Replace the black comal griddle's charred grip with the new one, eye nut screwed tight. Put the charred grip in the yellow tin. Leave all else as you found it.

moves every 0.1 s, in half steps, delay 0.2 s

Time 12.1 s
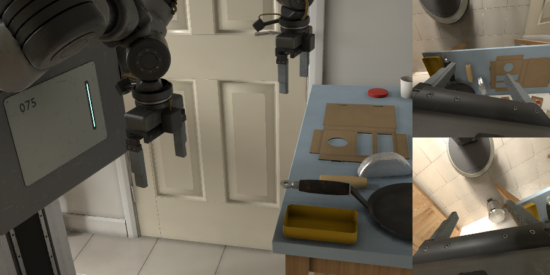C526 R472614457500600500553500585110e453527400 L546611547500600500553500585110e501526588

hold
B500500502
B501500508
B501500517
B502500526
L499500504 B502500534
B503500542
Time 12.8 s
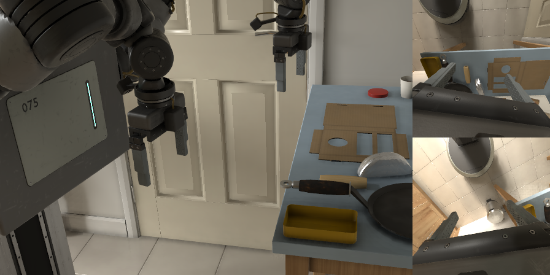C526 R474614459500600500550500586110e456527401 L544611551500600500550500586110e499526590

B504500549
L498500501 B504500555
B504500561
R499500503 B505500566
B505500572
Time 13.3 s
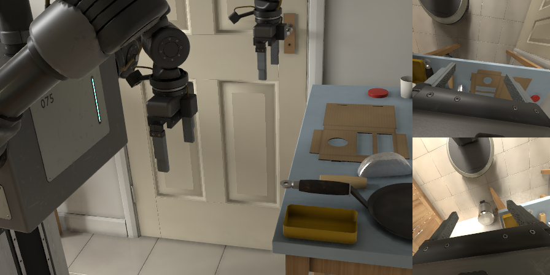C526 R479614472500600500534500594110e471527411 L532611576500600500534500594110e482526605

B505500576
L498500501 B506500578
L498498501 B506500581
B506500583
B506501583
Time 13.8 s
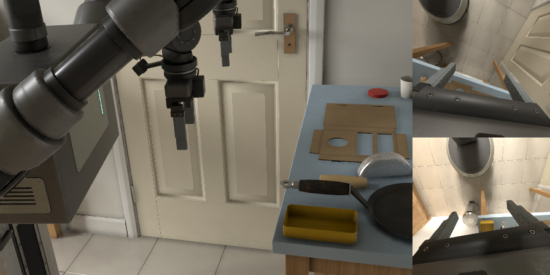C526 R482614494500600500507500600110e491527432 L504611608500600500507500600110e449526622

B506501583
B506501582
B506500578
B505500575
B505500572
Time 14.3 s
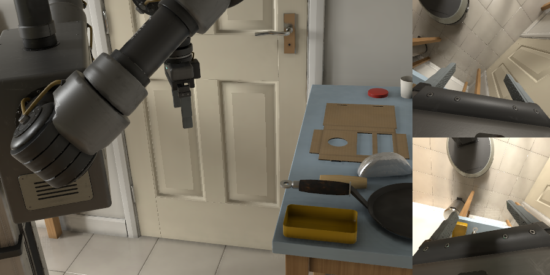C526 R479614518500600500476500597110e506527462 L464611634500600500476500597110e408526629

B505500567
B505500563
B504500556
B504500548
L501500497 B503500542
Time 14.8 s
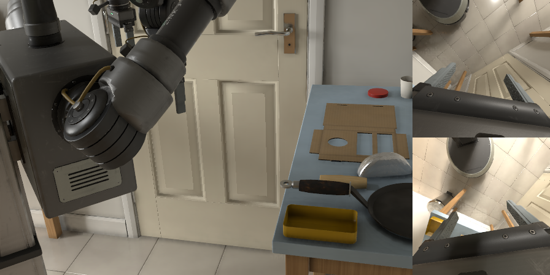C526 R470614536500600500452500588110e511527490 L427611644500600500452500588110e372526625

B502500534
L504498499 B502500526
R501498497 B502500518
L504500499 B501500510
R504500499 L504500499
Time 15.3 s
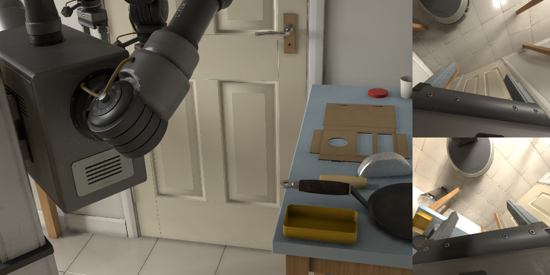C526 R464614545500600500440500580110e511527506 L407611646500600500440500580110e353526619

hold
hold
hold
hold
R507502496500510500460 L497508497501508489460
R518506490500522500460 L496518493502520479460
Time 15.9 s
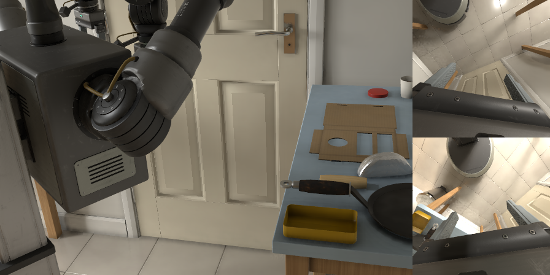C526 R464614545500600500439500580110e511527507 L406611646500600500440500580110e352526618

R527508485500536500460 L508532485504536465460
R536510482500548500460 L526542477507550456460
R546514479500558500474 L552546467510556453460
R553516475500564500500e533496464 L571542461515560453462
R557516474500568500500e529490459 L584536454518560457500
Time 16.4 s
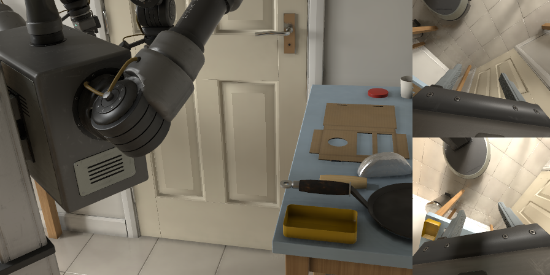C526 R469615543500600500461500592070e516529505 L408617643523597500462509592078e335543619

R556516472500568500500 L586534446520558456500
R554516470500568500500 L585536437519556454500
R554516472500568500500 L585538429520552450500
R553516475500568500500 L581540426517546446500
R553518475500568500500 L579540425516538445500
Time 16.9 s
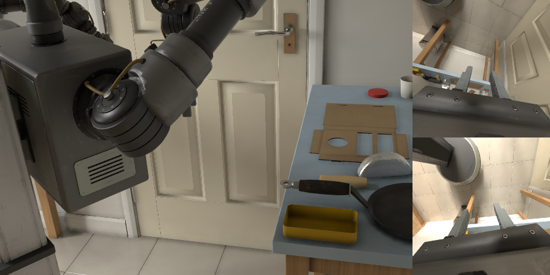C526 R484620536500600500521500598055e527531495 L429628630559580491518498598040e327566623

R555516474499568498500 L581538424514530445500
R555516474497568499500e532514463 L581536424513524448500
R553516475500568500500e529512459 L581536424512516452500
R553516475500568500500e523502455 L581534424513512454500
R554516472500568500500e517494455 L580532422512508458500
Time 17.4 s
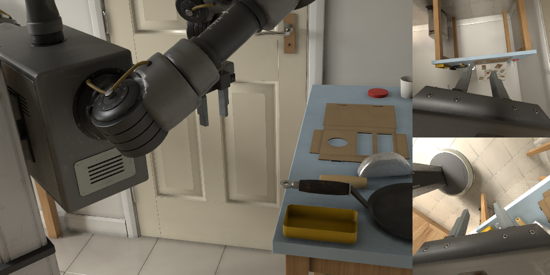C526 R498624529500600500575500566055e537536485 L451638610585547476542468585040e333583628

R555516474500568500500e520502456 L578530423511504463500
R552516473500568500500e524514457 L577528419513502467500
R552518473500568500500e525520459 L577526419516502472500
R554516472499568498500 L577522417517500476500
R554516472499568498500 L577520413518500477500
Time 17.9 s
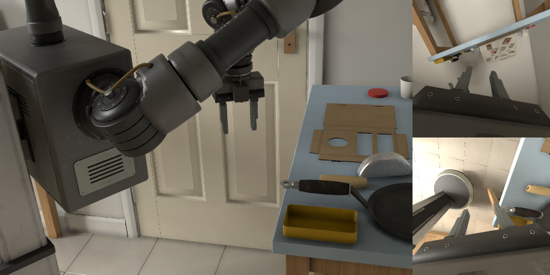C526 R512629522500600500600500509055e543538473 L472645589595516472532445577040e349619629

R554516472500568500500 L575520411521502481500
R554516472500568500500 L572520410524502482500
R555516474500568500500 L572520408527502485500
R553516475499568498500e511512463 L570520409529502487500
R553516475499568498500e502496468 L565516406531502486500
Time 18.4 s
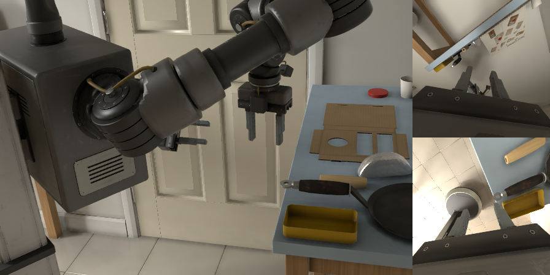C526 R527633515499600500585500448055e549544462 L493651566596502472520426564040e370649615

R552516473500568500500e502496466 L562518405534500487500
R553516475500568500500 L560516403536500489500
R553516475500568500500 L558514400537500490500
R553516475499568498500 L556510398539498490500
R552516473499566498500 L552506400539498490500
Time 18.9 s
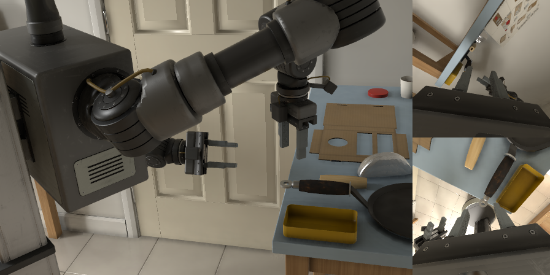C526 R541637508500600500538500407055e551546452 L511656541596498471510409539040e392665595

R545514477500558500500 L543502404537498490500e563516421
R536512482500548500500 L536498415532496494500e555508430
R525508488499534498500 L524496438523498495500e539504446
R517504493499520498500 L515496460516498497500e525502465
R508502498500510500500 L505498482e512502484
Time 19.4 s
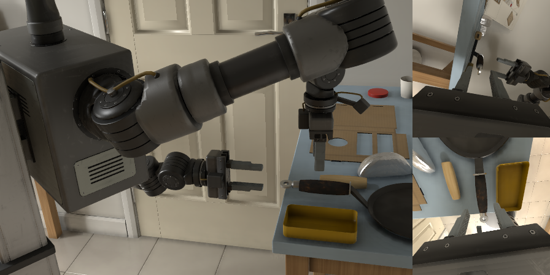C526 R554641502499600500483500402055e554551445 L524657515596500473502400507040e409670574

L501496496502500499500e505500494
hold
hold
L500500500
hold
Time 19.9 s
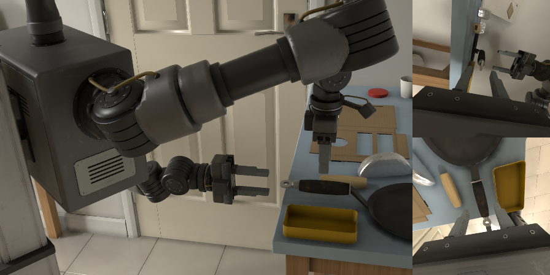C526 R556642501500600500473500404055e554552444 L526656510596500473500400500040e412671569

hold
R500508500 L506500498
R500516500 L513498496
R499528498 L521498493
R501536497 L527498492
R499542498 L531500490
R500544500e505520509 L534500489
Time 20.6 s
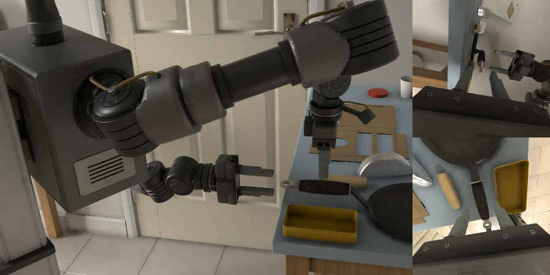C526 R556646501500600500473500404055e555554444 L529656508596500473500400500040e414670568

R500540500 L531500490
R500532500 L525498494
R498522501 L516500497
R498514501 L510500497
R500506500
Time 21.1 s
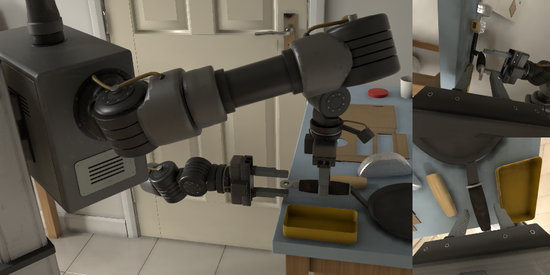C526 R556657501500600500473500404055e556560446 L537656506596500473500400500040e421668565

hold
hold
L500500500
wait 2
R500500500500498500460 L500500500500500500460
R500500500500498500460
R498500501500500500460
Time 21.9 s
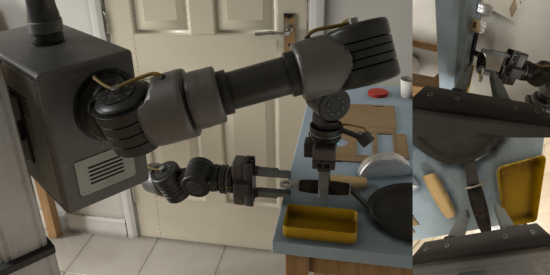C526 R556658501500600500473500404055e557562446 L538656506596500473500400500040e422668564

R498500501500500500460
R500500500500500500469
hold
L498500501492500502500
L498500501456500512500
L498500501415500523500
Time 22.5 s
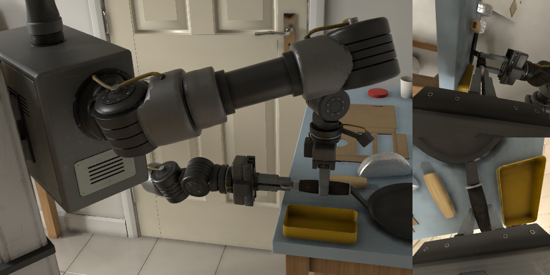C526 R556658501500600500474500404029e557562446 L538656506596500473500400500005e423668564

L498500501394500529500
L498498501390500531500
L498498501392500530500
L498498501392500530500e482506464
L498498501392500530500e491502480
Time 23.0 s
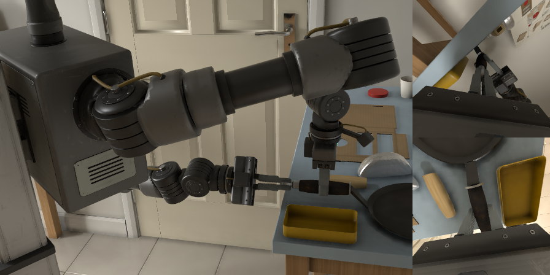C526 R556658501500600500474500404029e557562446 L538656506596500473518426565005e417671555

L498498501390500531500e496500495
L498498501390500531500e500500500
L498498501394500529500e501500502
L499498503392500530500e500500500
L499498503392500530500e501500504
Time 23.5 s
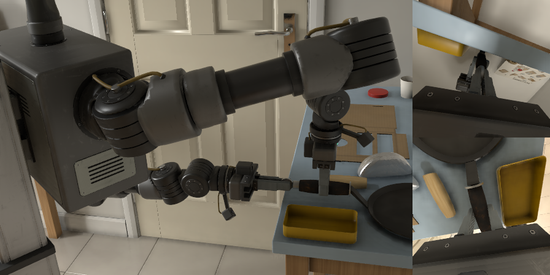C526 R556658501500600500474500404029e557561446 L538656506596500473526520594005e414672549

L499498503392500530500e500500500
L499498503392500530500e501500502
L499498503392500530500e499500503
L499498503392500530500e499500504
L499500503392500530500e500500506
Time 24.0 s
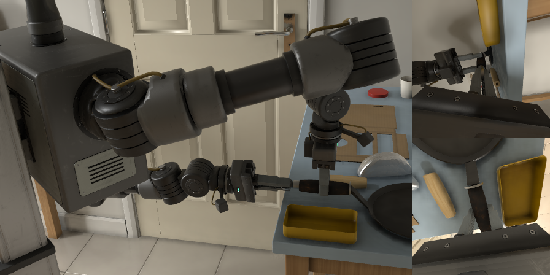C526 R556658501500600500473500404029e557562446 L538656506596500473509594532005e414672549

L499500503390500531500e499500504
L499500503392500530500e497502497
L499500503400500528500e496502495
L498500501436500518500
Le499500503
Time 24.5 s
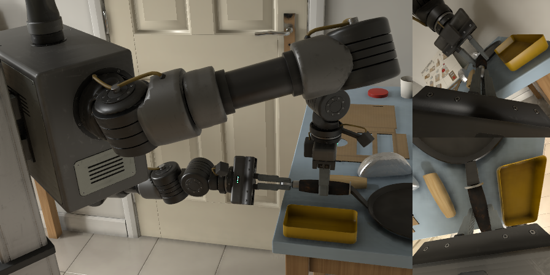C526 R556658501500600500473500404029e557562446 L538656506596500473483577438005e414672549

L498502501496500501500
R499500498
hold
L498502501502500499533
L498502501510500497500
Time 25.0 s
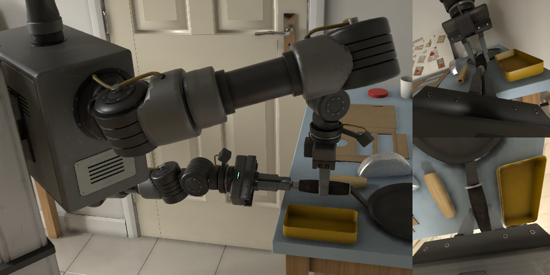C526 R556658501500600500473500404029e557562446 L538656506596500473478554419005e414672549

L498502501525500492500
L498500501562500483500
L500498500597500474500e525490551
L500500500612500469500
L500500500614500468500
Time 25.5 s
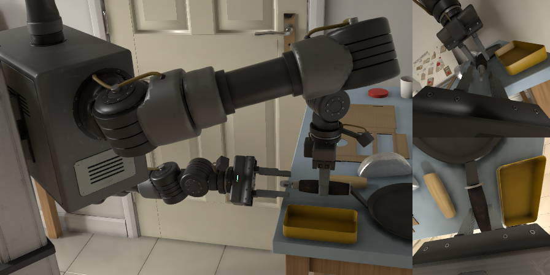C526 R556658501500600500473500404029e557562446 L537656506596500474484579441038e415672551

L500500500616500468500e533480552
L500500500616500469500
L501500502616500469500
L500498500616500468500e539472542
L499500498616500468500
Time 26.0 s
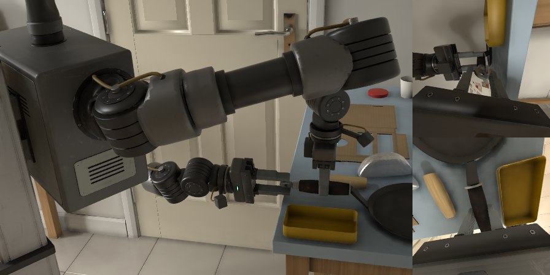C526 R556658501500600500473500404029e557562446 L537656506596500473511591541038e423667565

L500500500618500469500
L500500500616500469500e539466532
L500500500616500468500
L500500500616500468500e541462525
L499498498616500468500
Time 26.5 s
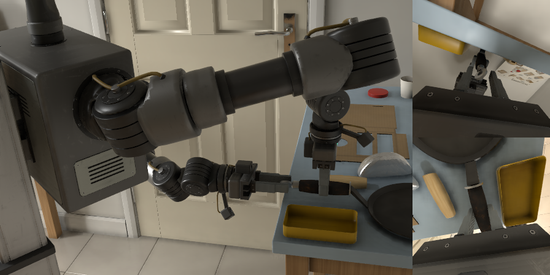C526 R556658501500600500473500404029e557562446 L537656506596500473527502596038e433659576

L502498499614500468500e543460518
L500500500616500468500
L500500500616498469500e543456511
L499500498616498469500
L501498497616500468500
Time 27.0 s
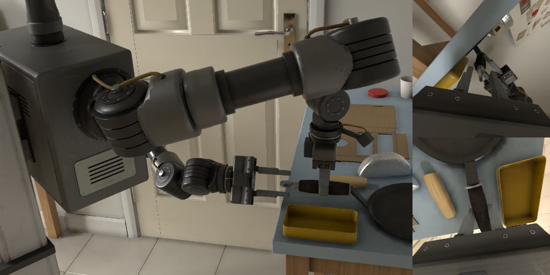C526 R556658501500600500473500404029e557562446 L537656506596500473512412545038e444649581

L500500500616500468500e540456502
L500500500616500468500e535460497
L500500500614500468500e522474497
L500498500616500468500e510490497
L500500500616500469500e500500500
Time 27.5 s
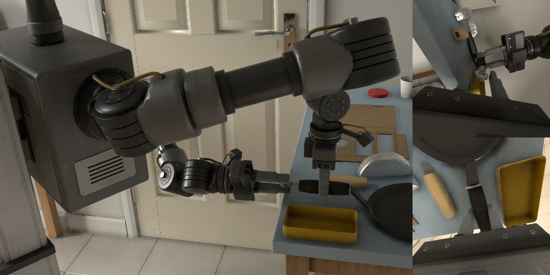C526 R556658501500600500474500404029e557562446 L537656506596500473484418445038e454638582

L500500500616498469500e497504499
L500500500616500468500
L499500498616500468500
L502498499608500470500
L499500498569500480500
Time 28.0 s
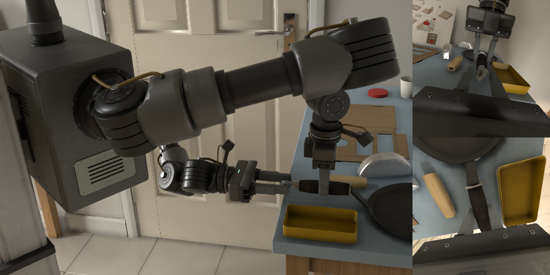C526 R556658501500600500474500404029e557562446 L537656506596500473474515405038e456636582

hold
hold
L500500500
L500500500498500501462
L500500500490500503500
L500500500477500507500
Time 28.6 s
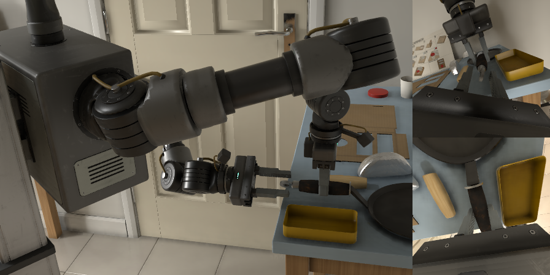C526 R556658501500600500474500404029e557562446 L538656506596499473478555419038e460631580

L500500500440500517500
L500498500403500526500
L499498503386500532500e463544508
L499498503382500533500
L499498503382500533500
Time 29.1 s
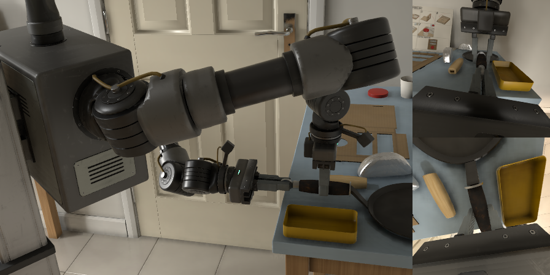C526 R556658501500600500473500404029e557562446 L538656506596500473473504404005e456636582

L498498501384498532500e461544496
L498498501382498533500
L498498501384498532500
L499498503384500532500e458540488
L499498503384500532500
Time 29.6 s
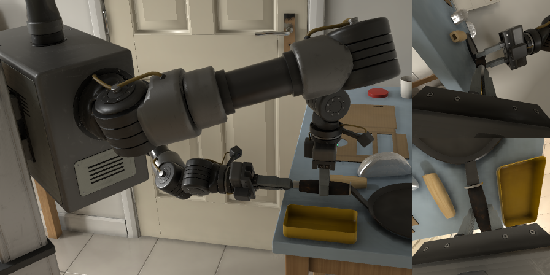C526 R556658501500600500473500404029e557562446 L538656506596500473487412454005e446647581

L498498501382498533500e460538481
L498498501384498532500
L498500501384498532500
L499498503384498532500e459534471
L499500503384498532500
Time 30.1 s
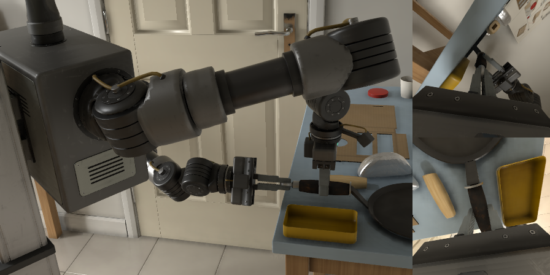C526 R556658501500600500473500404029e557562446 L538656506596500473515418555005e435658577

L499500503384498532500
L498500501382500533500e462528460
L498500501384500532500
L498500501384500532500
L498500501384500532500e467520454
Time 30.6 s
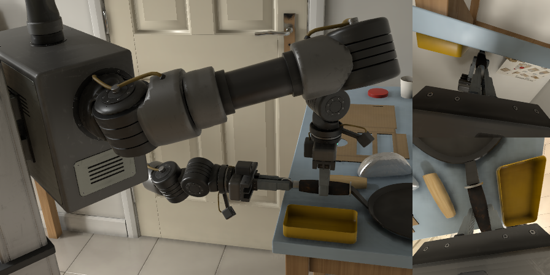C526 R556658501500600500473500404029e557562446 L538656506596500473527514595005e425666567

L498500501384500532500
L498500501384500532500
L498500501384500532500e472512446
L498500501384500532500e483506467
L498500501384500532500e494502487
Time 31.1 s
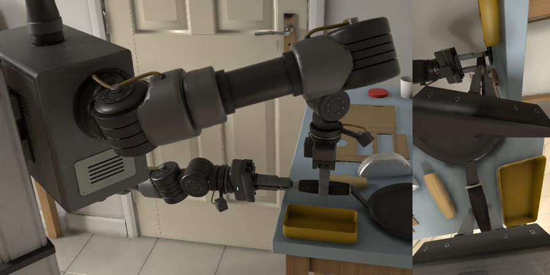C526 R556658501500600500473500404029e557562446 L538656506596500473509595530005e416671554

L498500501384500532500e497502499
L498500501384500532500e497502497
L498500501392500530500e496502495
L498500501431500520500
L498500501473500508500
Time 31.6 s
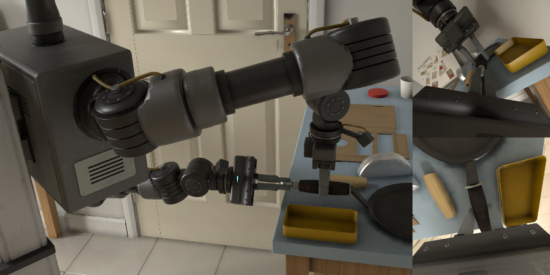C526 R556658501500600500473500404029e557562446 L538656506596500473481571432005e414672549

hold
hold
L498500501510500497533
L498500501527500493500
L498500501564500484500e514494538
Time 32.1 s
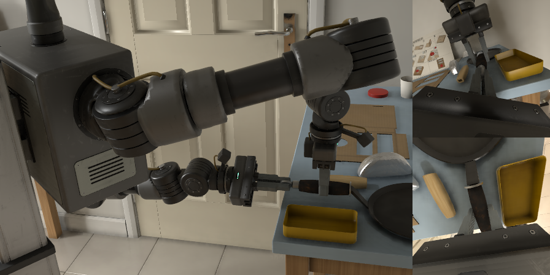C526 R556658501500600500473500404029e557562446 L537656506596500473478555419005e413673548

L497498499597500474500
L500500500614500468500
L501500497616500468500e532484555
L500500500614500468500
L500498500616500468500
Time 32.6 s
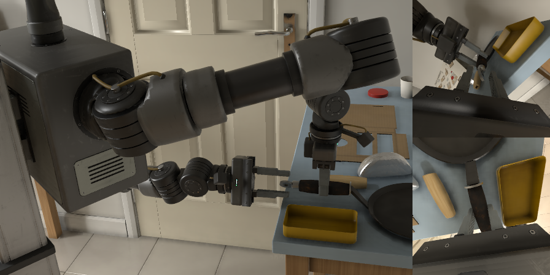C526 R556658501500600500473500404029e557562446 L537656506596500474494597478038e417671556

L500500500616500469500e536474547
L500500500618500469500
L501500502616500469500
L500500500614500468500e539470536
L500500500616500468500
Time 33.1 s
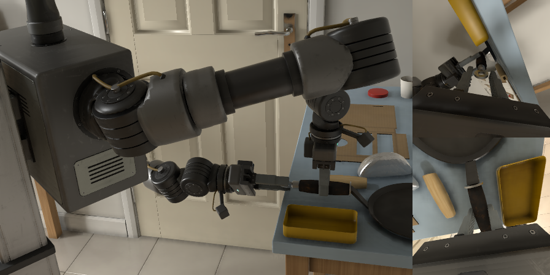C526 R556658501500600500473500404029e557562446 L537656506596500474520564574038e427665570

L500500500616500469500
L500498500616500469500e542462527
L499498498616500468500
L500500500616500468500
L500500500616500469500e543458518
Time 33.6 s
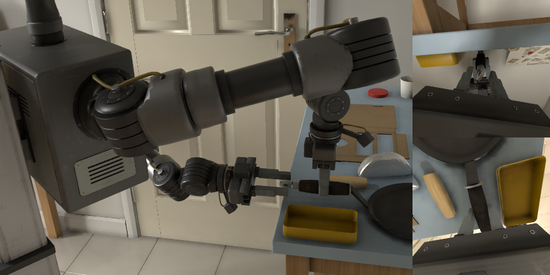C526 R556658501500600500473500404029e557562446 L537656506596500474524460588038e437656578

L500500500616500469500
L500498500616500468500
L499498498616500468500e541456504
L502500499616500468500
L502500499616500468500
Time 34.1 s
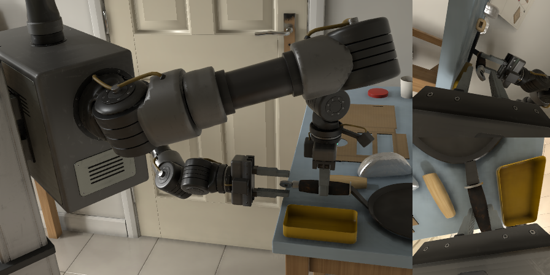C526 R556658501500600500473500404029e557562446 L537656506596500473501400505038e447646582

L500500500616500469500e524472497
L500500500616500469500e512486498
L499500498616500468500e504498499
L497500499616500468500e499502498
L500498500616500468500e504494499
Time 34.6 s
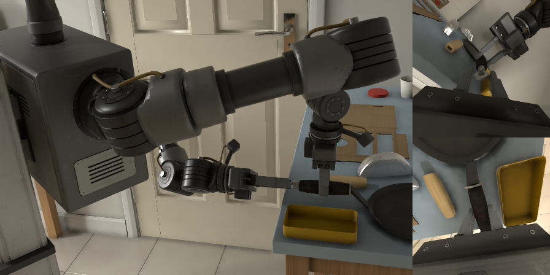C526 R556658501500600500473500404029e557561446 L537656506596500473477451416038e455637582

L500500500616500468500
L500500500608500470500
L500500500567500481500
L500500500525500494500
hold
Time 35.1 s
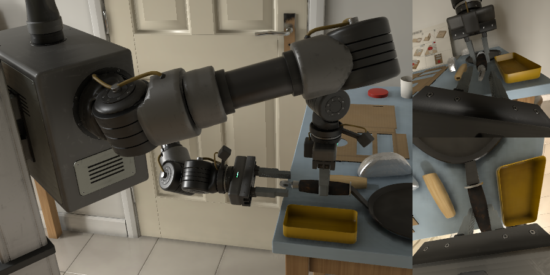C526 R556658501500600500473500404029e557561446 L537656506596500473477551417038e458633581

hold
L500498500490500501462
L500498500475500506500
L500500500438500517500e485520505
L500500500403500526500
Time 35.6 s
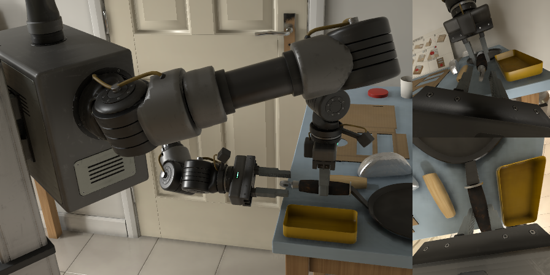C526 R556658501500600500474500404029e557561446 L537656506596500473477551417038e459632581

L500500500388500531500
L499500503386500532500e461544504
L498500501384500532500
L498500501384500532500
L498500501384500532500e460542492
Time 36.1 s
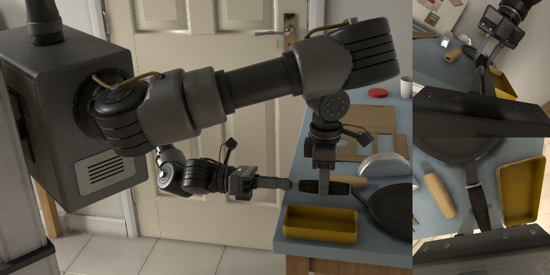C526 R556658501500600500473500404029e557562446 L537656506596500473475460412005e451641582

L498500501384500532500
L498500501384500532500
L498500501384500532500e461540483
L498498501384500532500
L498498501384500532500
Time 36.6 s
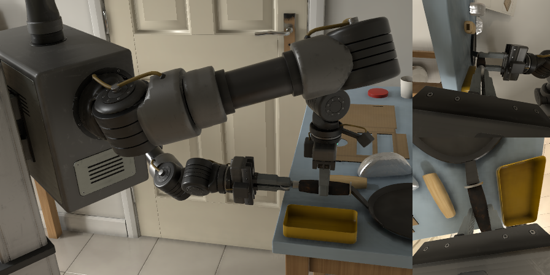C526 R556658501500600500473500404029e557562446 L537656506596500473498400495005e440653580

L498498501384500532500e460534473
L496498501384498532500
L496498501384498532500e462530466
L496498501384498532500
L498498501384498532500
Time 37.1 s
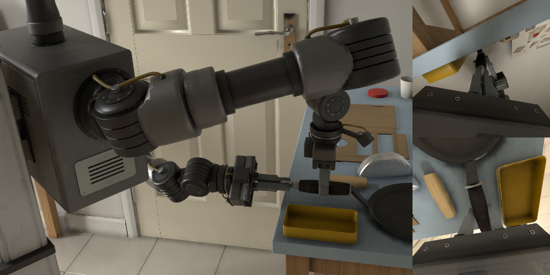C526 R556658501500600500473500404029e557562446 L537656506596500473523450584005e430662573

L498496501382500533500e465526456
L498496501382500533500
L498498501382500533500
L498498501382498533500e469516449
L498498501384498532500
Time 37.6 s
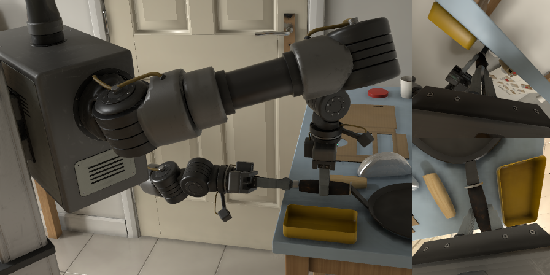C526 R556658501500600500473500404029e557562446 L537656506596500473522555580005e421669562

L496498501384500532500
L497498503386500532500e478508459
L494498502386498532500e488504481
L494498502384498532500e494502495
L495500504382500533500e495502497
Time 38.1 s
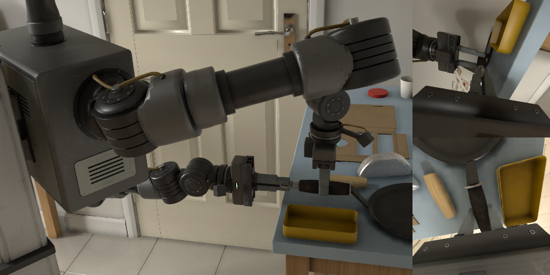C526 R556658501500600500473500404029e557562446 L537656506596500473497599489005e414672549

L495500504390500531500e495502497
L494500502433498519500e496500501
L494500502475498508500
R500500500
hold
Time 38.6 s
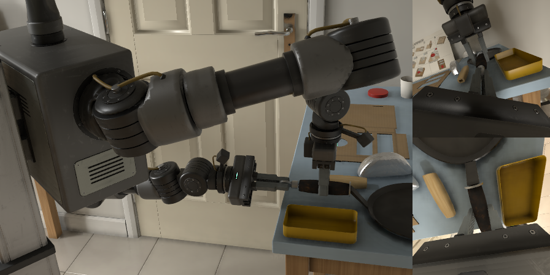C526 R556658501500600500473500404029e557562446 L537656506596500473478555420005e413673548

L498500501500500500500
hold
hold
hold
L500500500500500500500
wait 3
L500500500502500499533
L498500501511500496500
L497500503527500493500
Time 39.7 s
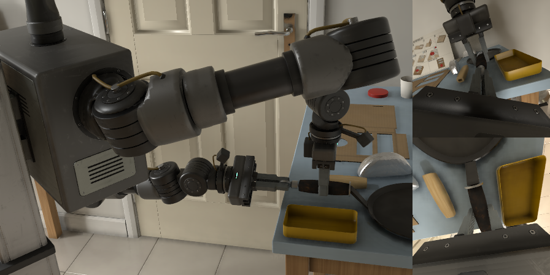C526 R556658501500600500473500404029e557562446 L537656506596500473477554419005e413672548

L498500501562500483500
L500500500595500474500
L500500500612500469500e528486556
L500500500616500468500
L500500500618500467500
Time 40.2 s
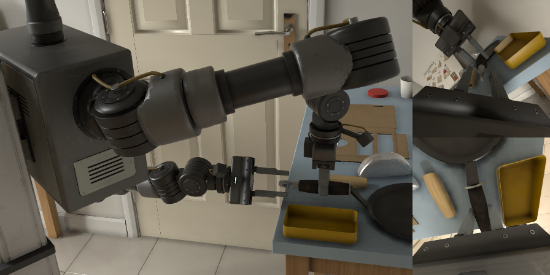C526 R556658501500600500473500404029e557562446 L537656506596500473488590458038e415672554

L500500500616500469500e534480548
L500500500616500469500
L502498499616500468500e539474544
L502500499614500468500
L500500500614500468500
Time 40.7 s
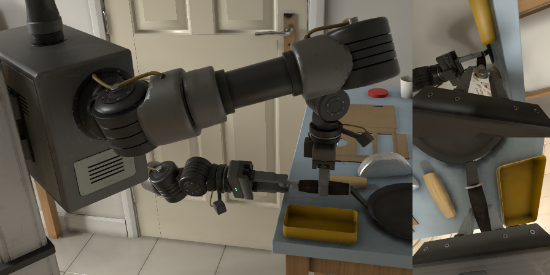C526 R556658501500600500473500404029e557562446 L536656506596500473516579560038e423667567

L500500500614500468500e540466533
L500500500616500469500
L502500499618500469500
L502500499616500468500e543464522
L502498499614500468500
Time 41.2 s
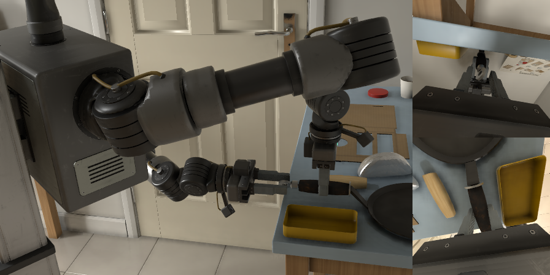C526 R556658501500600500473500404029e557561446 L537656506596500473526481594038e434658577

L500500500616500468500
L500500500616500468500e542458512
L500500500616498468500
L502498499616498468500e543456503
L502500499614500470500
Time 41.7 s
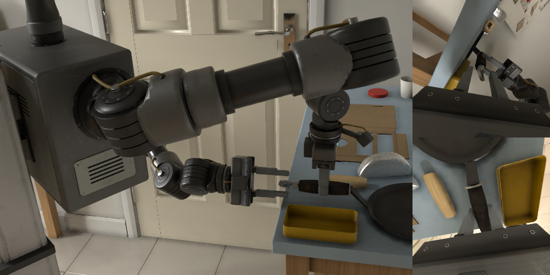C526 R556658501500600500474500404029e557562446 L537656506596500473507404525038e444648582

L502500499616500469500
L499500498616500468500
L500498500618500467500e516482497
L500498500616500468500e504498499
L500502500614500468500e502500499
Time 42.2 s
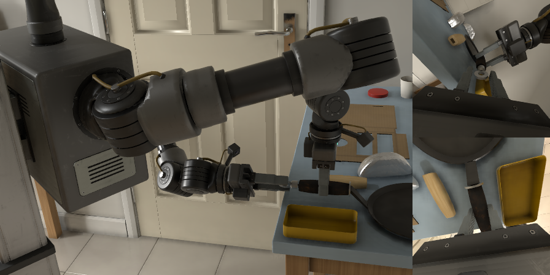C526 R556658501500600500474500404029e557562446 L537656506596500473480433428038e454637582

L500500500616500468500
L502498499616500468500
L502500499608498470500
L500500500570498482500
L500500500525500494500
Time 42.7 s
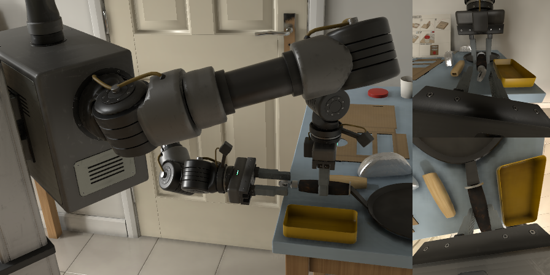C526 R556658501500600500473500404029e557562446 L537656506596500473475536410038e458633582

hold
L500500500500500500500
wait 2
L499500498490500503462
L499500498475500506500e494506502
L500500500438500517500
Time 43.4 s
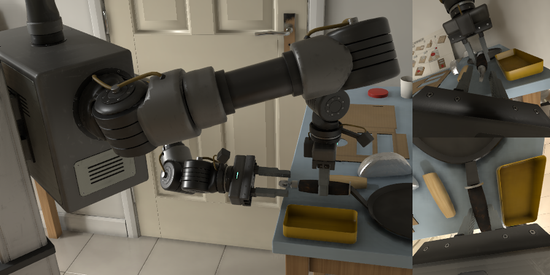C526 R556658501500600500474500404029e557562446 L537656506596500474478555419038e461630580

L500500500405500526500
L498502501388500531500e463544510
L498500501384500531500
L498500501382500531500e461544502
L498500501384500532500
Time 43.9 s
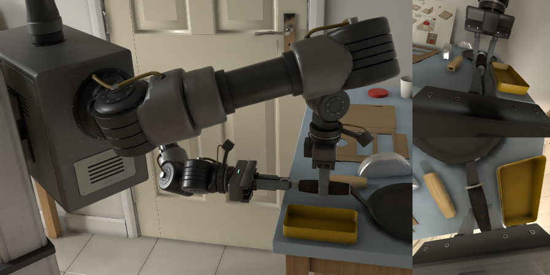C526 R556658501500600500474500404029e557562446 L537656506596500473474493404005e455637582

L498500501384500532500
L498500501384500531500e460542492
L498500501384500531500
L498500501384500532500
L498500501382500533500e459540482
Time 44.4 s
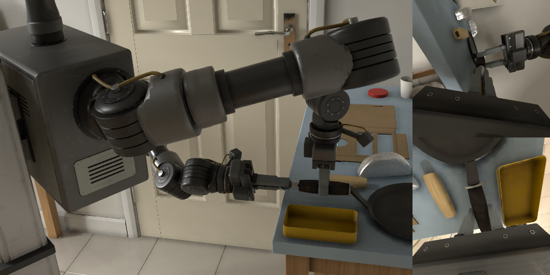C526 R556658501500600500474500404029e557562446 L537656506596500473490408463005e444649581

L498500501384500532500
L498498501384500532500
L498498501384500532500e462532472
L498498501384500532500
L498498501384500532500
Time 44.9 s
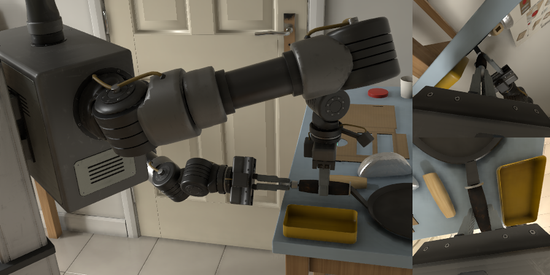C526 R556658501500600500474500404029e557562446 L537656506596500473518425563005e433659576

L497498499384500532500e465528463
L497498499384500532500
L498498501382500533500
L498498501382500533500e467522454
L498498501384500532500
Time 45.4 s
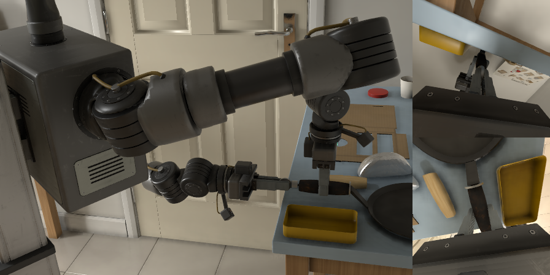C526 R556658501500600500474500404029e557561446 L537656506596500473526525593005e424667566

L498498501384500532500
L496498501384500532500e471514448
L496498501384500532500
L494498502384500532500e480506464
L494500502384500532500e489502487
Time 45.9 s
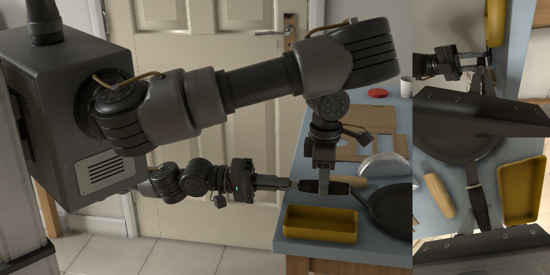C526 R556658501500600500473500404029e557562446 L537656506596500473506598520005e415672553

L494500502384500532500e492502496
L494500502390500531500e492504494
L494500502431500520500
L494502500475500508500e494502502
hold
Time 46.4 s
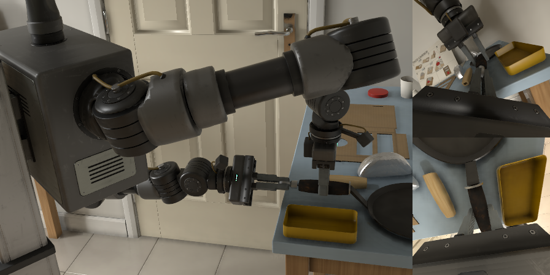C526 R556658501500600500473500404029e557561446 L537656506596500473479564426005e413673547

hold
L498500501500500500500
hold
hold
hold
L500500500500500500500
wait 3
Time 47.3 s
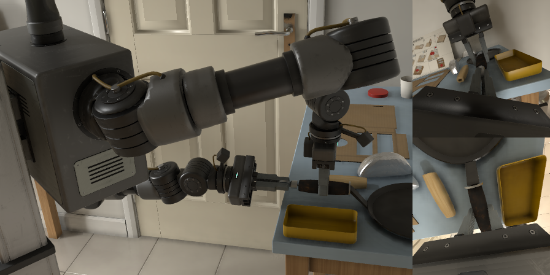C526 R556658501500600500473500404029e557562446 L537656506596500473478553418005e413673547

L500500500502500499533
L496500501511500496500
L494502502527500493500
L496500501562500483500
L500500500595500474500
L500500500612500469500e528488554
L502500499614500468500
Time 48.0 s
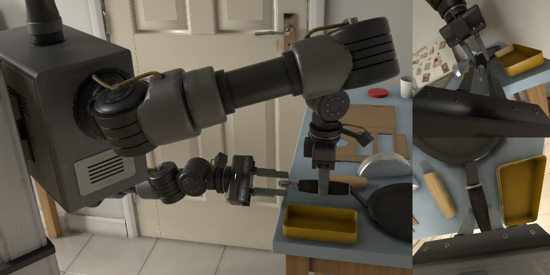C526 R556658501500600500473500404029e557562446 L536656506596500473482572433038e413672550

L502502499614500468500e533482552
L499500498614500470500
L500500500616500469500
L502498499614500468500e537476543
L502500499614500468500
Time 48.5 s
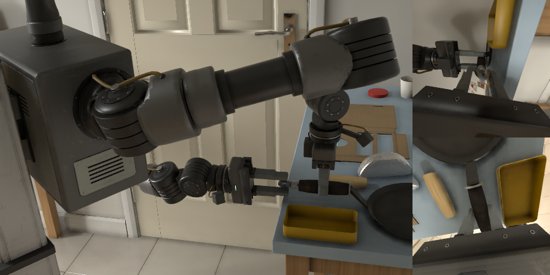C526 R556658501500600500473500404029e557562446 L536656506596500474508595529038e421669564

L500500500614500468500e539470538
L499500498614500470500
L502500499614500470500
L502500499614500468500e540466527
L502500499606500471500
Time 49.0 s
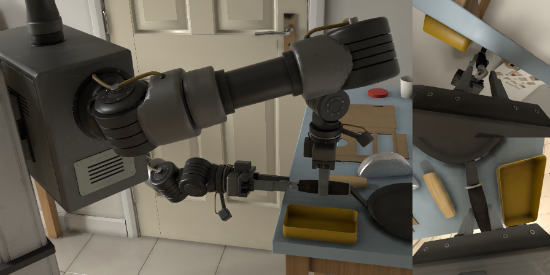C526 R556658501500600500473500404029e557562446 L536656506596500473526517595038e430661574

L502500499567500481500
L499500498525500494500
hold
hold
L502500499490500501462
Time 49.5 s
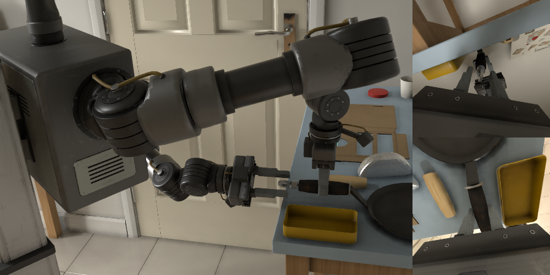C526 R556658501500600500473500404029e557562446 L537656506596500473522445581038e437655579

L502500499475500506500
L500500500438500517500e482516489
L500498500405500526500
L500500500390500531500
L500500500386500532500e463532470
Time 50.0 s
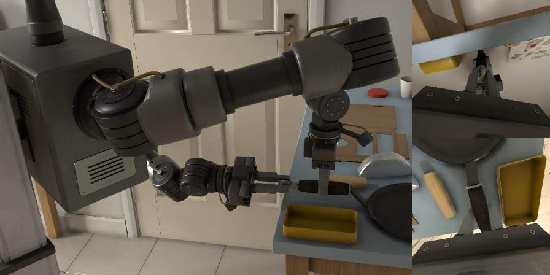C526 R556658501500600500473500404029e557562446 L537656506596500473525466591009e435657577

L500500500384500532500
L500500500386500532500e466528465
L500500500386500532500
L498500501386500532500e466524458
L498500501386500532500
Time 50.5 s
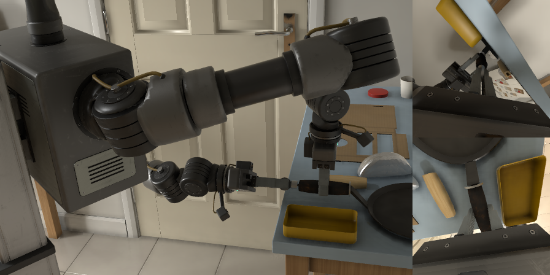C526 R556658501500600500474500404029e557562446 L537656506596500473520566572005e426665569

L498500501386500532500e469518455
L496498499386500532500
L496498499386500532500e470514451
L498500501386500530500
L498500501393500528500
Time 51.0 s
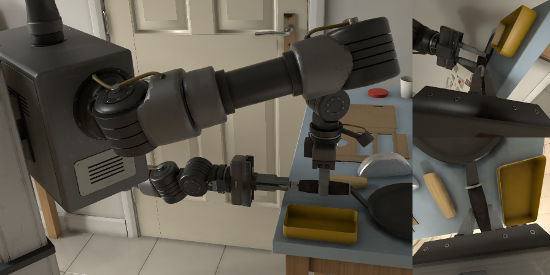C526 R556658501500600500474500404029e557562446 L537656506596500473493597477005e417671557

L498500501433500519500
L498500501475500508500e495502491
hold
hold
L498498501
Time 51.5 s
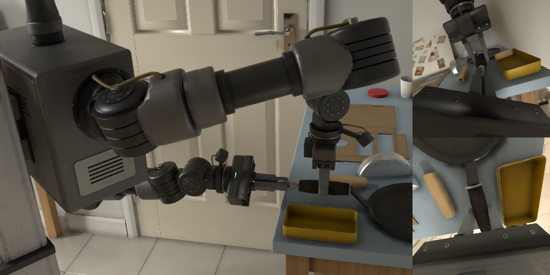C526 R556658501500600500474500404029e557562446 L536656506596500473477555419005e412673547

L494500502
L488500508
R498500501 L485500517
R487500504 L485500532
R471500507 L488500548
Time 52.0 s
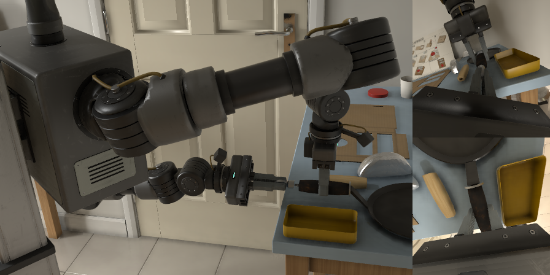C526 R556658501500600500474500404029e557562446 L535656507596500473478555419005e410673547

R452500513 L490498568e487500557
R436500518 L492498580e488498569
R421500523 L493500578e489496564
R413500523 L496500566e490494554
R415500523500500500500 L498500547e493494538
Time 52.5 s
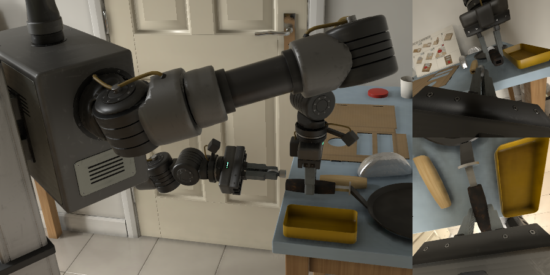C526 R547658503500600500474500404029e556561450 L532656521596500473477555420005e407674559

R423498520 L498500528e497496522
R434490517 L498500513e497500509
R447478513 L499498504e499500503
R466464505
R488456495
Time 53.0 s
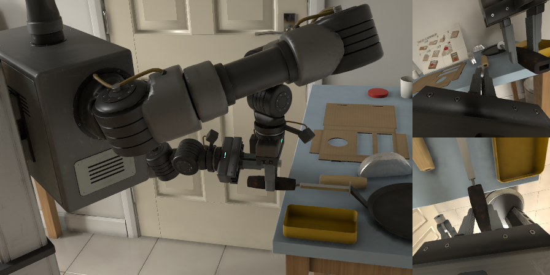C526 R526657509500600500474500404029e554560464 L531656532596500473477555419005e405673568

R513456475
R537462457
R558476438
R568490424e505500391
R573498420e501506391
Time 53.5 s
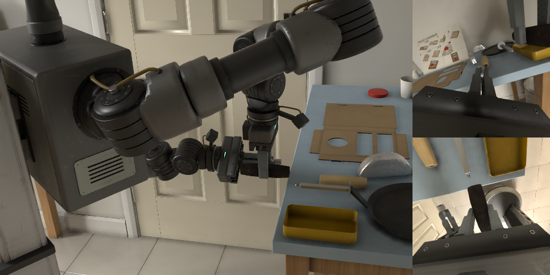C526 R525647505500600500473500404029e553553458 L531656533596500473477555419005e405673568

R573500420e496512394
R566500429
R554500439499502498500
R539498458
R523498474
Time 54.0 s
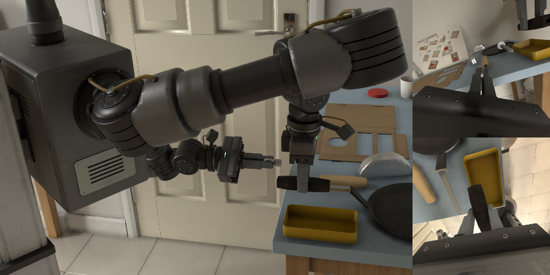C526 R543646485499600500474500404029e554555429 L531656532596500473477555420005e405673568

R511500488
R503500497
hold
hold
hold
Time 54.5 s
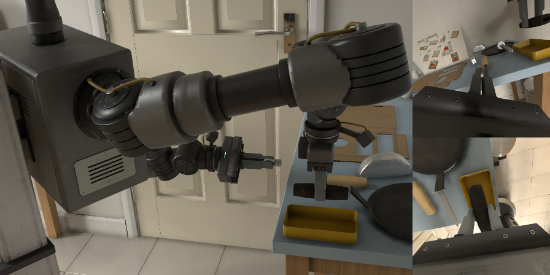C526 R549646478500600500473500404029e552557421 L531656532596500473477555419005e405673568

R501510502
R501524502
R503540501
R503550501500498500500
R502558499
R500558500e509528508
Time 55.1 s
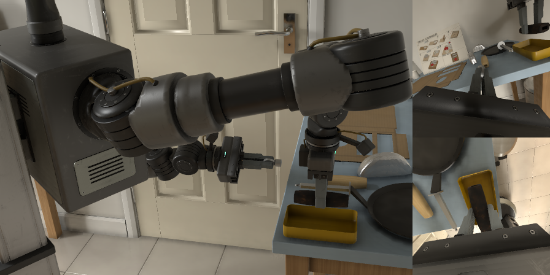C526 R550652479500600500473500404029e553560422 L531656532596500473477555419005e405673568

R500548500
R500536500
R499522498
R499512498
hold
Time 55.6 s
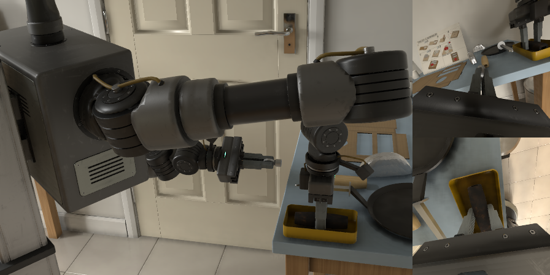C526 R550665479500600500474500404029e555567425 L531656532596500473477555419005e405673568

hold
hold
R500500500500500500512
hold
hold
hold
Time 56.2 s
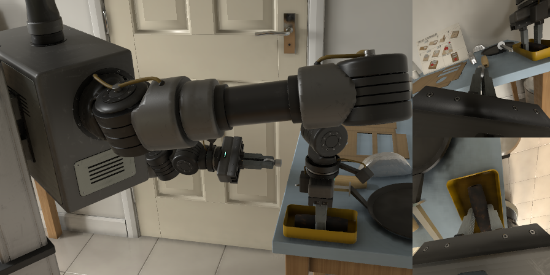C526 R550666478500600500474500404029e556568425 L531656532596500473477555419005e405673568

hold
hold
R498492501
R498478501
R501460502
R501442502
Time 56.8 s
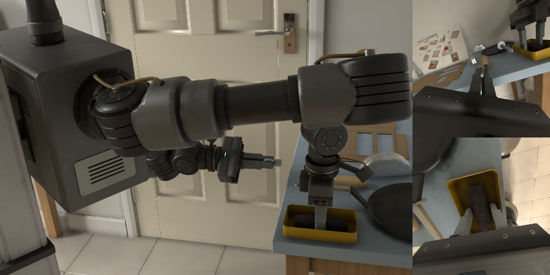C526 R550665479500600500474500404041e556568425 L531656532596500473477555419005e405673568

R503436510
R511436522e493456513
R519446540
R529462560
R537480576
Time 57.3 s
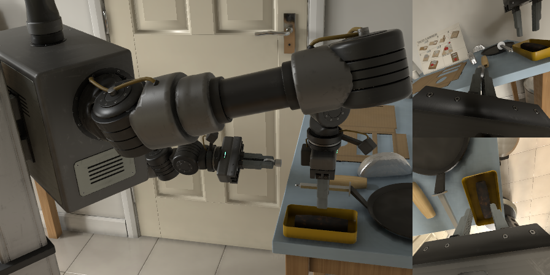C526 R552650482500600500474500404041e554560424 L531656532596500473478555420005e405673568

R542492587
R546498592
R547500594e499496597
R542500587
R536500575
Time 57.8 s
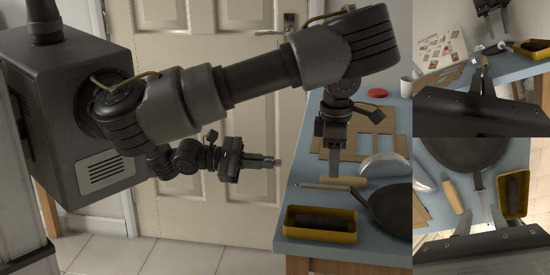C526 R562646503500600500474500404041e555556444 L531656532596500473478555419005e405673568

R528500554
R520500536
R510500520
hold
hold
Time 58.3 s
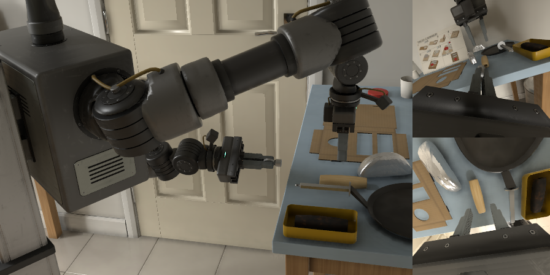C526 R570646519500600500474500404041e554556463 L531656532596500473477555419005e405673568

hold
hold
hold
R501512502500498500500
R503526501
R505542503
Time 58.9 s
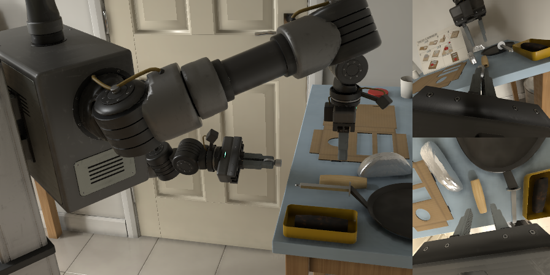C526 R570646519500600500474500404041e554556464 L531656532596500473477555419005e405673568

R505554503
R505562503500498500500
R503562501
R502552499
R500540500
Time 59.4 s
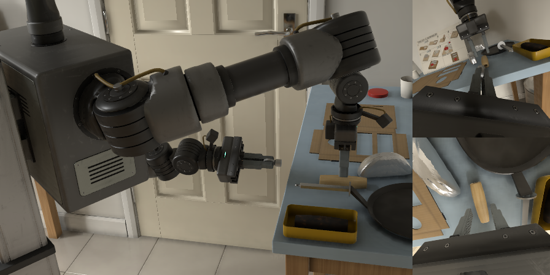C526 R571659520500600500475500403041e555564466 L531656532596500473477555419005e405673568

R500524500e501508502
R500512500
hold
hold
hold
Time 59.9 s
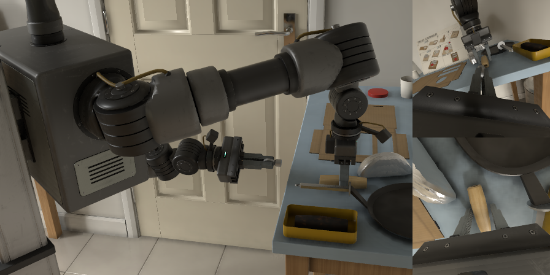C526 R572667520500600500475500403041e555569468 L531656532596500473477555419005e405673568

hold
hold
R500500500500500500460
hold
hold
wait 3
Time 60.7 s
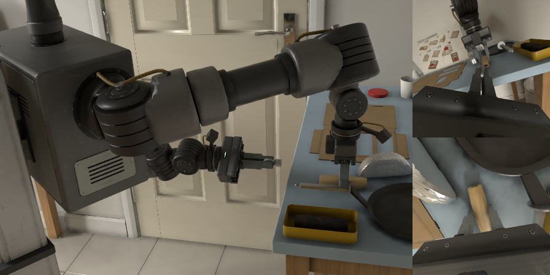C526 R572667520500600500475500403029e555569468 L531656532596500473477555419005e405673568

R498492501
R498480501
R500462500
R500444500
R494432495
R488430487
R473440481
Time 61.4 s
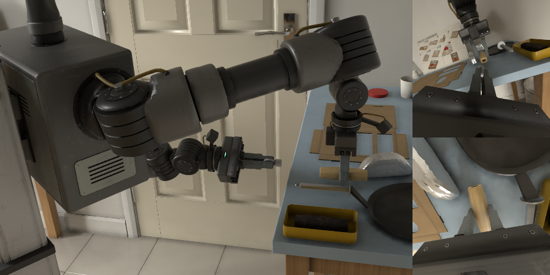C526 R572660520500600500475500403029e555565466 L531656532596500473477555419005e405673568

R454456479
R434474477
R416488480500502500500e498484475
R404498482e499488484
R397500486e499492496
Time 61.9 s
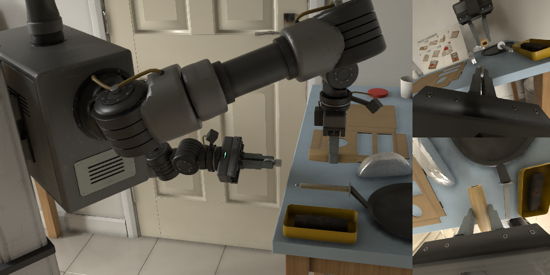C526 R562646515501600500475500403029e554556458 L531656532596500473477555420005e405673568

R398500488e498494507
R398502490e495494518
R407506490499502503500
R422514491
R448524494
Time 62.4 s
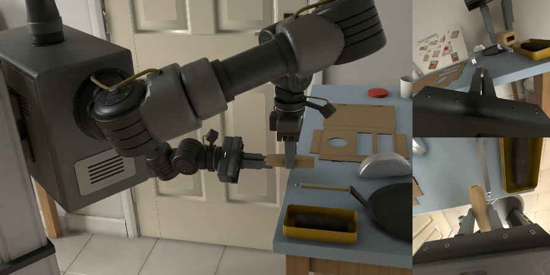C526 R536646512501600500474501403029e554554458 L531656532596500473477555420005e405673568

R469534495
R488538495
R501538496
R505530496
R504520499
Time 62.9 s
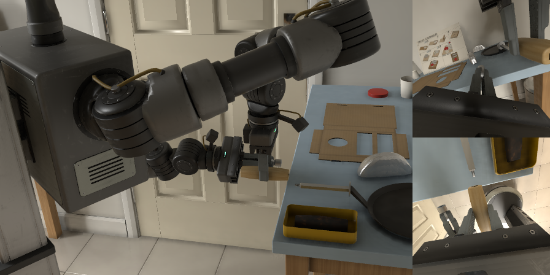C526 R524653510500600500474500404029e554558464 L531656532596500473477555419005e405673568

R502512499
hold
hold
hold
hold
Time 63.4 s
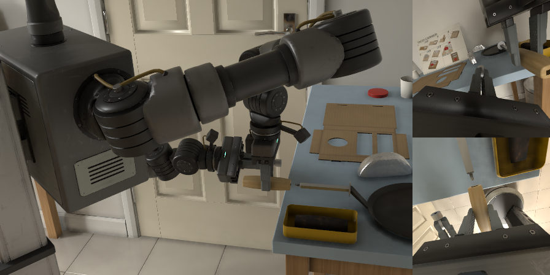C526 R525658509500600500474500404029e555563464 L531656532596500473477555419005e405673568

hold
R504498499
R510498499
R514500498
R515500495
R515500495
R515498495
R515500495
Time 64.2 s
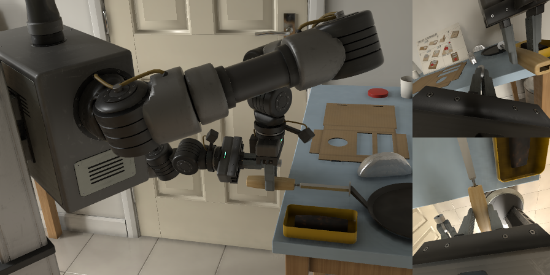C526 R527658509500600500474500404029e555563462 L531656532596500473477555419005e405673568

R515500495
R511500496
R508498498
hold
hold
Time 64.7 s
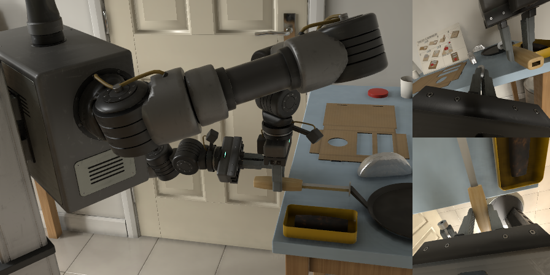C526 R531658508500600500474500404029e556563459 L531656532596500473477555419005e405673568

hold
R506500498
R515500495 L499500498
R529500491e502496480 L498500486
R541500489e504494472 L495500470
R552500486e504498465 L491500451500498500500
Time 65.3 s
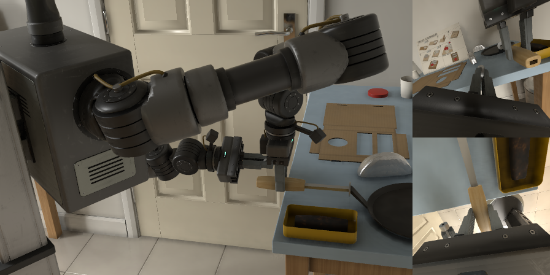C526 R533658507500600500474500404029e556563457 L531656532596500473477555419005e405673568

R562500483e503502463 L488500437
R564500482e502502468 L490498428
R560500485 L492498427
R548500487 L496498440
R537500490 L499500458
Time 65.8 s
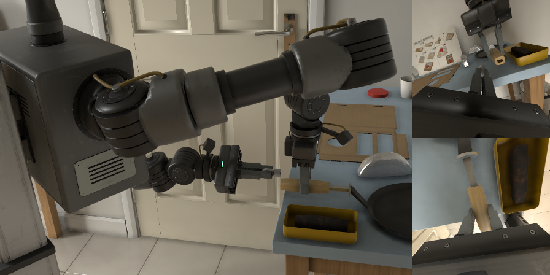C526 R547658503500600500474500404029e557563449 L529656519597500474478555419005e404675557

R523500495 L502500472
R512500498 L502500487
hold
L499500498
hold
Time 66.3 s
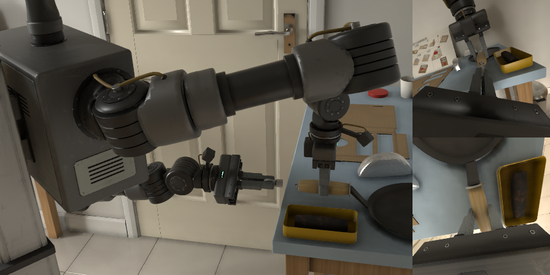C526 R556658501500600500474500404029e557563446 L529656508597500474478555419005e404675548

hold
hold
L510500499
L520500496e521496500
L525500494e525494498
L525500492e524494497
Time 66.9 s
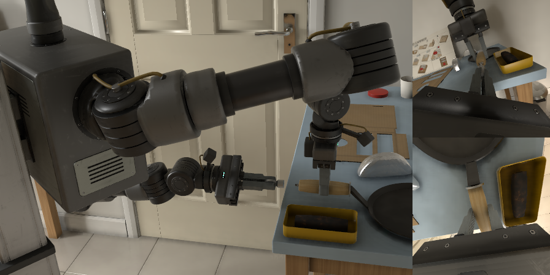C526 R556658501500600500474500404029e557563446 L530656508597500474478555419005e405675547

L521500493
L517500495
L514500498e516496503
L512498498e516496510
L508500498e511496507
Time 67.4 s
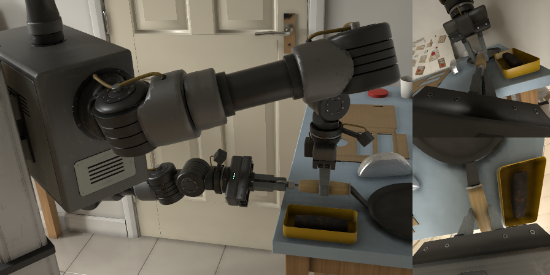C526 R556658501500600500474500404029e557563446 L536656506597500474478555419005e411673546

Le505498503
hold
R502500499502500499500
hold
hold
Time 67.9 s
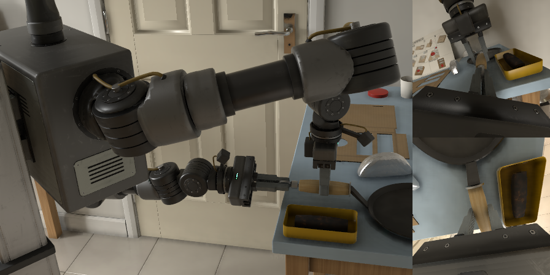C526 R556658501500600500474500403029e557563446 L537656506597500474478555419005e413672548

R500500500 L496500499
L487498500
L475498502
L465498503
L457500503
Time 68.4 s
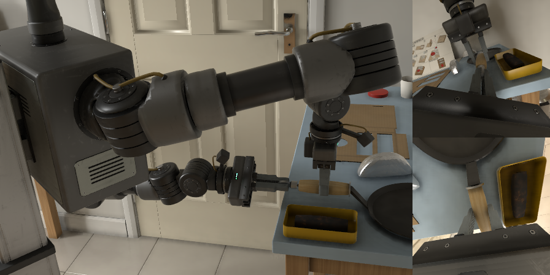C526 R556658501500600500474500403029e557563445 L536656506597500474478555419005e413673548

R500500500 L468502504
L482500502
L487500500
L494500500
hold
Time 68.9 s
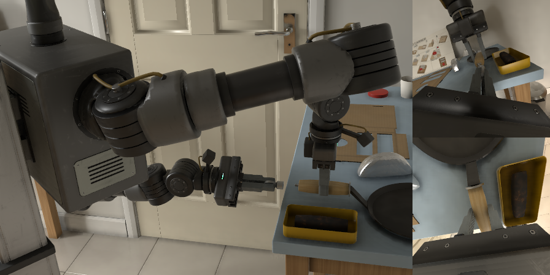C526 R556658501500600501474501403029e557563445 L529656506597500474478555419005e405674548

hold
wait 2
L508500498
L517500495497500499500
L523498495
L523500495500500500500
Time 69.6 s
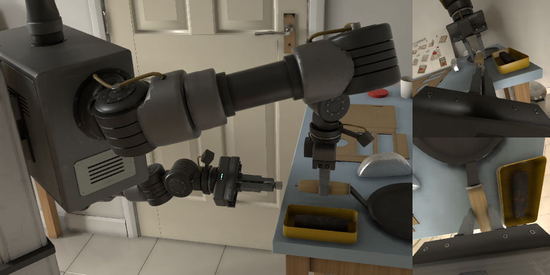C526 R556658501500600500474501403029e557563445 L529656506597500474478555419005e405675548

L522500495
L517500495e519494500
L513500496e518494509
L510500497e516496512
L508500499
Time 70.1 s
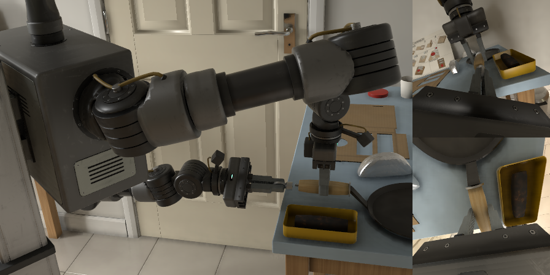C526 R556658501500600501474501403029e557563445 L534656505597500474478554419005e411673547

hold
L506500498
hold
hold
hold
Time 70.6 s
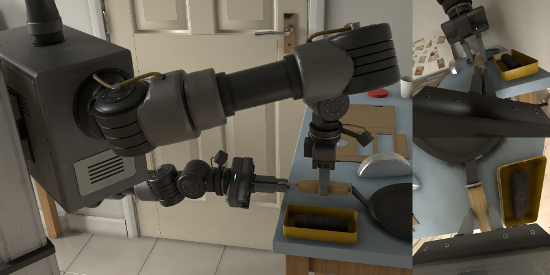C526 R556658501500600500474501403029e557563445 L536656505597499474478554419005e413673548

R502500499 L498500501
L492500502
R504500499 L483500507
L476500512
R502500499 L475500514
R503500501 L479500513
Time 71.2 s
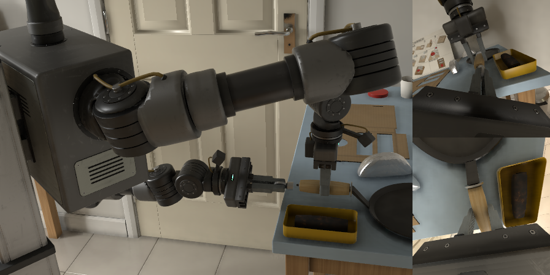C526 R556658501500600501474501403029e557563445 L534656505597500474478554419005e411673549

L484500509
R500500500 L490500507
L495498504
hold
L500500500
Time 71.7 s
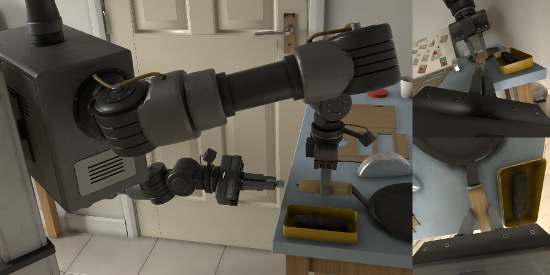C526 R557658501500600501474501404029e557563445 L529656508597500474478554419005e407674551

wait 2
L510500497
L518500496
L523498495
L523498493
L521500493
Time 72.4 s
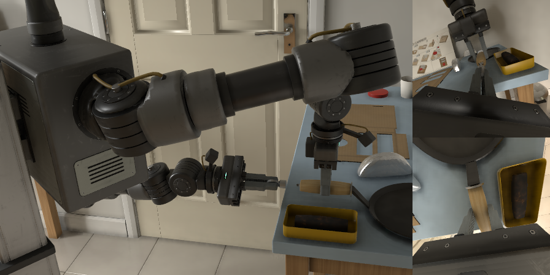C526 R557658501500600501474501403029e557563445 L531656508597499474478554419005e408674551

L518500496e519494500
L514500498e518494503
L511500496
L508500498
L504498499
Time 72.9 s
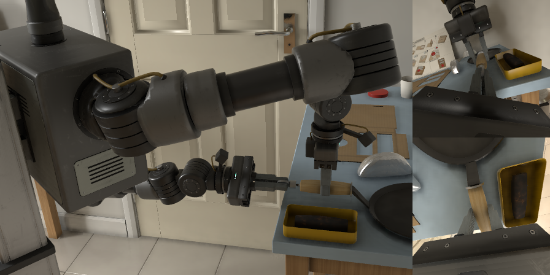C526 R557658501500600501474501403029e557563445 L536656506597500474478554419005e413672550

hold
hold
L500500500510500497500
L500500500525500494500
L500498500560500483500
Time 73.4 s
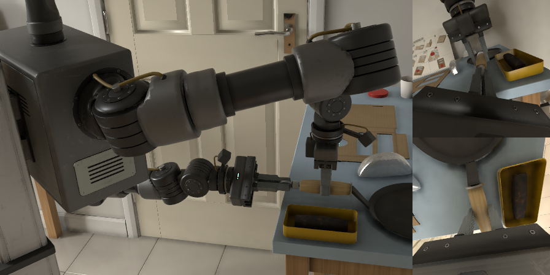C526 R557658501500600500474500403029e557563445 L538656506597500474478554419005e414672549

L500498500595500474500e526490548
L500498500614500470500
L502498499618500469500
L502498499616500468500e535478550
L500498500616500468500
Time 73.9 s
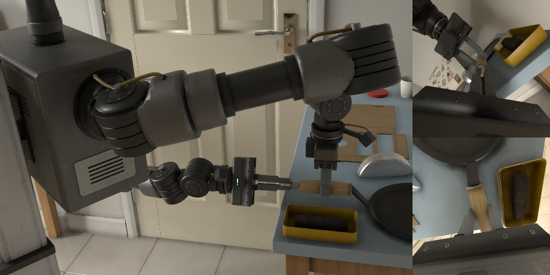C526 R557658501500600500474500403029e557563445 L538656506597500474491594468005e419670558

L501498502616500469500
L502498499616500469500e540470542
L502498499616500468500
L502498499616500468500
L502498499616500469500e541464531
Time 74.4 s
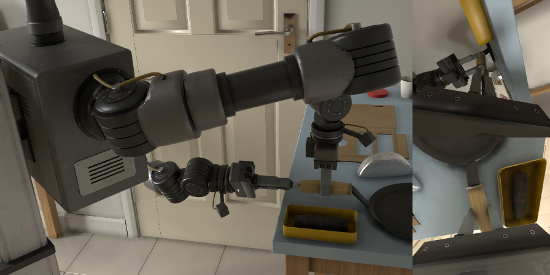C526 R557658501500600501474501403029e557563445 L538656506597500474518572567005e428664570

L502498499618500469500
L502498499618500467500e546460525
L502498499616500468500
L502498499614500470500e543458516
L502498499614500468500
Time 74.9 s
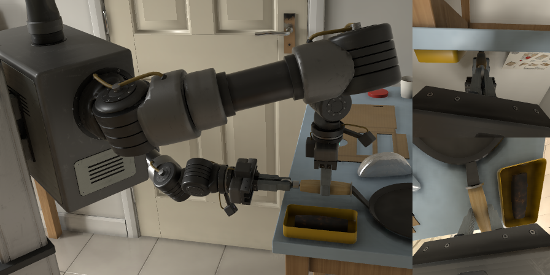C526 R557658501500600500474500403029e557563445 L538656506596500474525469592005e439655578

R500500500 L502498499618500467500e544456507
L501498497618498469500
L501498497618498467500e544454501
L502498499616500468500
L502498499614500468500e526472496
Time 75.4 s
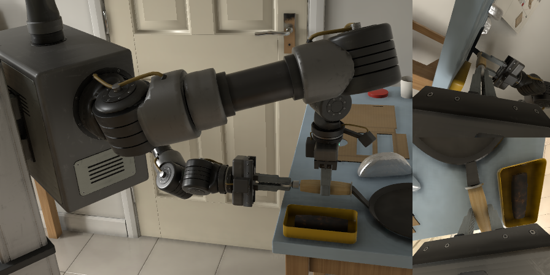C526 R557658501500600500474500403029e557563445 L538656506596500474504401514005e449644582

L500498500616498468500e511488494
L499498498616498468500e503498497
L498498501616500468500e501500497
L498498501616500468500e502498499
L496498501618500467500e502498499
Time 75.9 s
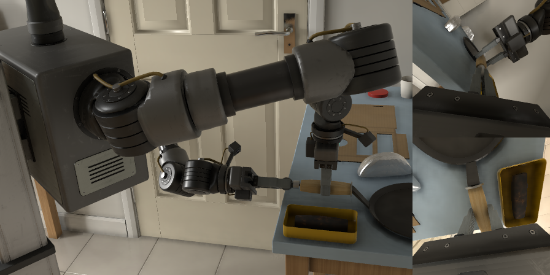C526 R557658501500600500474500403029e557563445 L538656506596500474478443421005e455637581

L496498499616498468500
L494498502608500470500
L494498502568500483500
L496498501527500492500
hold
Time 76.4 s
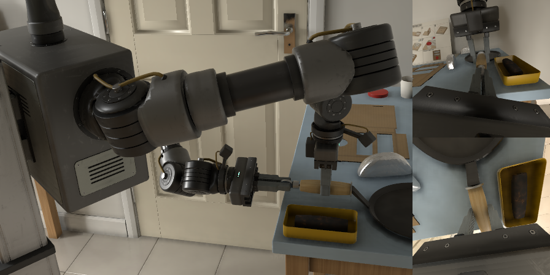C526 R557658501500600501474500403029e557563445 L538656506596500474477545414005e458633581

hold
L498500501500500500500
hold
hold
hold
L500500500500500500500
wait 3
L500500500498500501533
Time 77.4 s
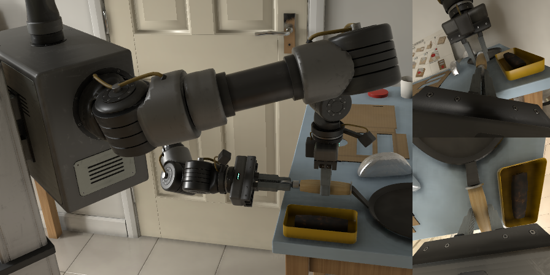C526 R557658501500600501474501403029e557564445 L538656506596500474478557421005e459632581

L498498501489500504500
L496498499473498507500
L496500499438500516500
L498502501405500526500
L501500502388500531500e464540507
L500500500384500531500
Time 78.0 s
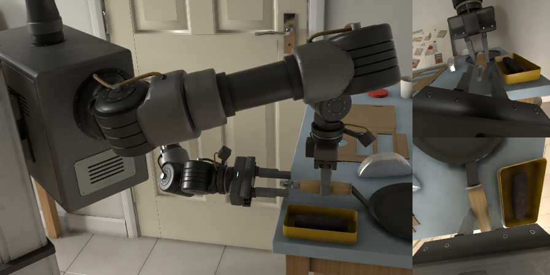C526 R557658501500600501474501403029e557564445 L537656506597500474476535410038e457635581

L499500498382500531500
L500500500382500531500e461542496
L500498500384500531500
L500500500384500531500
L500502500384502531500e460538487
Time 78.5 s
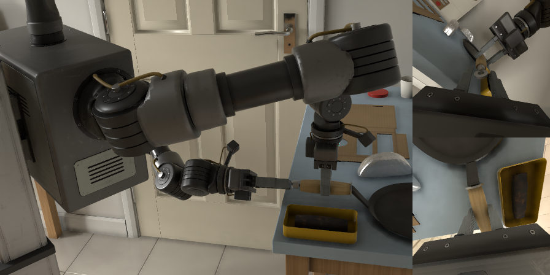C526 R557658501500600501474501403029e557564445 L537656506597500474481433428038e447647581

L500500500386502530500
L500500500386500532500
L500500500384500532500
L500500500384500531500e462532474
L500500500384500531500
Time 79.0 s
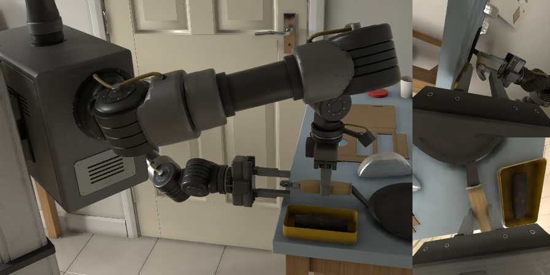C526 R557658501500600501474501404029e557564445 L537656506597500474507404526038e436657577

L500498500384500531500
L500500500384500531500
L500500500384500531500e465524463
L500500500386502530500
L500500500386502530500
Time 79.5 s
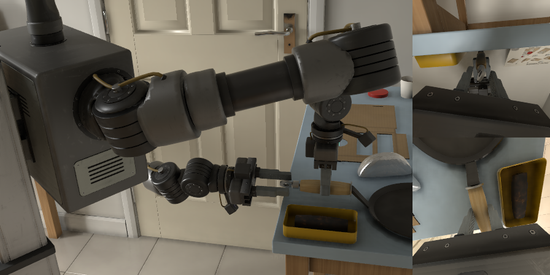C526 R557658501500600501474501404029e557564445 L538656506597500474525481595038e425666567

L500500500384500532500
L500500500384500532500e471516448
L499500498386500530500
L500500500386500530500e483506466
L500500500384500531500e496502487
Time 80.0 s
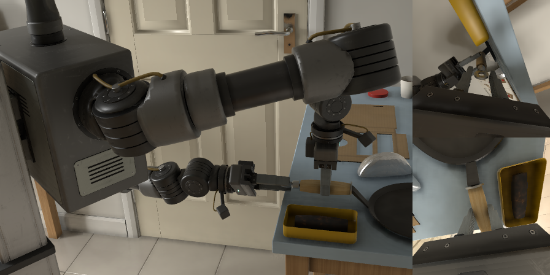C526 R557658501500600501474501404029e557564445 L538656506597500474516579559038e417671555

L500500500384500531500e499500498
L500500500386500530500e498500494
L502498499386500530500e498500494
L502500499392500530500e501500497
L500500500431500520500
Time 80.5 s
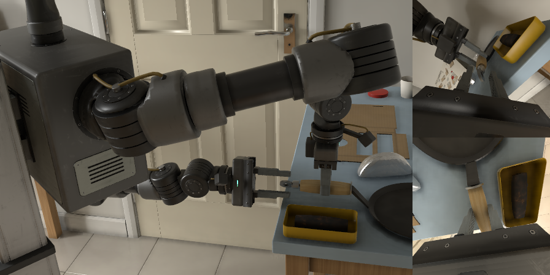C526 R557658501500600500474500404029e557563445 L538656506597500474489590459038e414672549

L501500502473500507500
L500500500
hold
L499500498502500499462
L500500500510500497500e506498513
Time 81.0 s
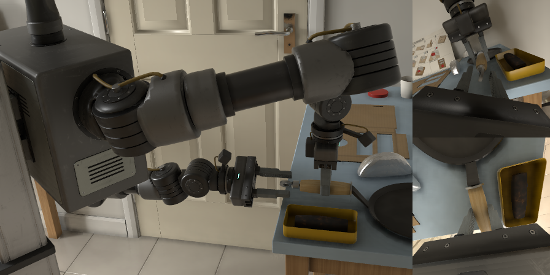C526 R557658501500600501474501404029e557563445 L538656506597500474479555420038e414672548

L500498500525500494500
L500498500560500485500
L499500498595500474500
L502502499612500469500e531484557
L502500499616500469500
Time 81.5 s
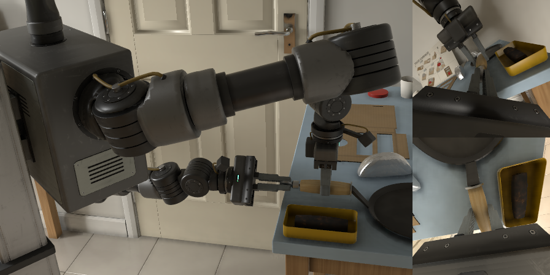C526 R557658501500600501474501404029e557563445 L538656506597500474484579441005e416671552

L503500501618500469500
L503500501618502469500
L500498500618500469500e538472549
L500498500616500468500
L500496500616500469500
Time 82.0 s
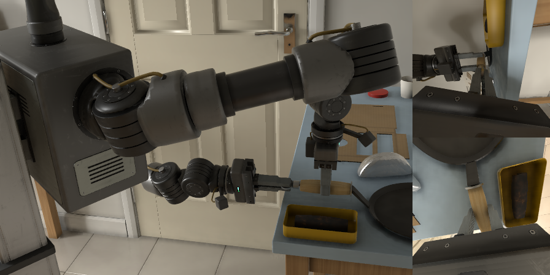C526 R557658501500600501474501404029e557563445 L538656506597500474511590542005e424667565

L500496500616500469500e543466537
L500496500616500469500
L500498500616500469500
L501498497618500469500e543460524
L501496497616500469500
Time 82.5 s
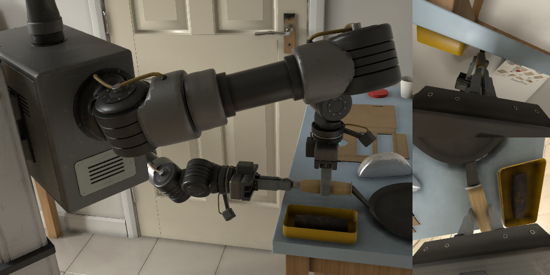C526 R557658501500600500474500403029e557563445 L538656506597500474526502597005e435659575

L500496500616500469500
L500498500616500469500e545456515
L501498497616500469500
L501498497616500469500
L501498497616500468500e542452501
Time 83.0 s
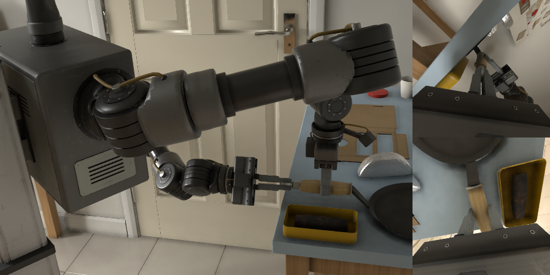C526 R557658501500600500474500403029e557563445 L538656506596500474512411544005e445648581

L501498497616500468500
L501498497614500468500e526470496
L501500497616500468500e508492498
L500500500616500468500e499502498
L500500500616500468500e497504499
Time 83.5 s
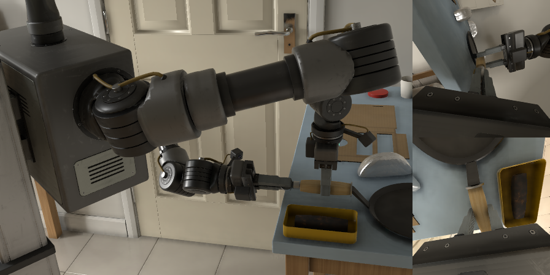C526 R557658501500600500474500403029e557563445 L538656506596500474485419444005e455637581

L500500500616500468500e497504499
L500502500616500468500e505496496
L502502499616500468500
L502500499608500470500
L502500499569500480500
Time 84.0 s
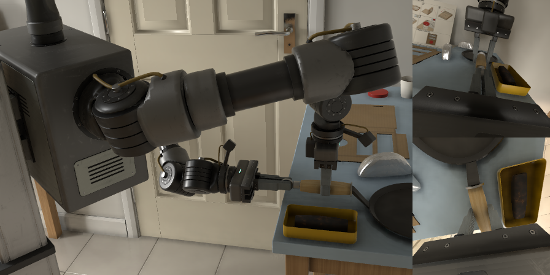C526 R557658501500600501474501403029e557563445 L538656506596500474474516405005e456636581

hold
L503500501504500499500
hold
L500500500498500501533
L500500500490500503500
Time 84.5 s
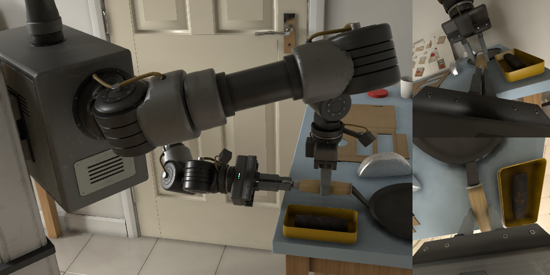C526 R557658501500600501474501404029e557563445 L538656506596500474478556420005e460632580

L500500500475500506500
L500500500440500515500
L500500500405500526500e470538505
L500500500388500531500
L498500501384500532500
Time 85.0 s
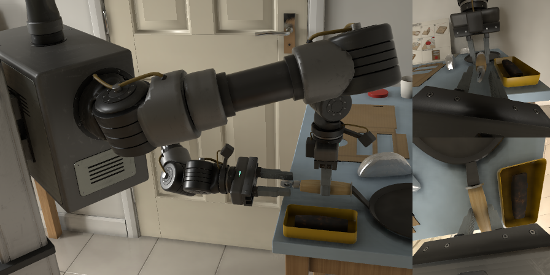C526 R557658501500600501474501403029e557563445 L538656506596500474475526407038e457635581

L498500501382500531500e460544498
L500500500384500531500
L500500500384500531500
L498500501382500531500e458544488
L498500501384500532500
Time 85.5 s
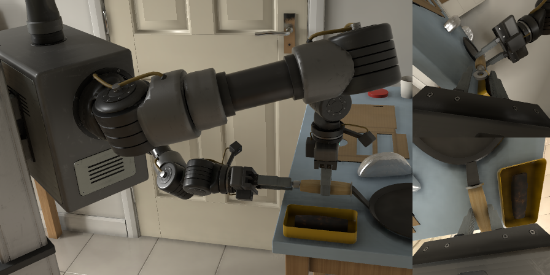C526 R557658501500600501474501403029e557563445 L538656505597500474482426436038e447646581

L500500500384500532500
L500500500384500531500
L498500501386500530500e461534477
L498500501384500531500
L500498500386500530500
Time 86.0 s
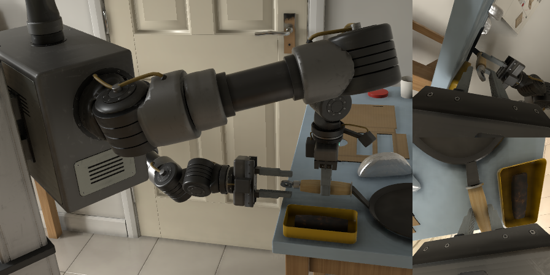C526 R557658501500600501474501403029e557563445 L538656505597500474510407536038e436657576

L499500498384500531500e464530465
L500500500384500532500
L500498500384502532500
L498498501384500531500
L498500501386500530500
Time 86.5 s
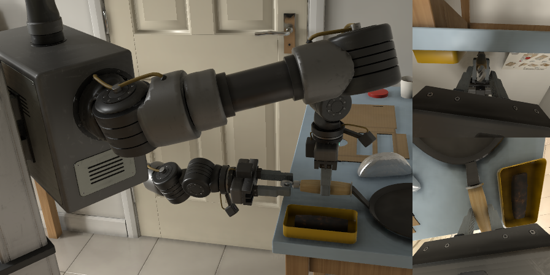C526 R557658501500600501474501403029e557564445 L538656506597500474526491596038e426666567

L500502500384500531500e470516453
L500500500384500531500
L500500500384500532500e475510455
L498500501384500532500e485506471
L498500501386500530500e495502491
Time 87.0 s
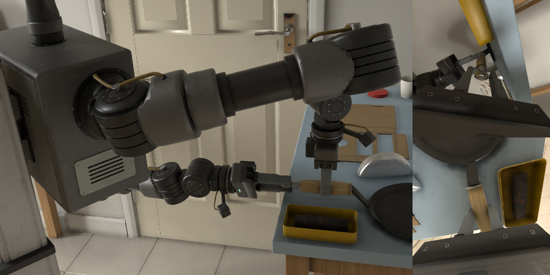C526 R557658501500600500474500403029e557563445 L538656506597500474514585550038e417671554

L500500500384500531500e499500498
L500500500384500531500e500500500
L500500500384500531500e499500496
L500500500392500530500e499500498
L500498500431500520500
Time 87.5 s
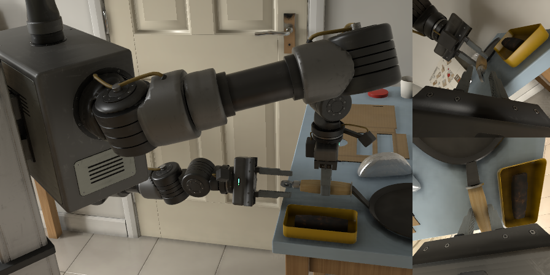C526 R557658501500600501474501403029e557563445 L538656506597500474487585449038e415672550

L500498500473500507500e501500502
hold
hold
L498500501510500497462
L498500501525500494500
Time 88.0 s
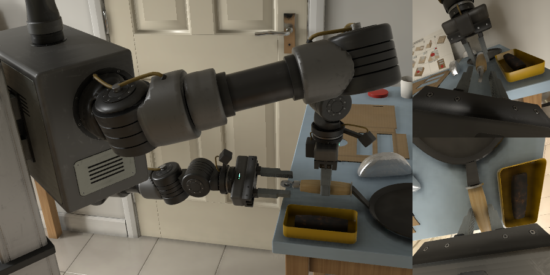C526 R557658501500600501474501403029e557563445 L538656506597500474478555420038e415672550

L500500500562500484500
L500500500597500474500e526488548
L501500502614500468500
L500500500614500468500
L500500500616500469500e535478552
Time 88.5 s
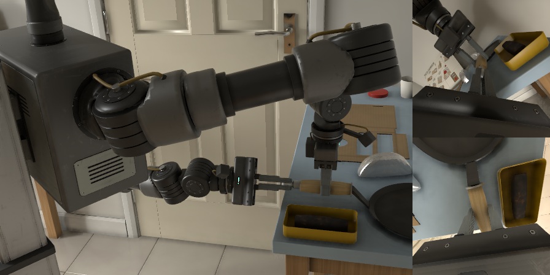C526 R557658501500600501474501403029e557563445 L538656505597500474489591459005e418670556

L500500500616500469500
L501498502618500469500
L501498502616500469500e539470542
L500498500616500469500
L500496500614500470500
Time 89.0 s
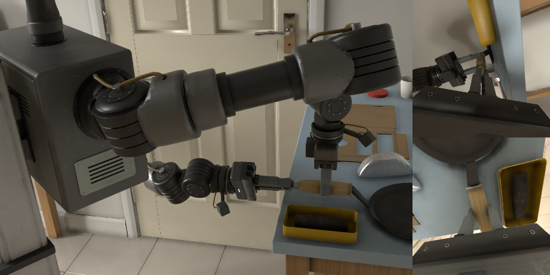C526 R557658501500600501474501404029e557563445 L538656506597500474516578560005e427665568

L500496500616500469500e544462532
L500496500616500469500
L499498498616500469500
L499498498616500469500e543458518
L499498498616500469500
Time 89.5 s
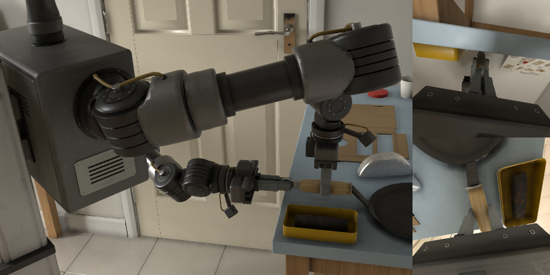C526 R557658501500600500474500403029e557563445 L538656506596500474526480594005e437656577

L502498499616500469500e546454513
L502498499616500469500
L502498499616500469500e544454505
L501498497616500468500
L501498497616500468500
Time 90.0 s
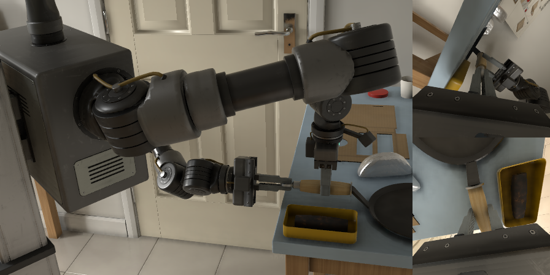C526 R557658501500600500474500403029e557563445 L538656506596500473507403525005e448645581

L499498498616500468500e523476495
L499500498616500468500e510492497
L500500500616500468500e501500497
L500500500616500468500e497504497
L500500500618500467500e497504497
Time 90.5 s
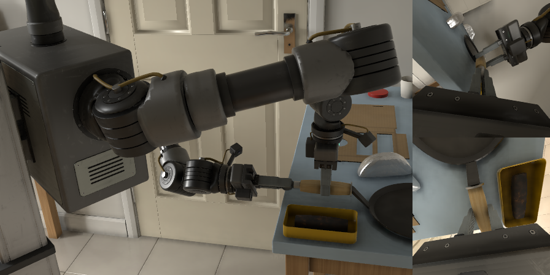C526 R557658501500600500474500403029e557564445 L538656506596500474480434428005e456637581

L500502500616500468500
L500502500616500468500
L502500499610500469500
L502500499569500480500
hold
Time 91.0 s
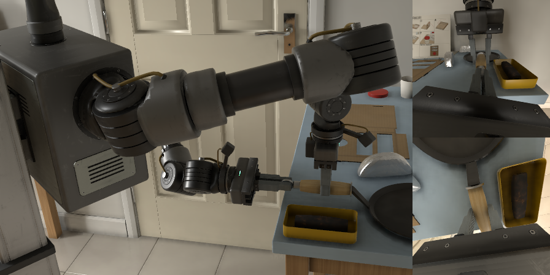C526 R557658501500600500474500404029e557563445 L538656505596500474476537410005e458633581

L503500501504500499500
hold
L501500502498500501533
L501500502490500503500
L501500502475500506500
L500500500438500516500
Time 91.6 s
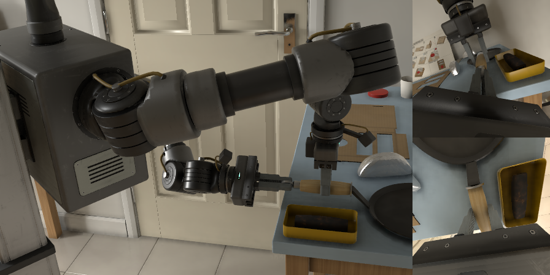C526 R557658501500600501474501404029e557563445 L538656505596500474478556420005e461630580

L499502498405500526500
L499500498388500531500e464546505
L498500501384500531500
L498500501384500531500
L500500500384500532500e461542498
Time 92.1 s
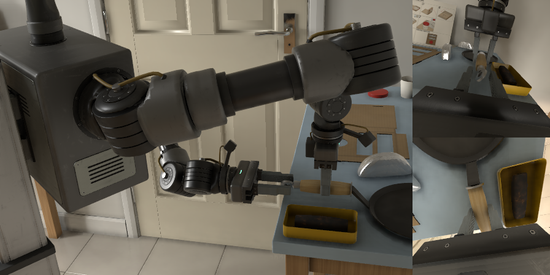C526 R557658501500600501474501403029e557563445 L539656505597500474474494404038e455638581

L500500500384500532500
L500500500384500531500
L498500501384500531500e460540485
L498500501384500531500
L500498500384500531500
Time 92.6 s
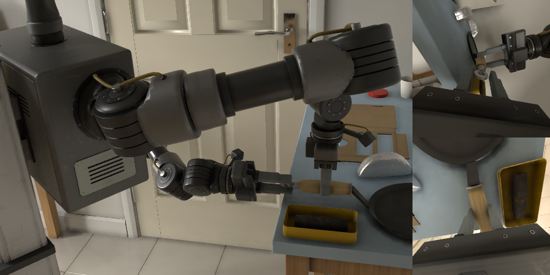C526 R557658501500600501474501404029e557563445 L539656505597500474490408462038e443650579

L500500500384500531500e461536477
L500500500384500531500
L498500501384500532500
L498500501386502532500
L500500500384500531500e464528465
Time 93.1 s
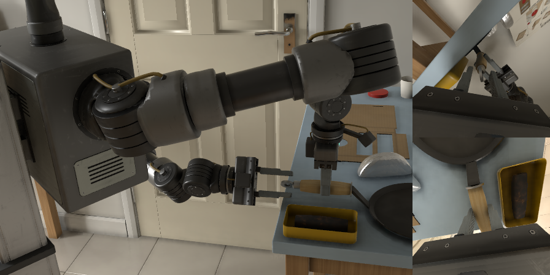C526 R557658501500600501474501404029e557563445 L539656506597500474517424563038e433660573

L500500500384500531500
L499498498384500531500
L500500500382500531500
L500500500384500532500e468518453
L500500500384500532500
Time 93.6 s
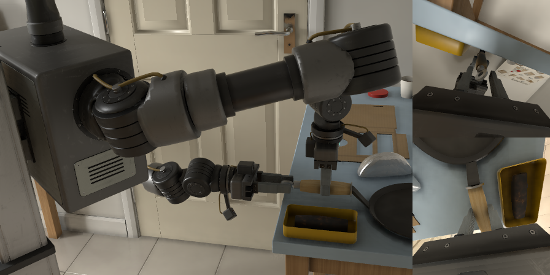C526 R557658501500600500474500404029e557564445 L539656505597500474525524594038e423668563

L498500501384500531500
L498500501384500531500e483506467
L500500500382500531500e496500493
L501500502384500531500e501500504
L500500500384500532500e501500502
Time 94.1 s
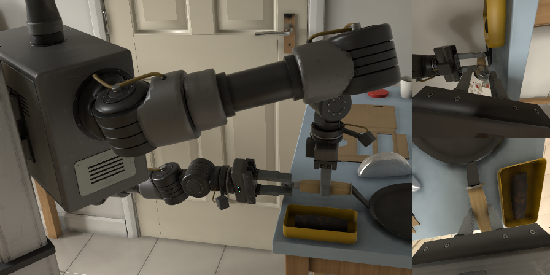C526 R557658501500600501474501403029e557563445 L538656505597500474506597522038e416672550

L500500500384500532500e501500502
L500500500391500528500e501500502
L500500500430500518500
hold
L500500500496500501500
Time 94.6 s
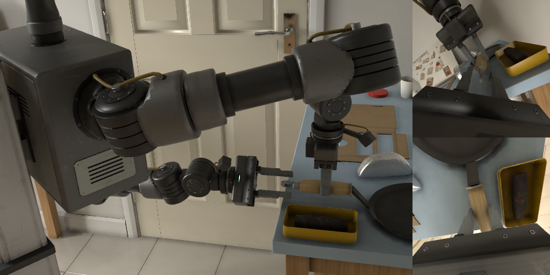C526 R557658501500600501474501404029e557564445 L538656506597500474480565426038e416672550

Le502498506
hold
hold
L498500501510500497462
L498498501525500494500
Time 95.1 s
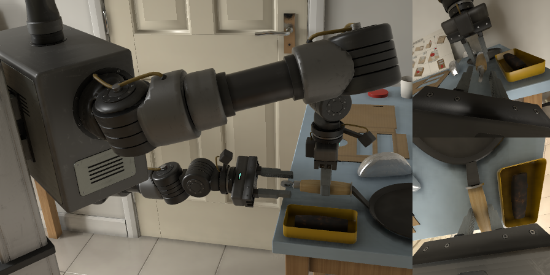C526 R557658501500600501474501404029e557563445 L539656506596500474478556420038e416671551

L500498500560500483500
L500498500597500474500e525488547
L500500500614500470500
L500498500616500468500e536480554
L500498500616500468500
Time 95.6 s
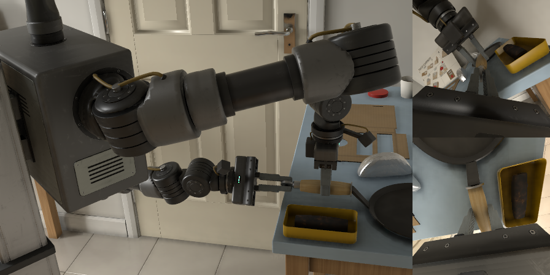C526 R557658501500600501474501403029e557563445 L538656506597500474486586450005e419670556

L500498500614500470500
L500498500614500470500e539472544
L500498500616500469500
L500498500616500469500
L500498500616500469500e542464533
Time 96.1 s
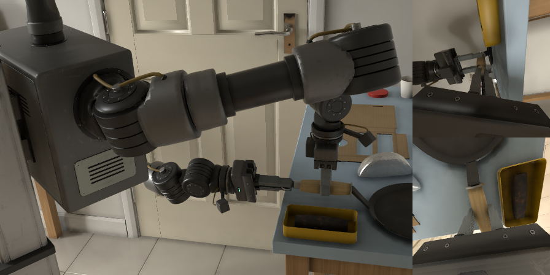C526 R557658501500600501474500404029e557563445 L538656505597500474514585551005e428664569

L500498500618500469500
L502498499616500469500e544458528
L502498499614500470500
L502498499616500469500
L499498498616500469500e545456515
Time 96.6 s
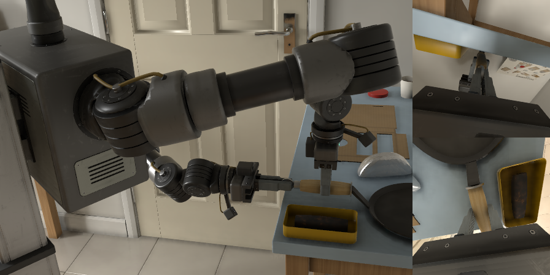C526 R557658501500600500474500404029e557563445 L538656506597500474526491596005e438655577

L499498498616498469500
L502498499616498469500e544454507
L502498499616500469500
L502498499616500469500e542452499
L502498499616500468500e532464496
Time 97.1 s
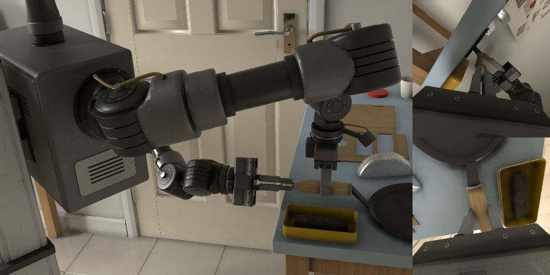C526 R557658501500600500474500403029e557563445 L538656505596500474509407535005e449644581

L502498499616498468500e515482495
L499498498616498468500e505496496
L500498500614500468500e501500497
L500498500616500468500e499502498
L500500500616500468500e499502498
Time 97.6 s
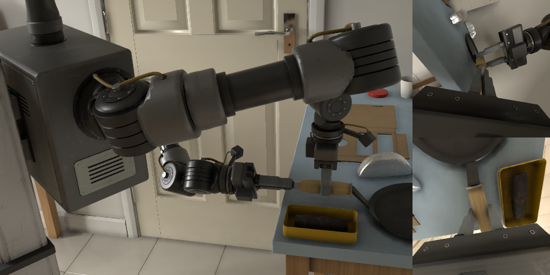C526 R557658501500600500474500404029e557563445 L539656506596500474482426435005e456636581

L500500500618500467500
L500500500616500468500
L500500500608500470500
L500500500567500481500
L502498499527500492500
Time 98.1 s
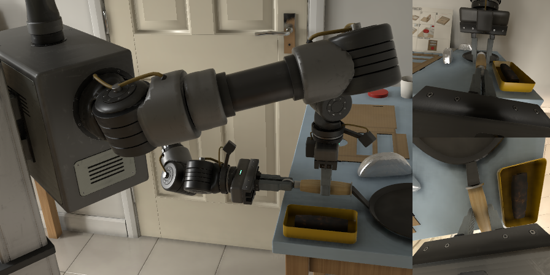C526 R557658501500600501474501404029e557563445 L539656505596500474475527407005e459633580

L502498499506500498500
hold
L500498500498500501533
L500498500490500503500
L500498500475500506500
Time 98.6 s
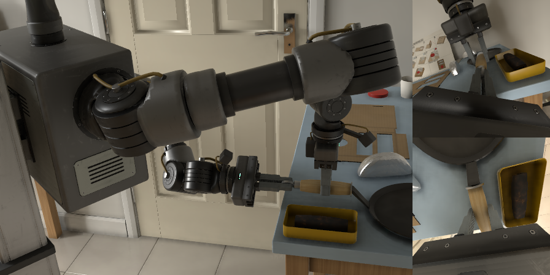C526 R557658501500600501474501404029e557564445 L539656505596500474478556420005e461630579

L500500500438500516500
L500502500403500526500e471538507
L500500500388500531500
L500500500384500532500
L498500501384500532500e461546502
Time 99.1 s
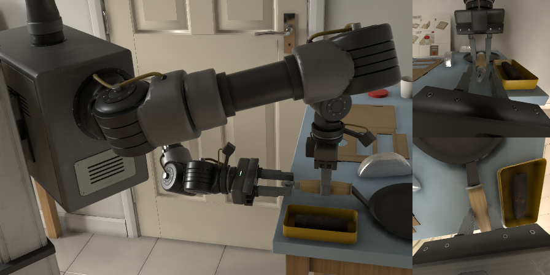C526 R557658501500600501474501404029e557563445 L539656505596500474474515405038e457635581

L498500501384500531500
L498500501384500531500
L498500501384500531500e461542489
L500498500384500531500
L500500500384500532500
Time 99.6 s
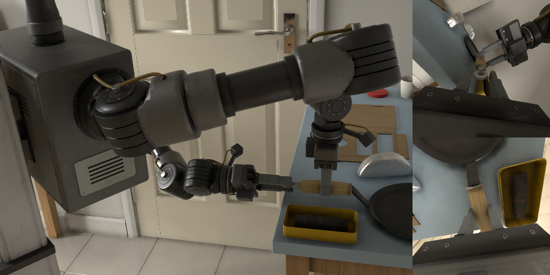C526 R557658501500600501474501404029e557564445 L539656505597500474485419444038e446647580

L498500501384500532500
L497500499384500531500e461536477
L500500500384500531500
L500500500386500530500
L500500500384500531500
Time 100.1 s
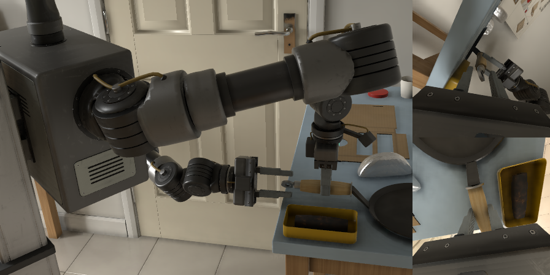C526 R557658501500600501474501404029e557564445 L539656505597500474512412546038e436658575

L500498500384500531500e464528465
L500498500384500532500
L497500499384500532500
L497500499384500531500
L500500500384500531500e468518453
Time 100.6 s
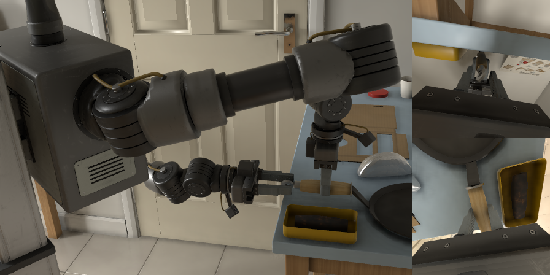C526 R557658501500600501474501404029e557564445 L539656505597500474526502597038e426666566

L500500500384500531500
L500500500384500531500
L498500501384500531500e484508469
L498500501384500531500e496502495
L501500502386500532500e501500504
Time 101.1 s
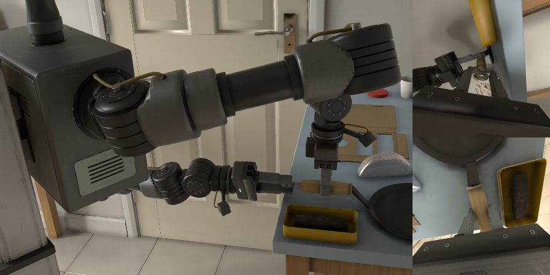C526 R557658501500600501474501404029e557563445 L539656505597500474511590541038e417671552

L500500500384500532500e500500500
L500498500384500531500e499500498
L500500500391500528500e501500502
L500500500430500518500
Le501500504
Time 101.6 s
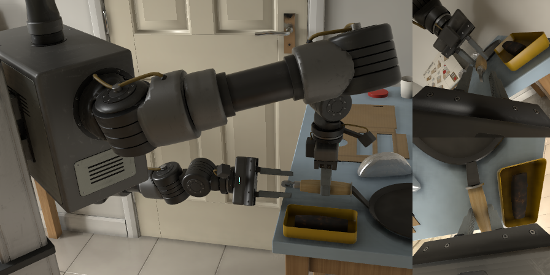C526 R557658501500600501474501404029e557563445 L539656505597500474484579441038e416671551

L500498500496500501500
hold
hold
L500500500510500497462
L498500501525500494500
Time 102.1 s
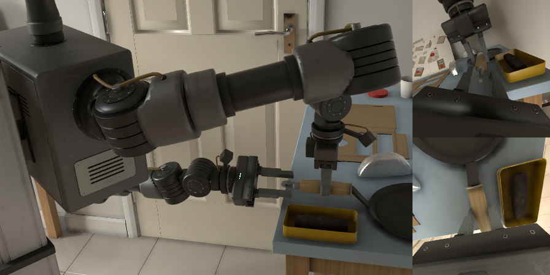C526 R557658501500600501474501404029e557564445 L539656505597500474478555420038e416671551

L498502501560500485500
L500500500593500475500e525488545
L500500500612500469500
L500500500614500468500e533478552
L500500500614500470500
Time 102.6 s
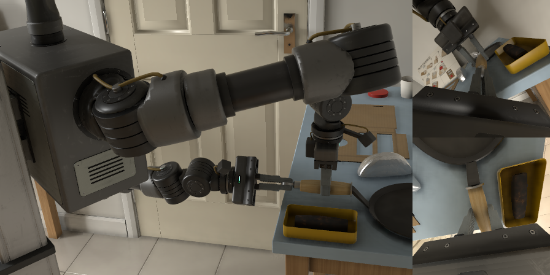C526 R557658501500600501474501404029e557564445 L539656505597500474486585449005e419670557

L500500500614500470500
L500498500614500470500e539472544
L500498500614500470500
L502498499616502469500
L502498499616500469500e542464535
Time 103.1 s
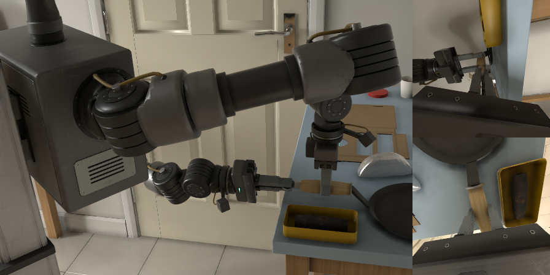C526 R557658501500600501474501404029e557563445 L539656505597500474513587548005e428664569

L502498499614500470500
L502498499614500470500
L502498499614500470500e543458524
L501498497614500470500
L501498497614500470500e545454515
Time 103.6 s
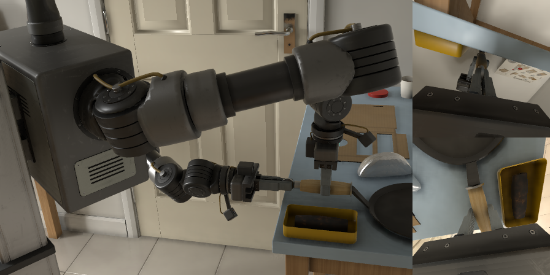C526 R557658501500600501474501404029e557564445 L539656506597499474526497597005e438656577

L501498497609500472500
L502498499576500480500
L502498499541498491500
L501498497525498494500
L501498497522498495500
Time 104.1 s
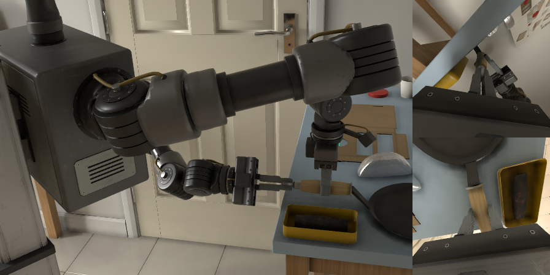C526 R557658501500600501474501404029e557563445 L539656506596499473514417553005e448646581

L502498499520500496500
L502498499520500496500e513488500
L501498497518498496500
L501498497514498498500
L501498497511500496500
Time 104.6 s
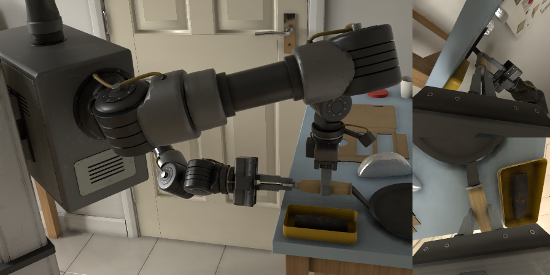C526 R557658501500600501474501404029e557564444 L539656506596500473510408537005e450643581

L502498499510500497500
L502498499510500497500
L500498500511500496500
hold
R500500500500500500500 L500500500498500501500
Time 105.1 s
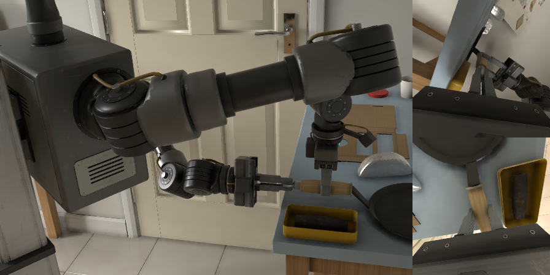C526 R557658501500600501474501403029e557564444 L539656506596500474508405529005e451643581

hold
hold
hold
hold
L500500500511500496500
L500498500523500493500
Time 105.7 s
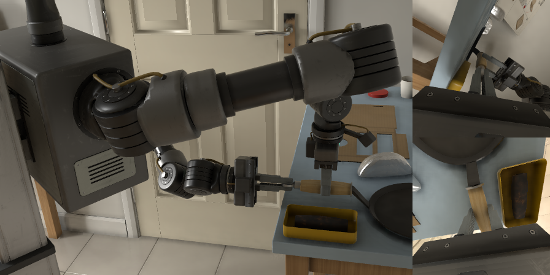C526 R557658501500600501474501403029e557564445 L539656506596500474508405530005e450643581

L500500500498500501500
hold
hold
hold
hold
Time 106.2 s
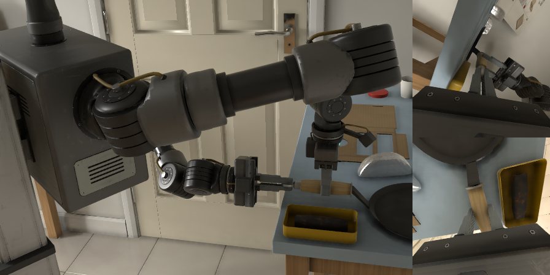C526 R557658501500600501474501404029e557564445 L539656506596500474508405530005e450643581

R500500500500500500526 L500500500502500499535
hold
hold
L500500500502500499500
hold
hold
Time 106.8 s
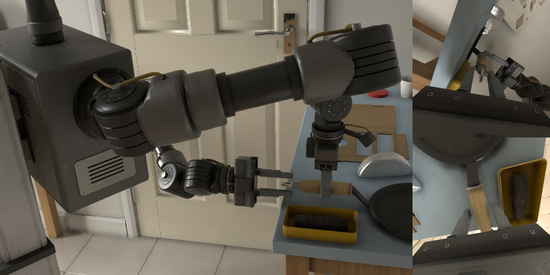C526 R557658501500600501474501404055e557564445 L539656506596500474508405529038e450643581

L498498501
R500490500 L492498502
R500478500 L483500505
R498460501 L471500507
R497448499 L459500509
R499436498 L450500514e479510519
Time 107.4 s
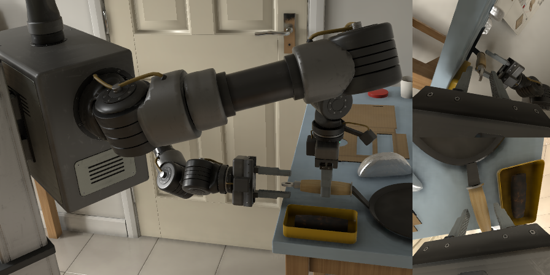C526 R557656501500600501474501404055e557562444 L537656506596500474508404529040e449643582

R500428500e485448492 L444500516e475512521
R500430500e480438496 L448500514e474512519
R498442501e482448497 L456500512
R498458501 L467500508
R499474498 L480500504
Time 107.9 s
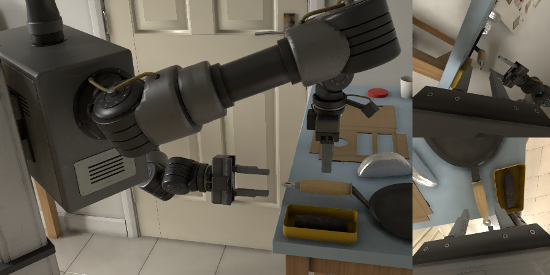C526 R557640500500600501474501404055e554551442 L524656509596500473508404529040e443646587

R502488499 L492500502
L498500501
hold
hold
hold
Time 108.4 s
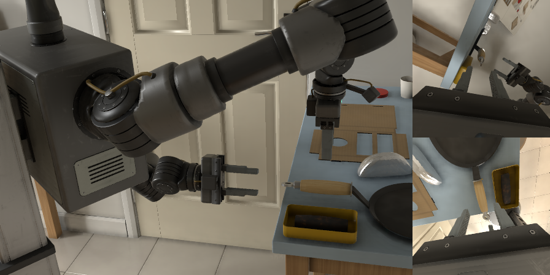C526 R557633500500600501474501404055e552546441 L519656511596500474508404529040e440648589

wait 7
R500498500
hold
hold
hold
hold
hold
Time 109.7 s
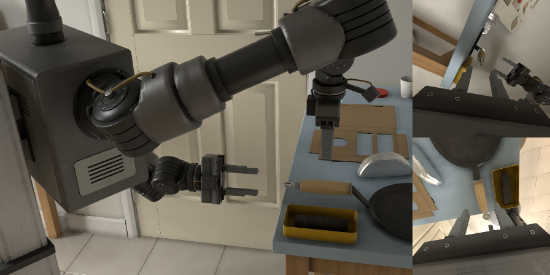C526 R557633500500600501474501404055e552546441 L519656511596500474508404529040e440648589

done
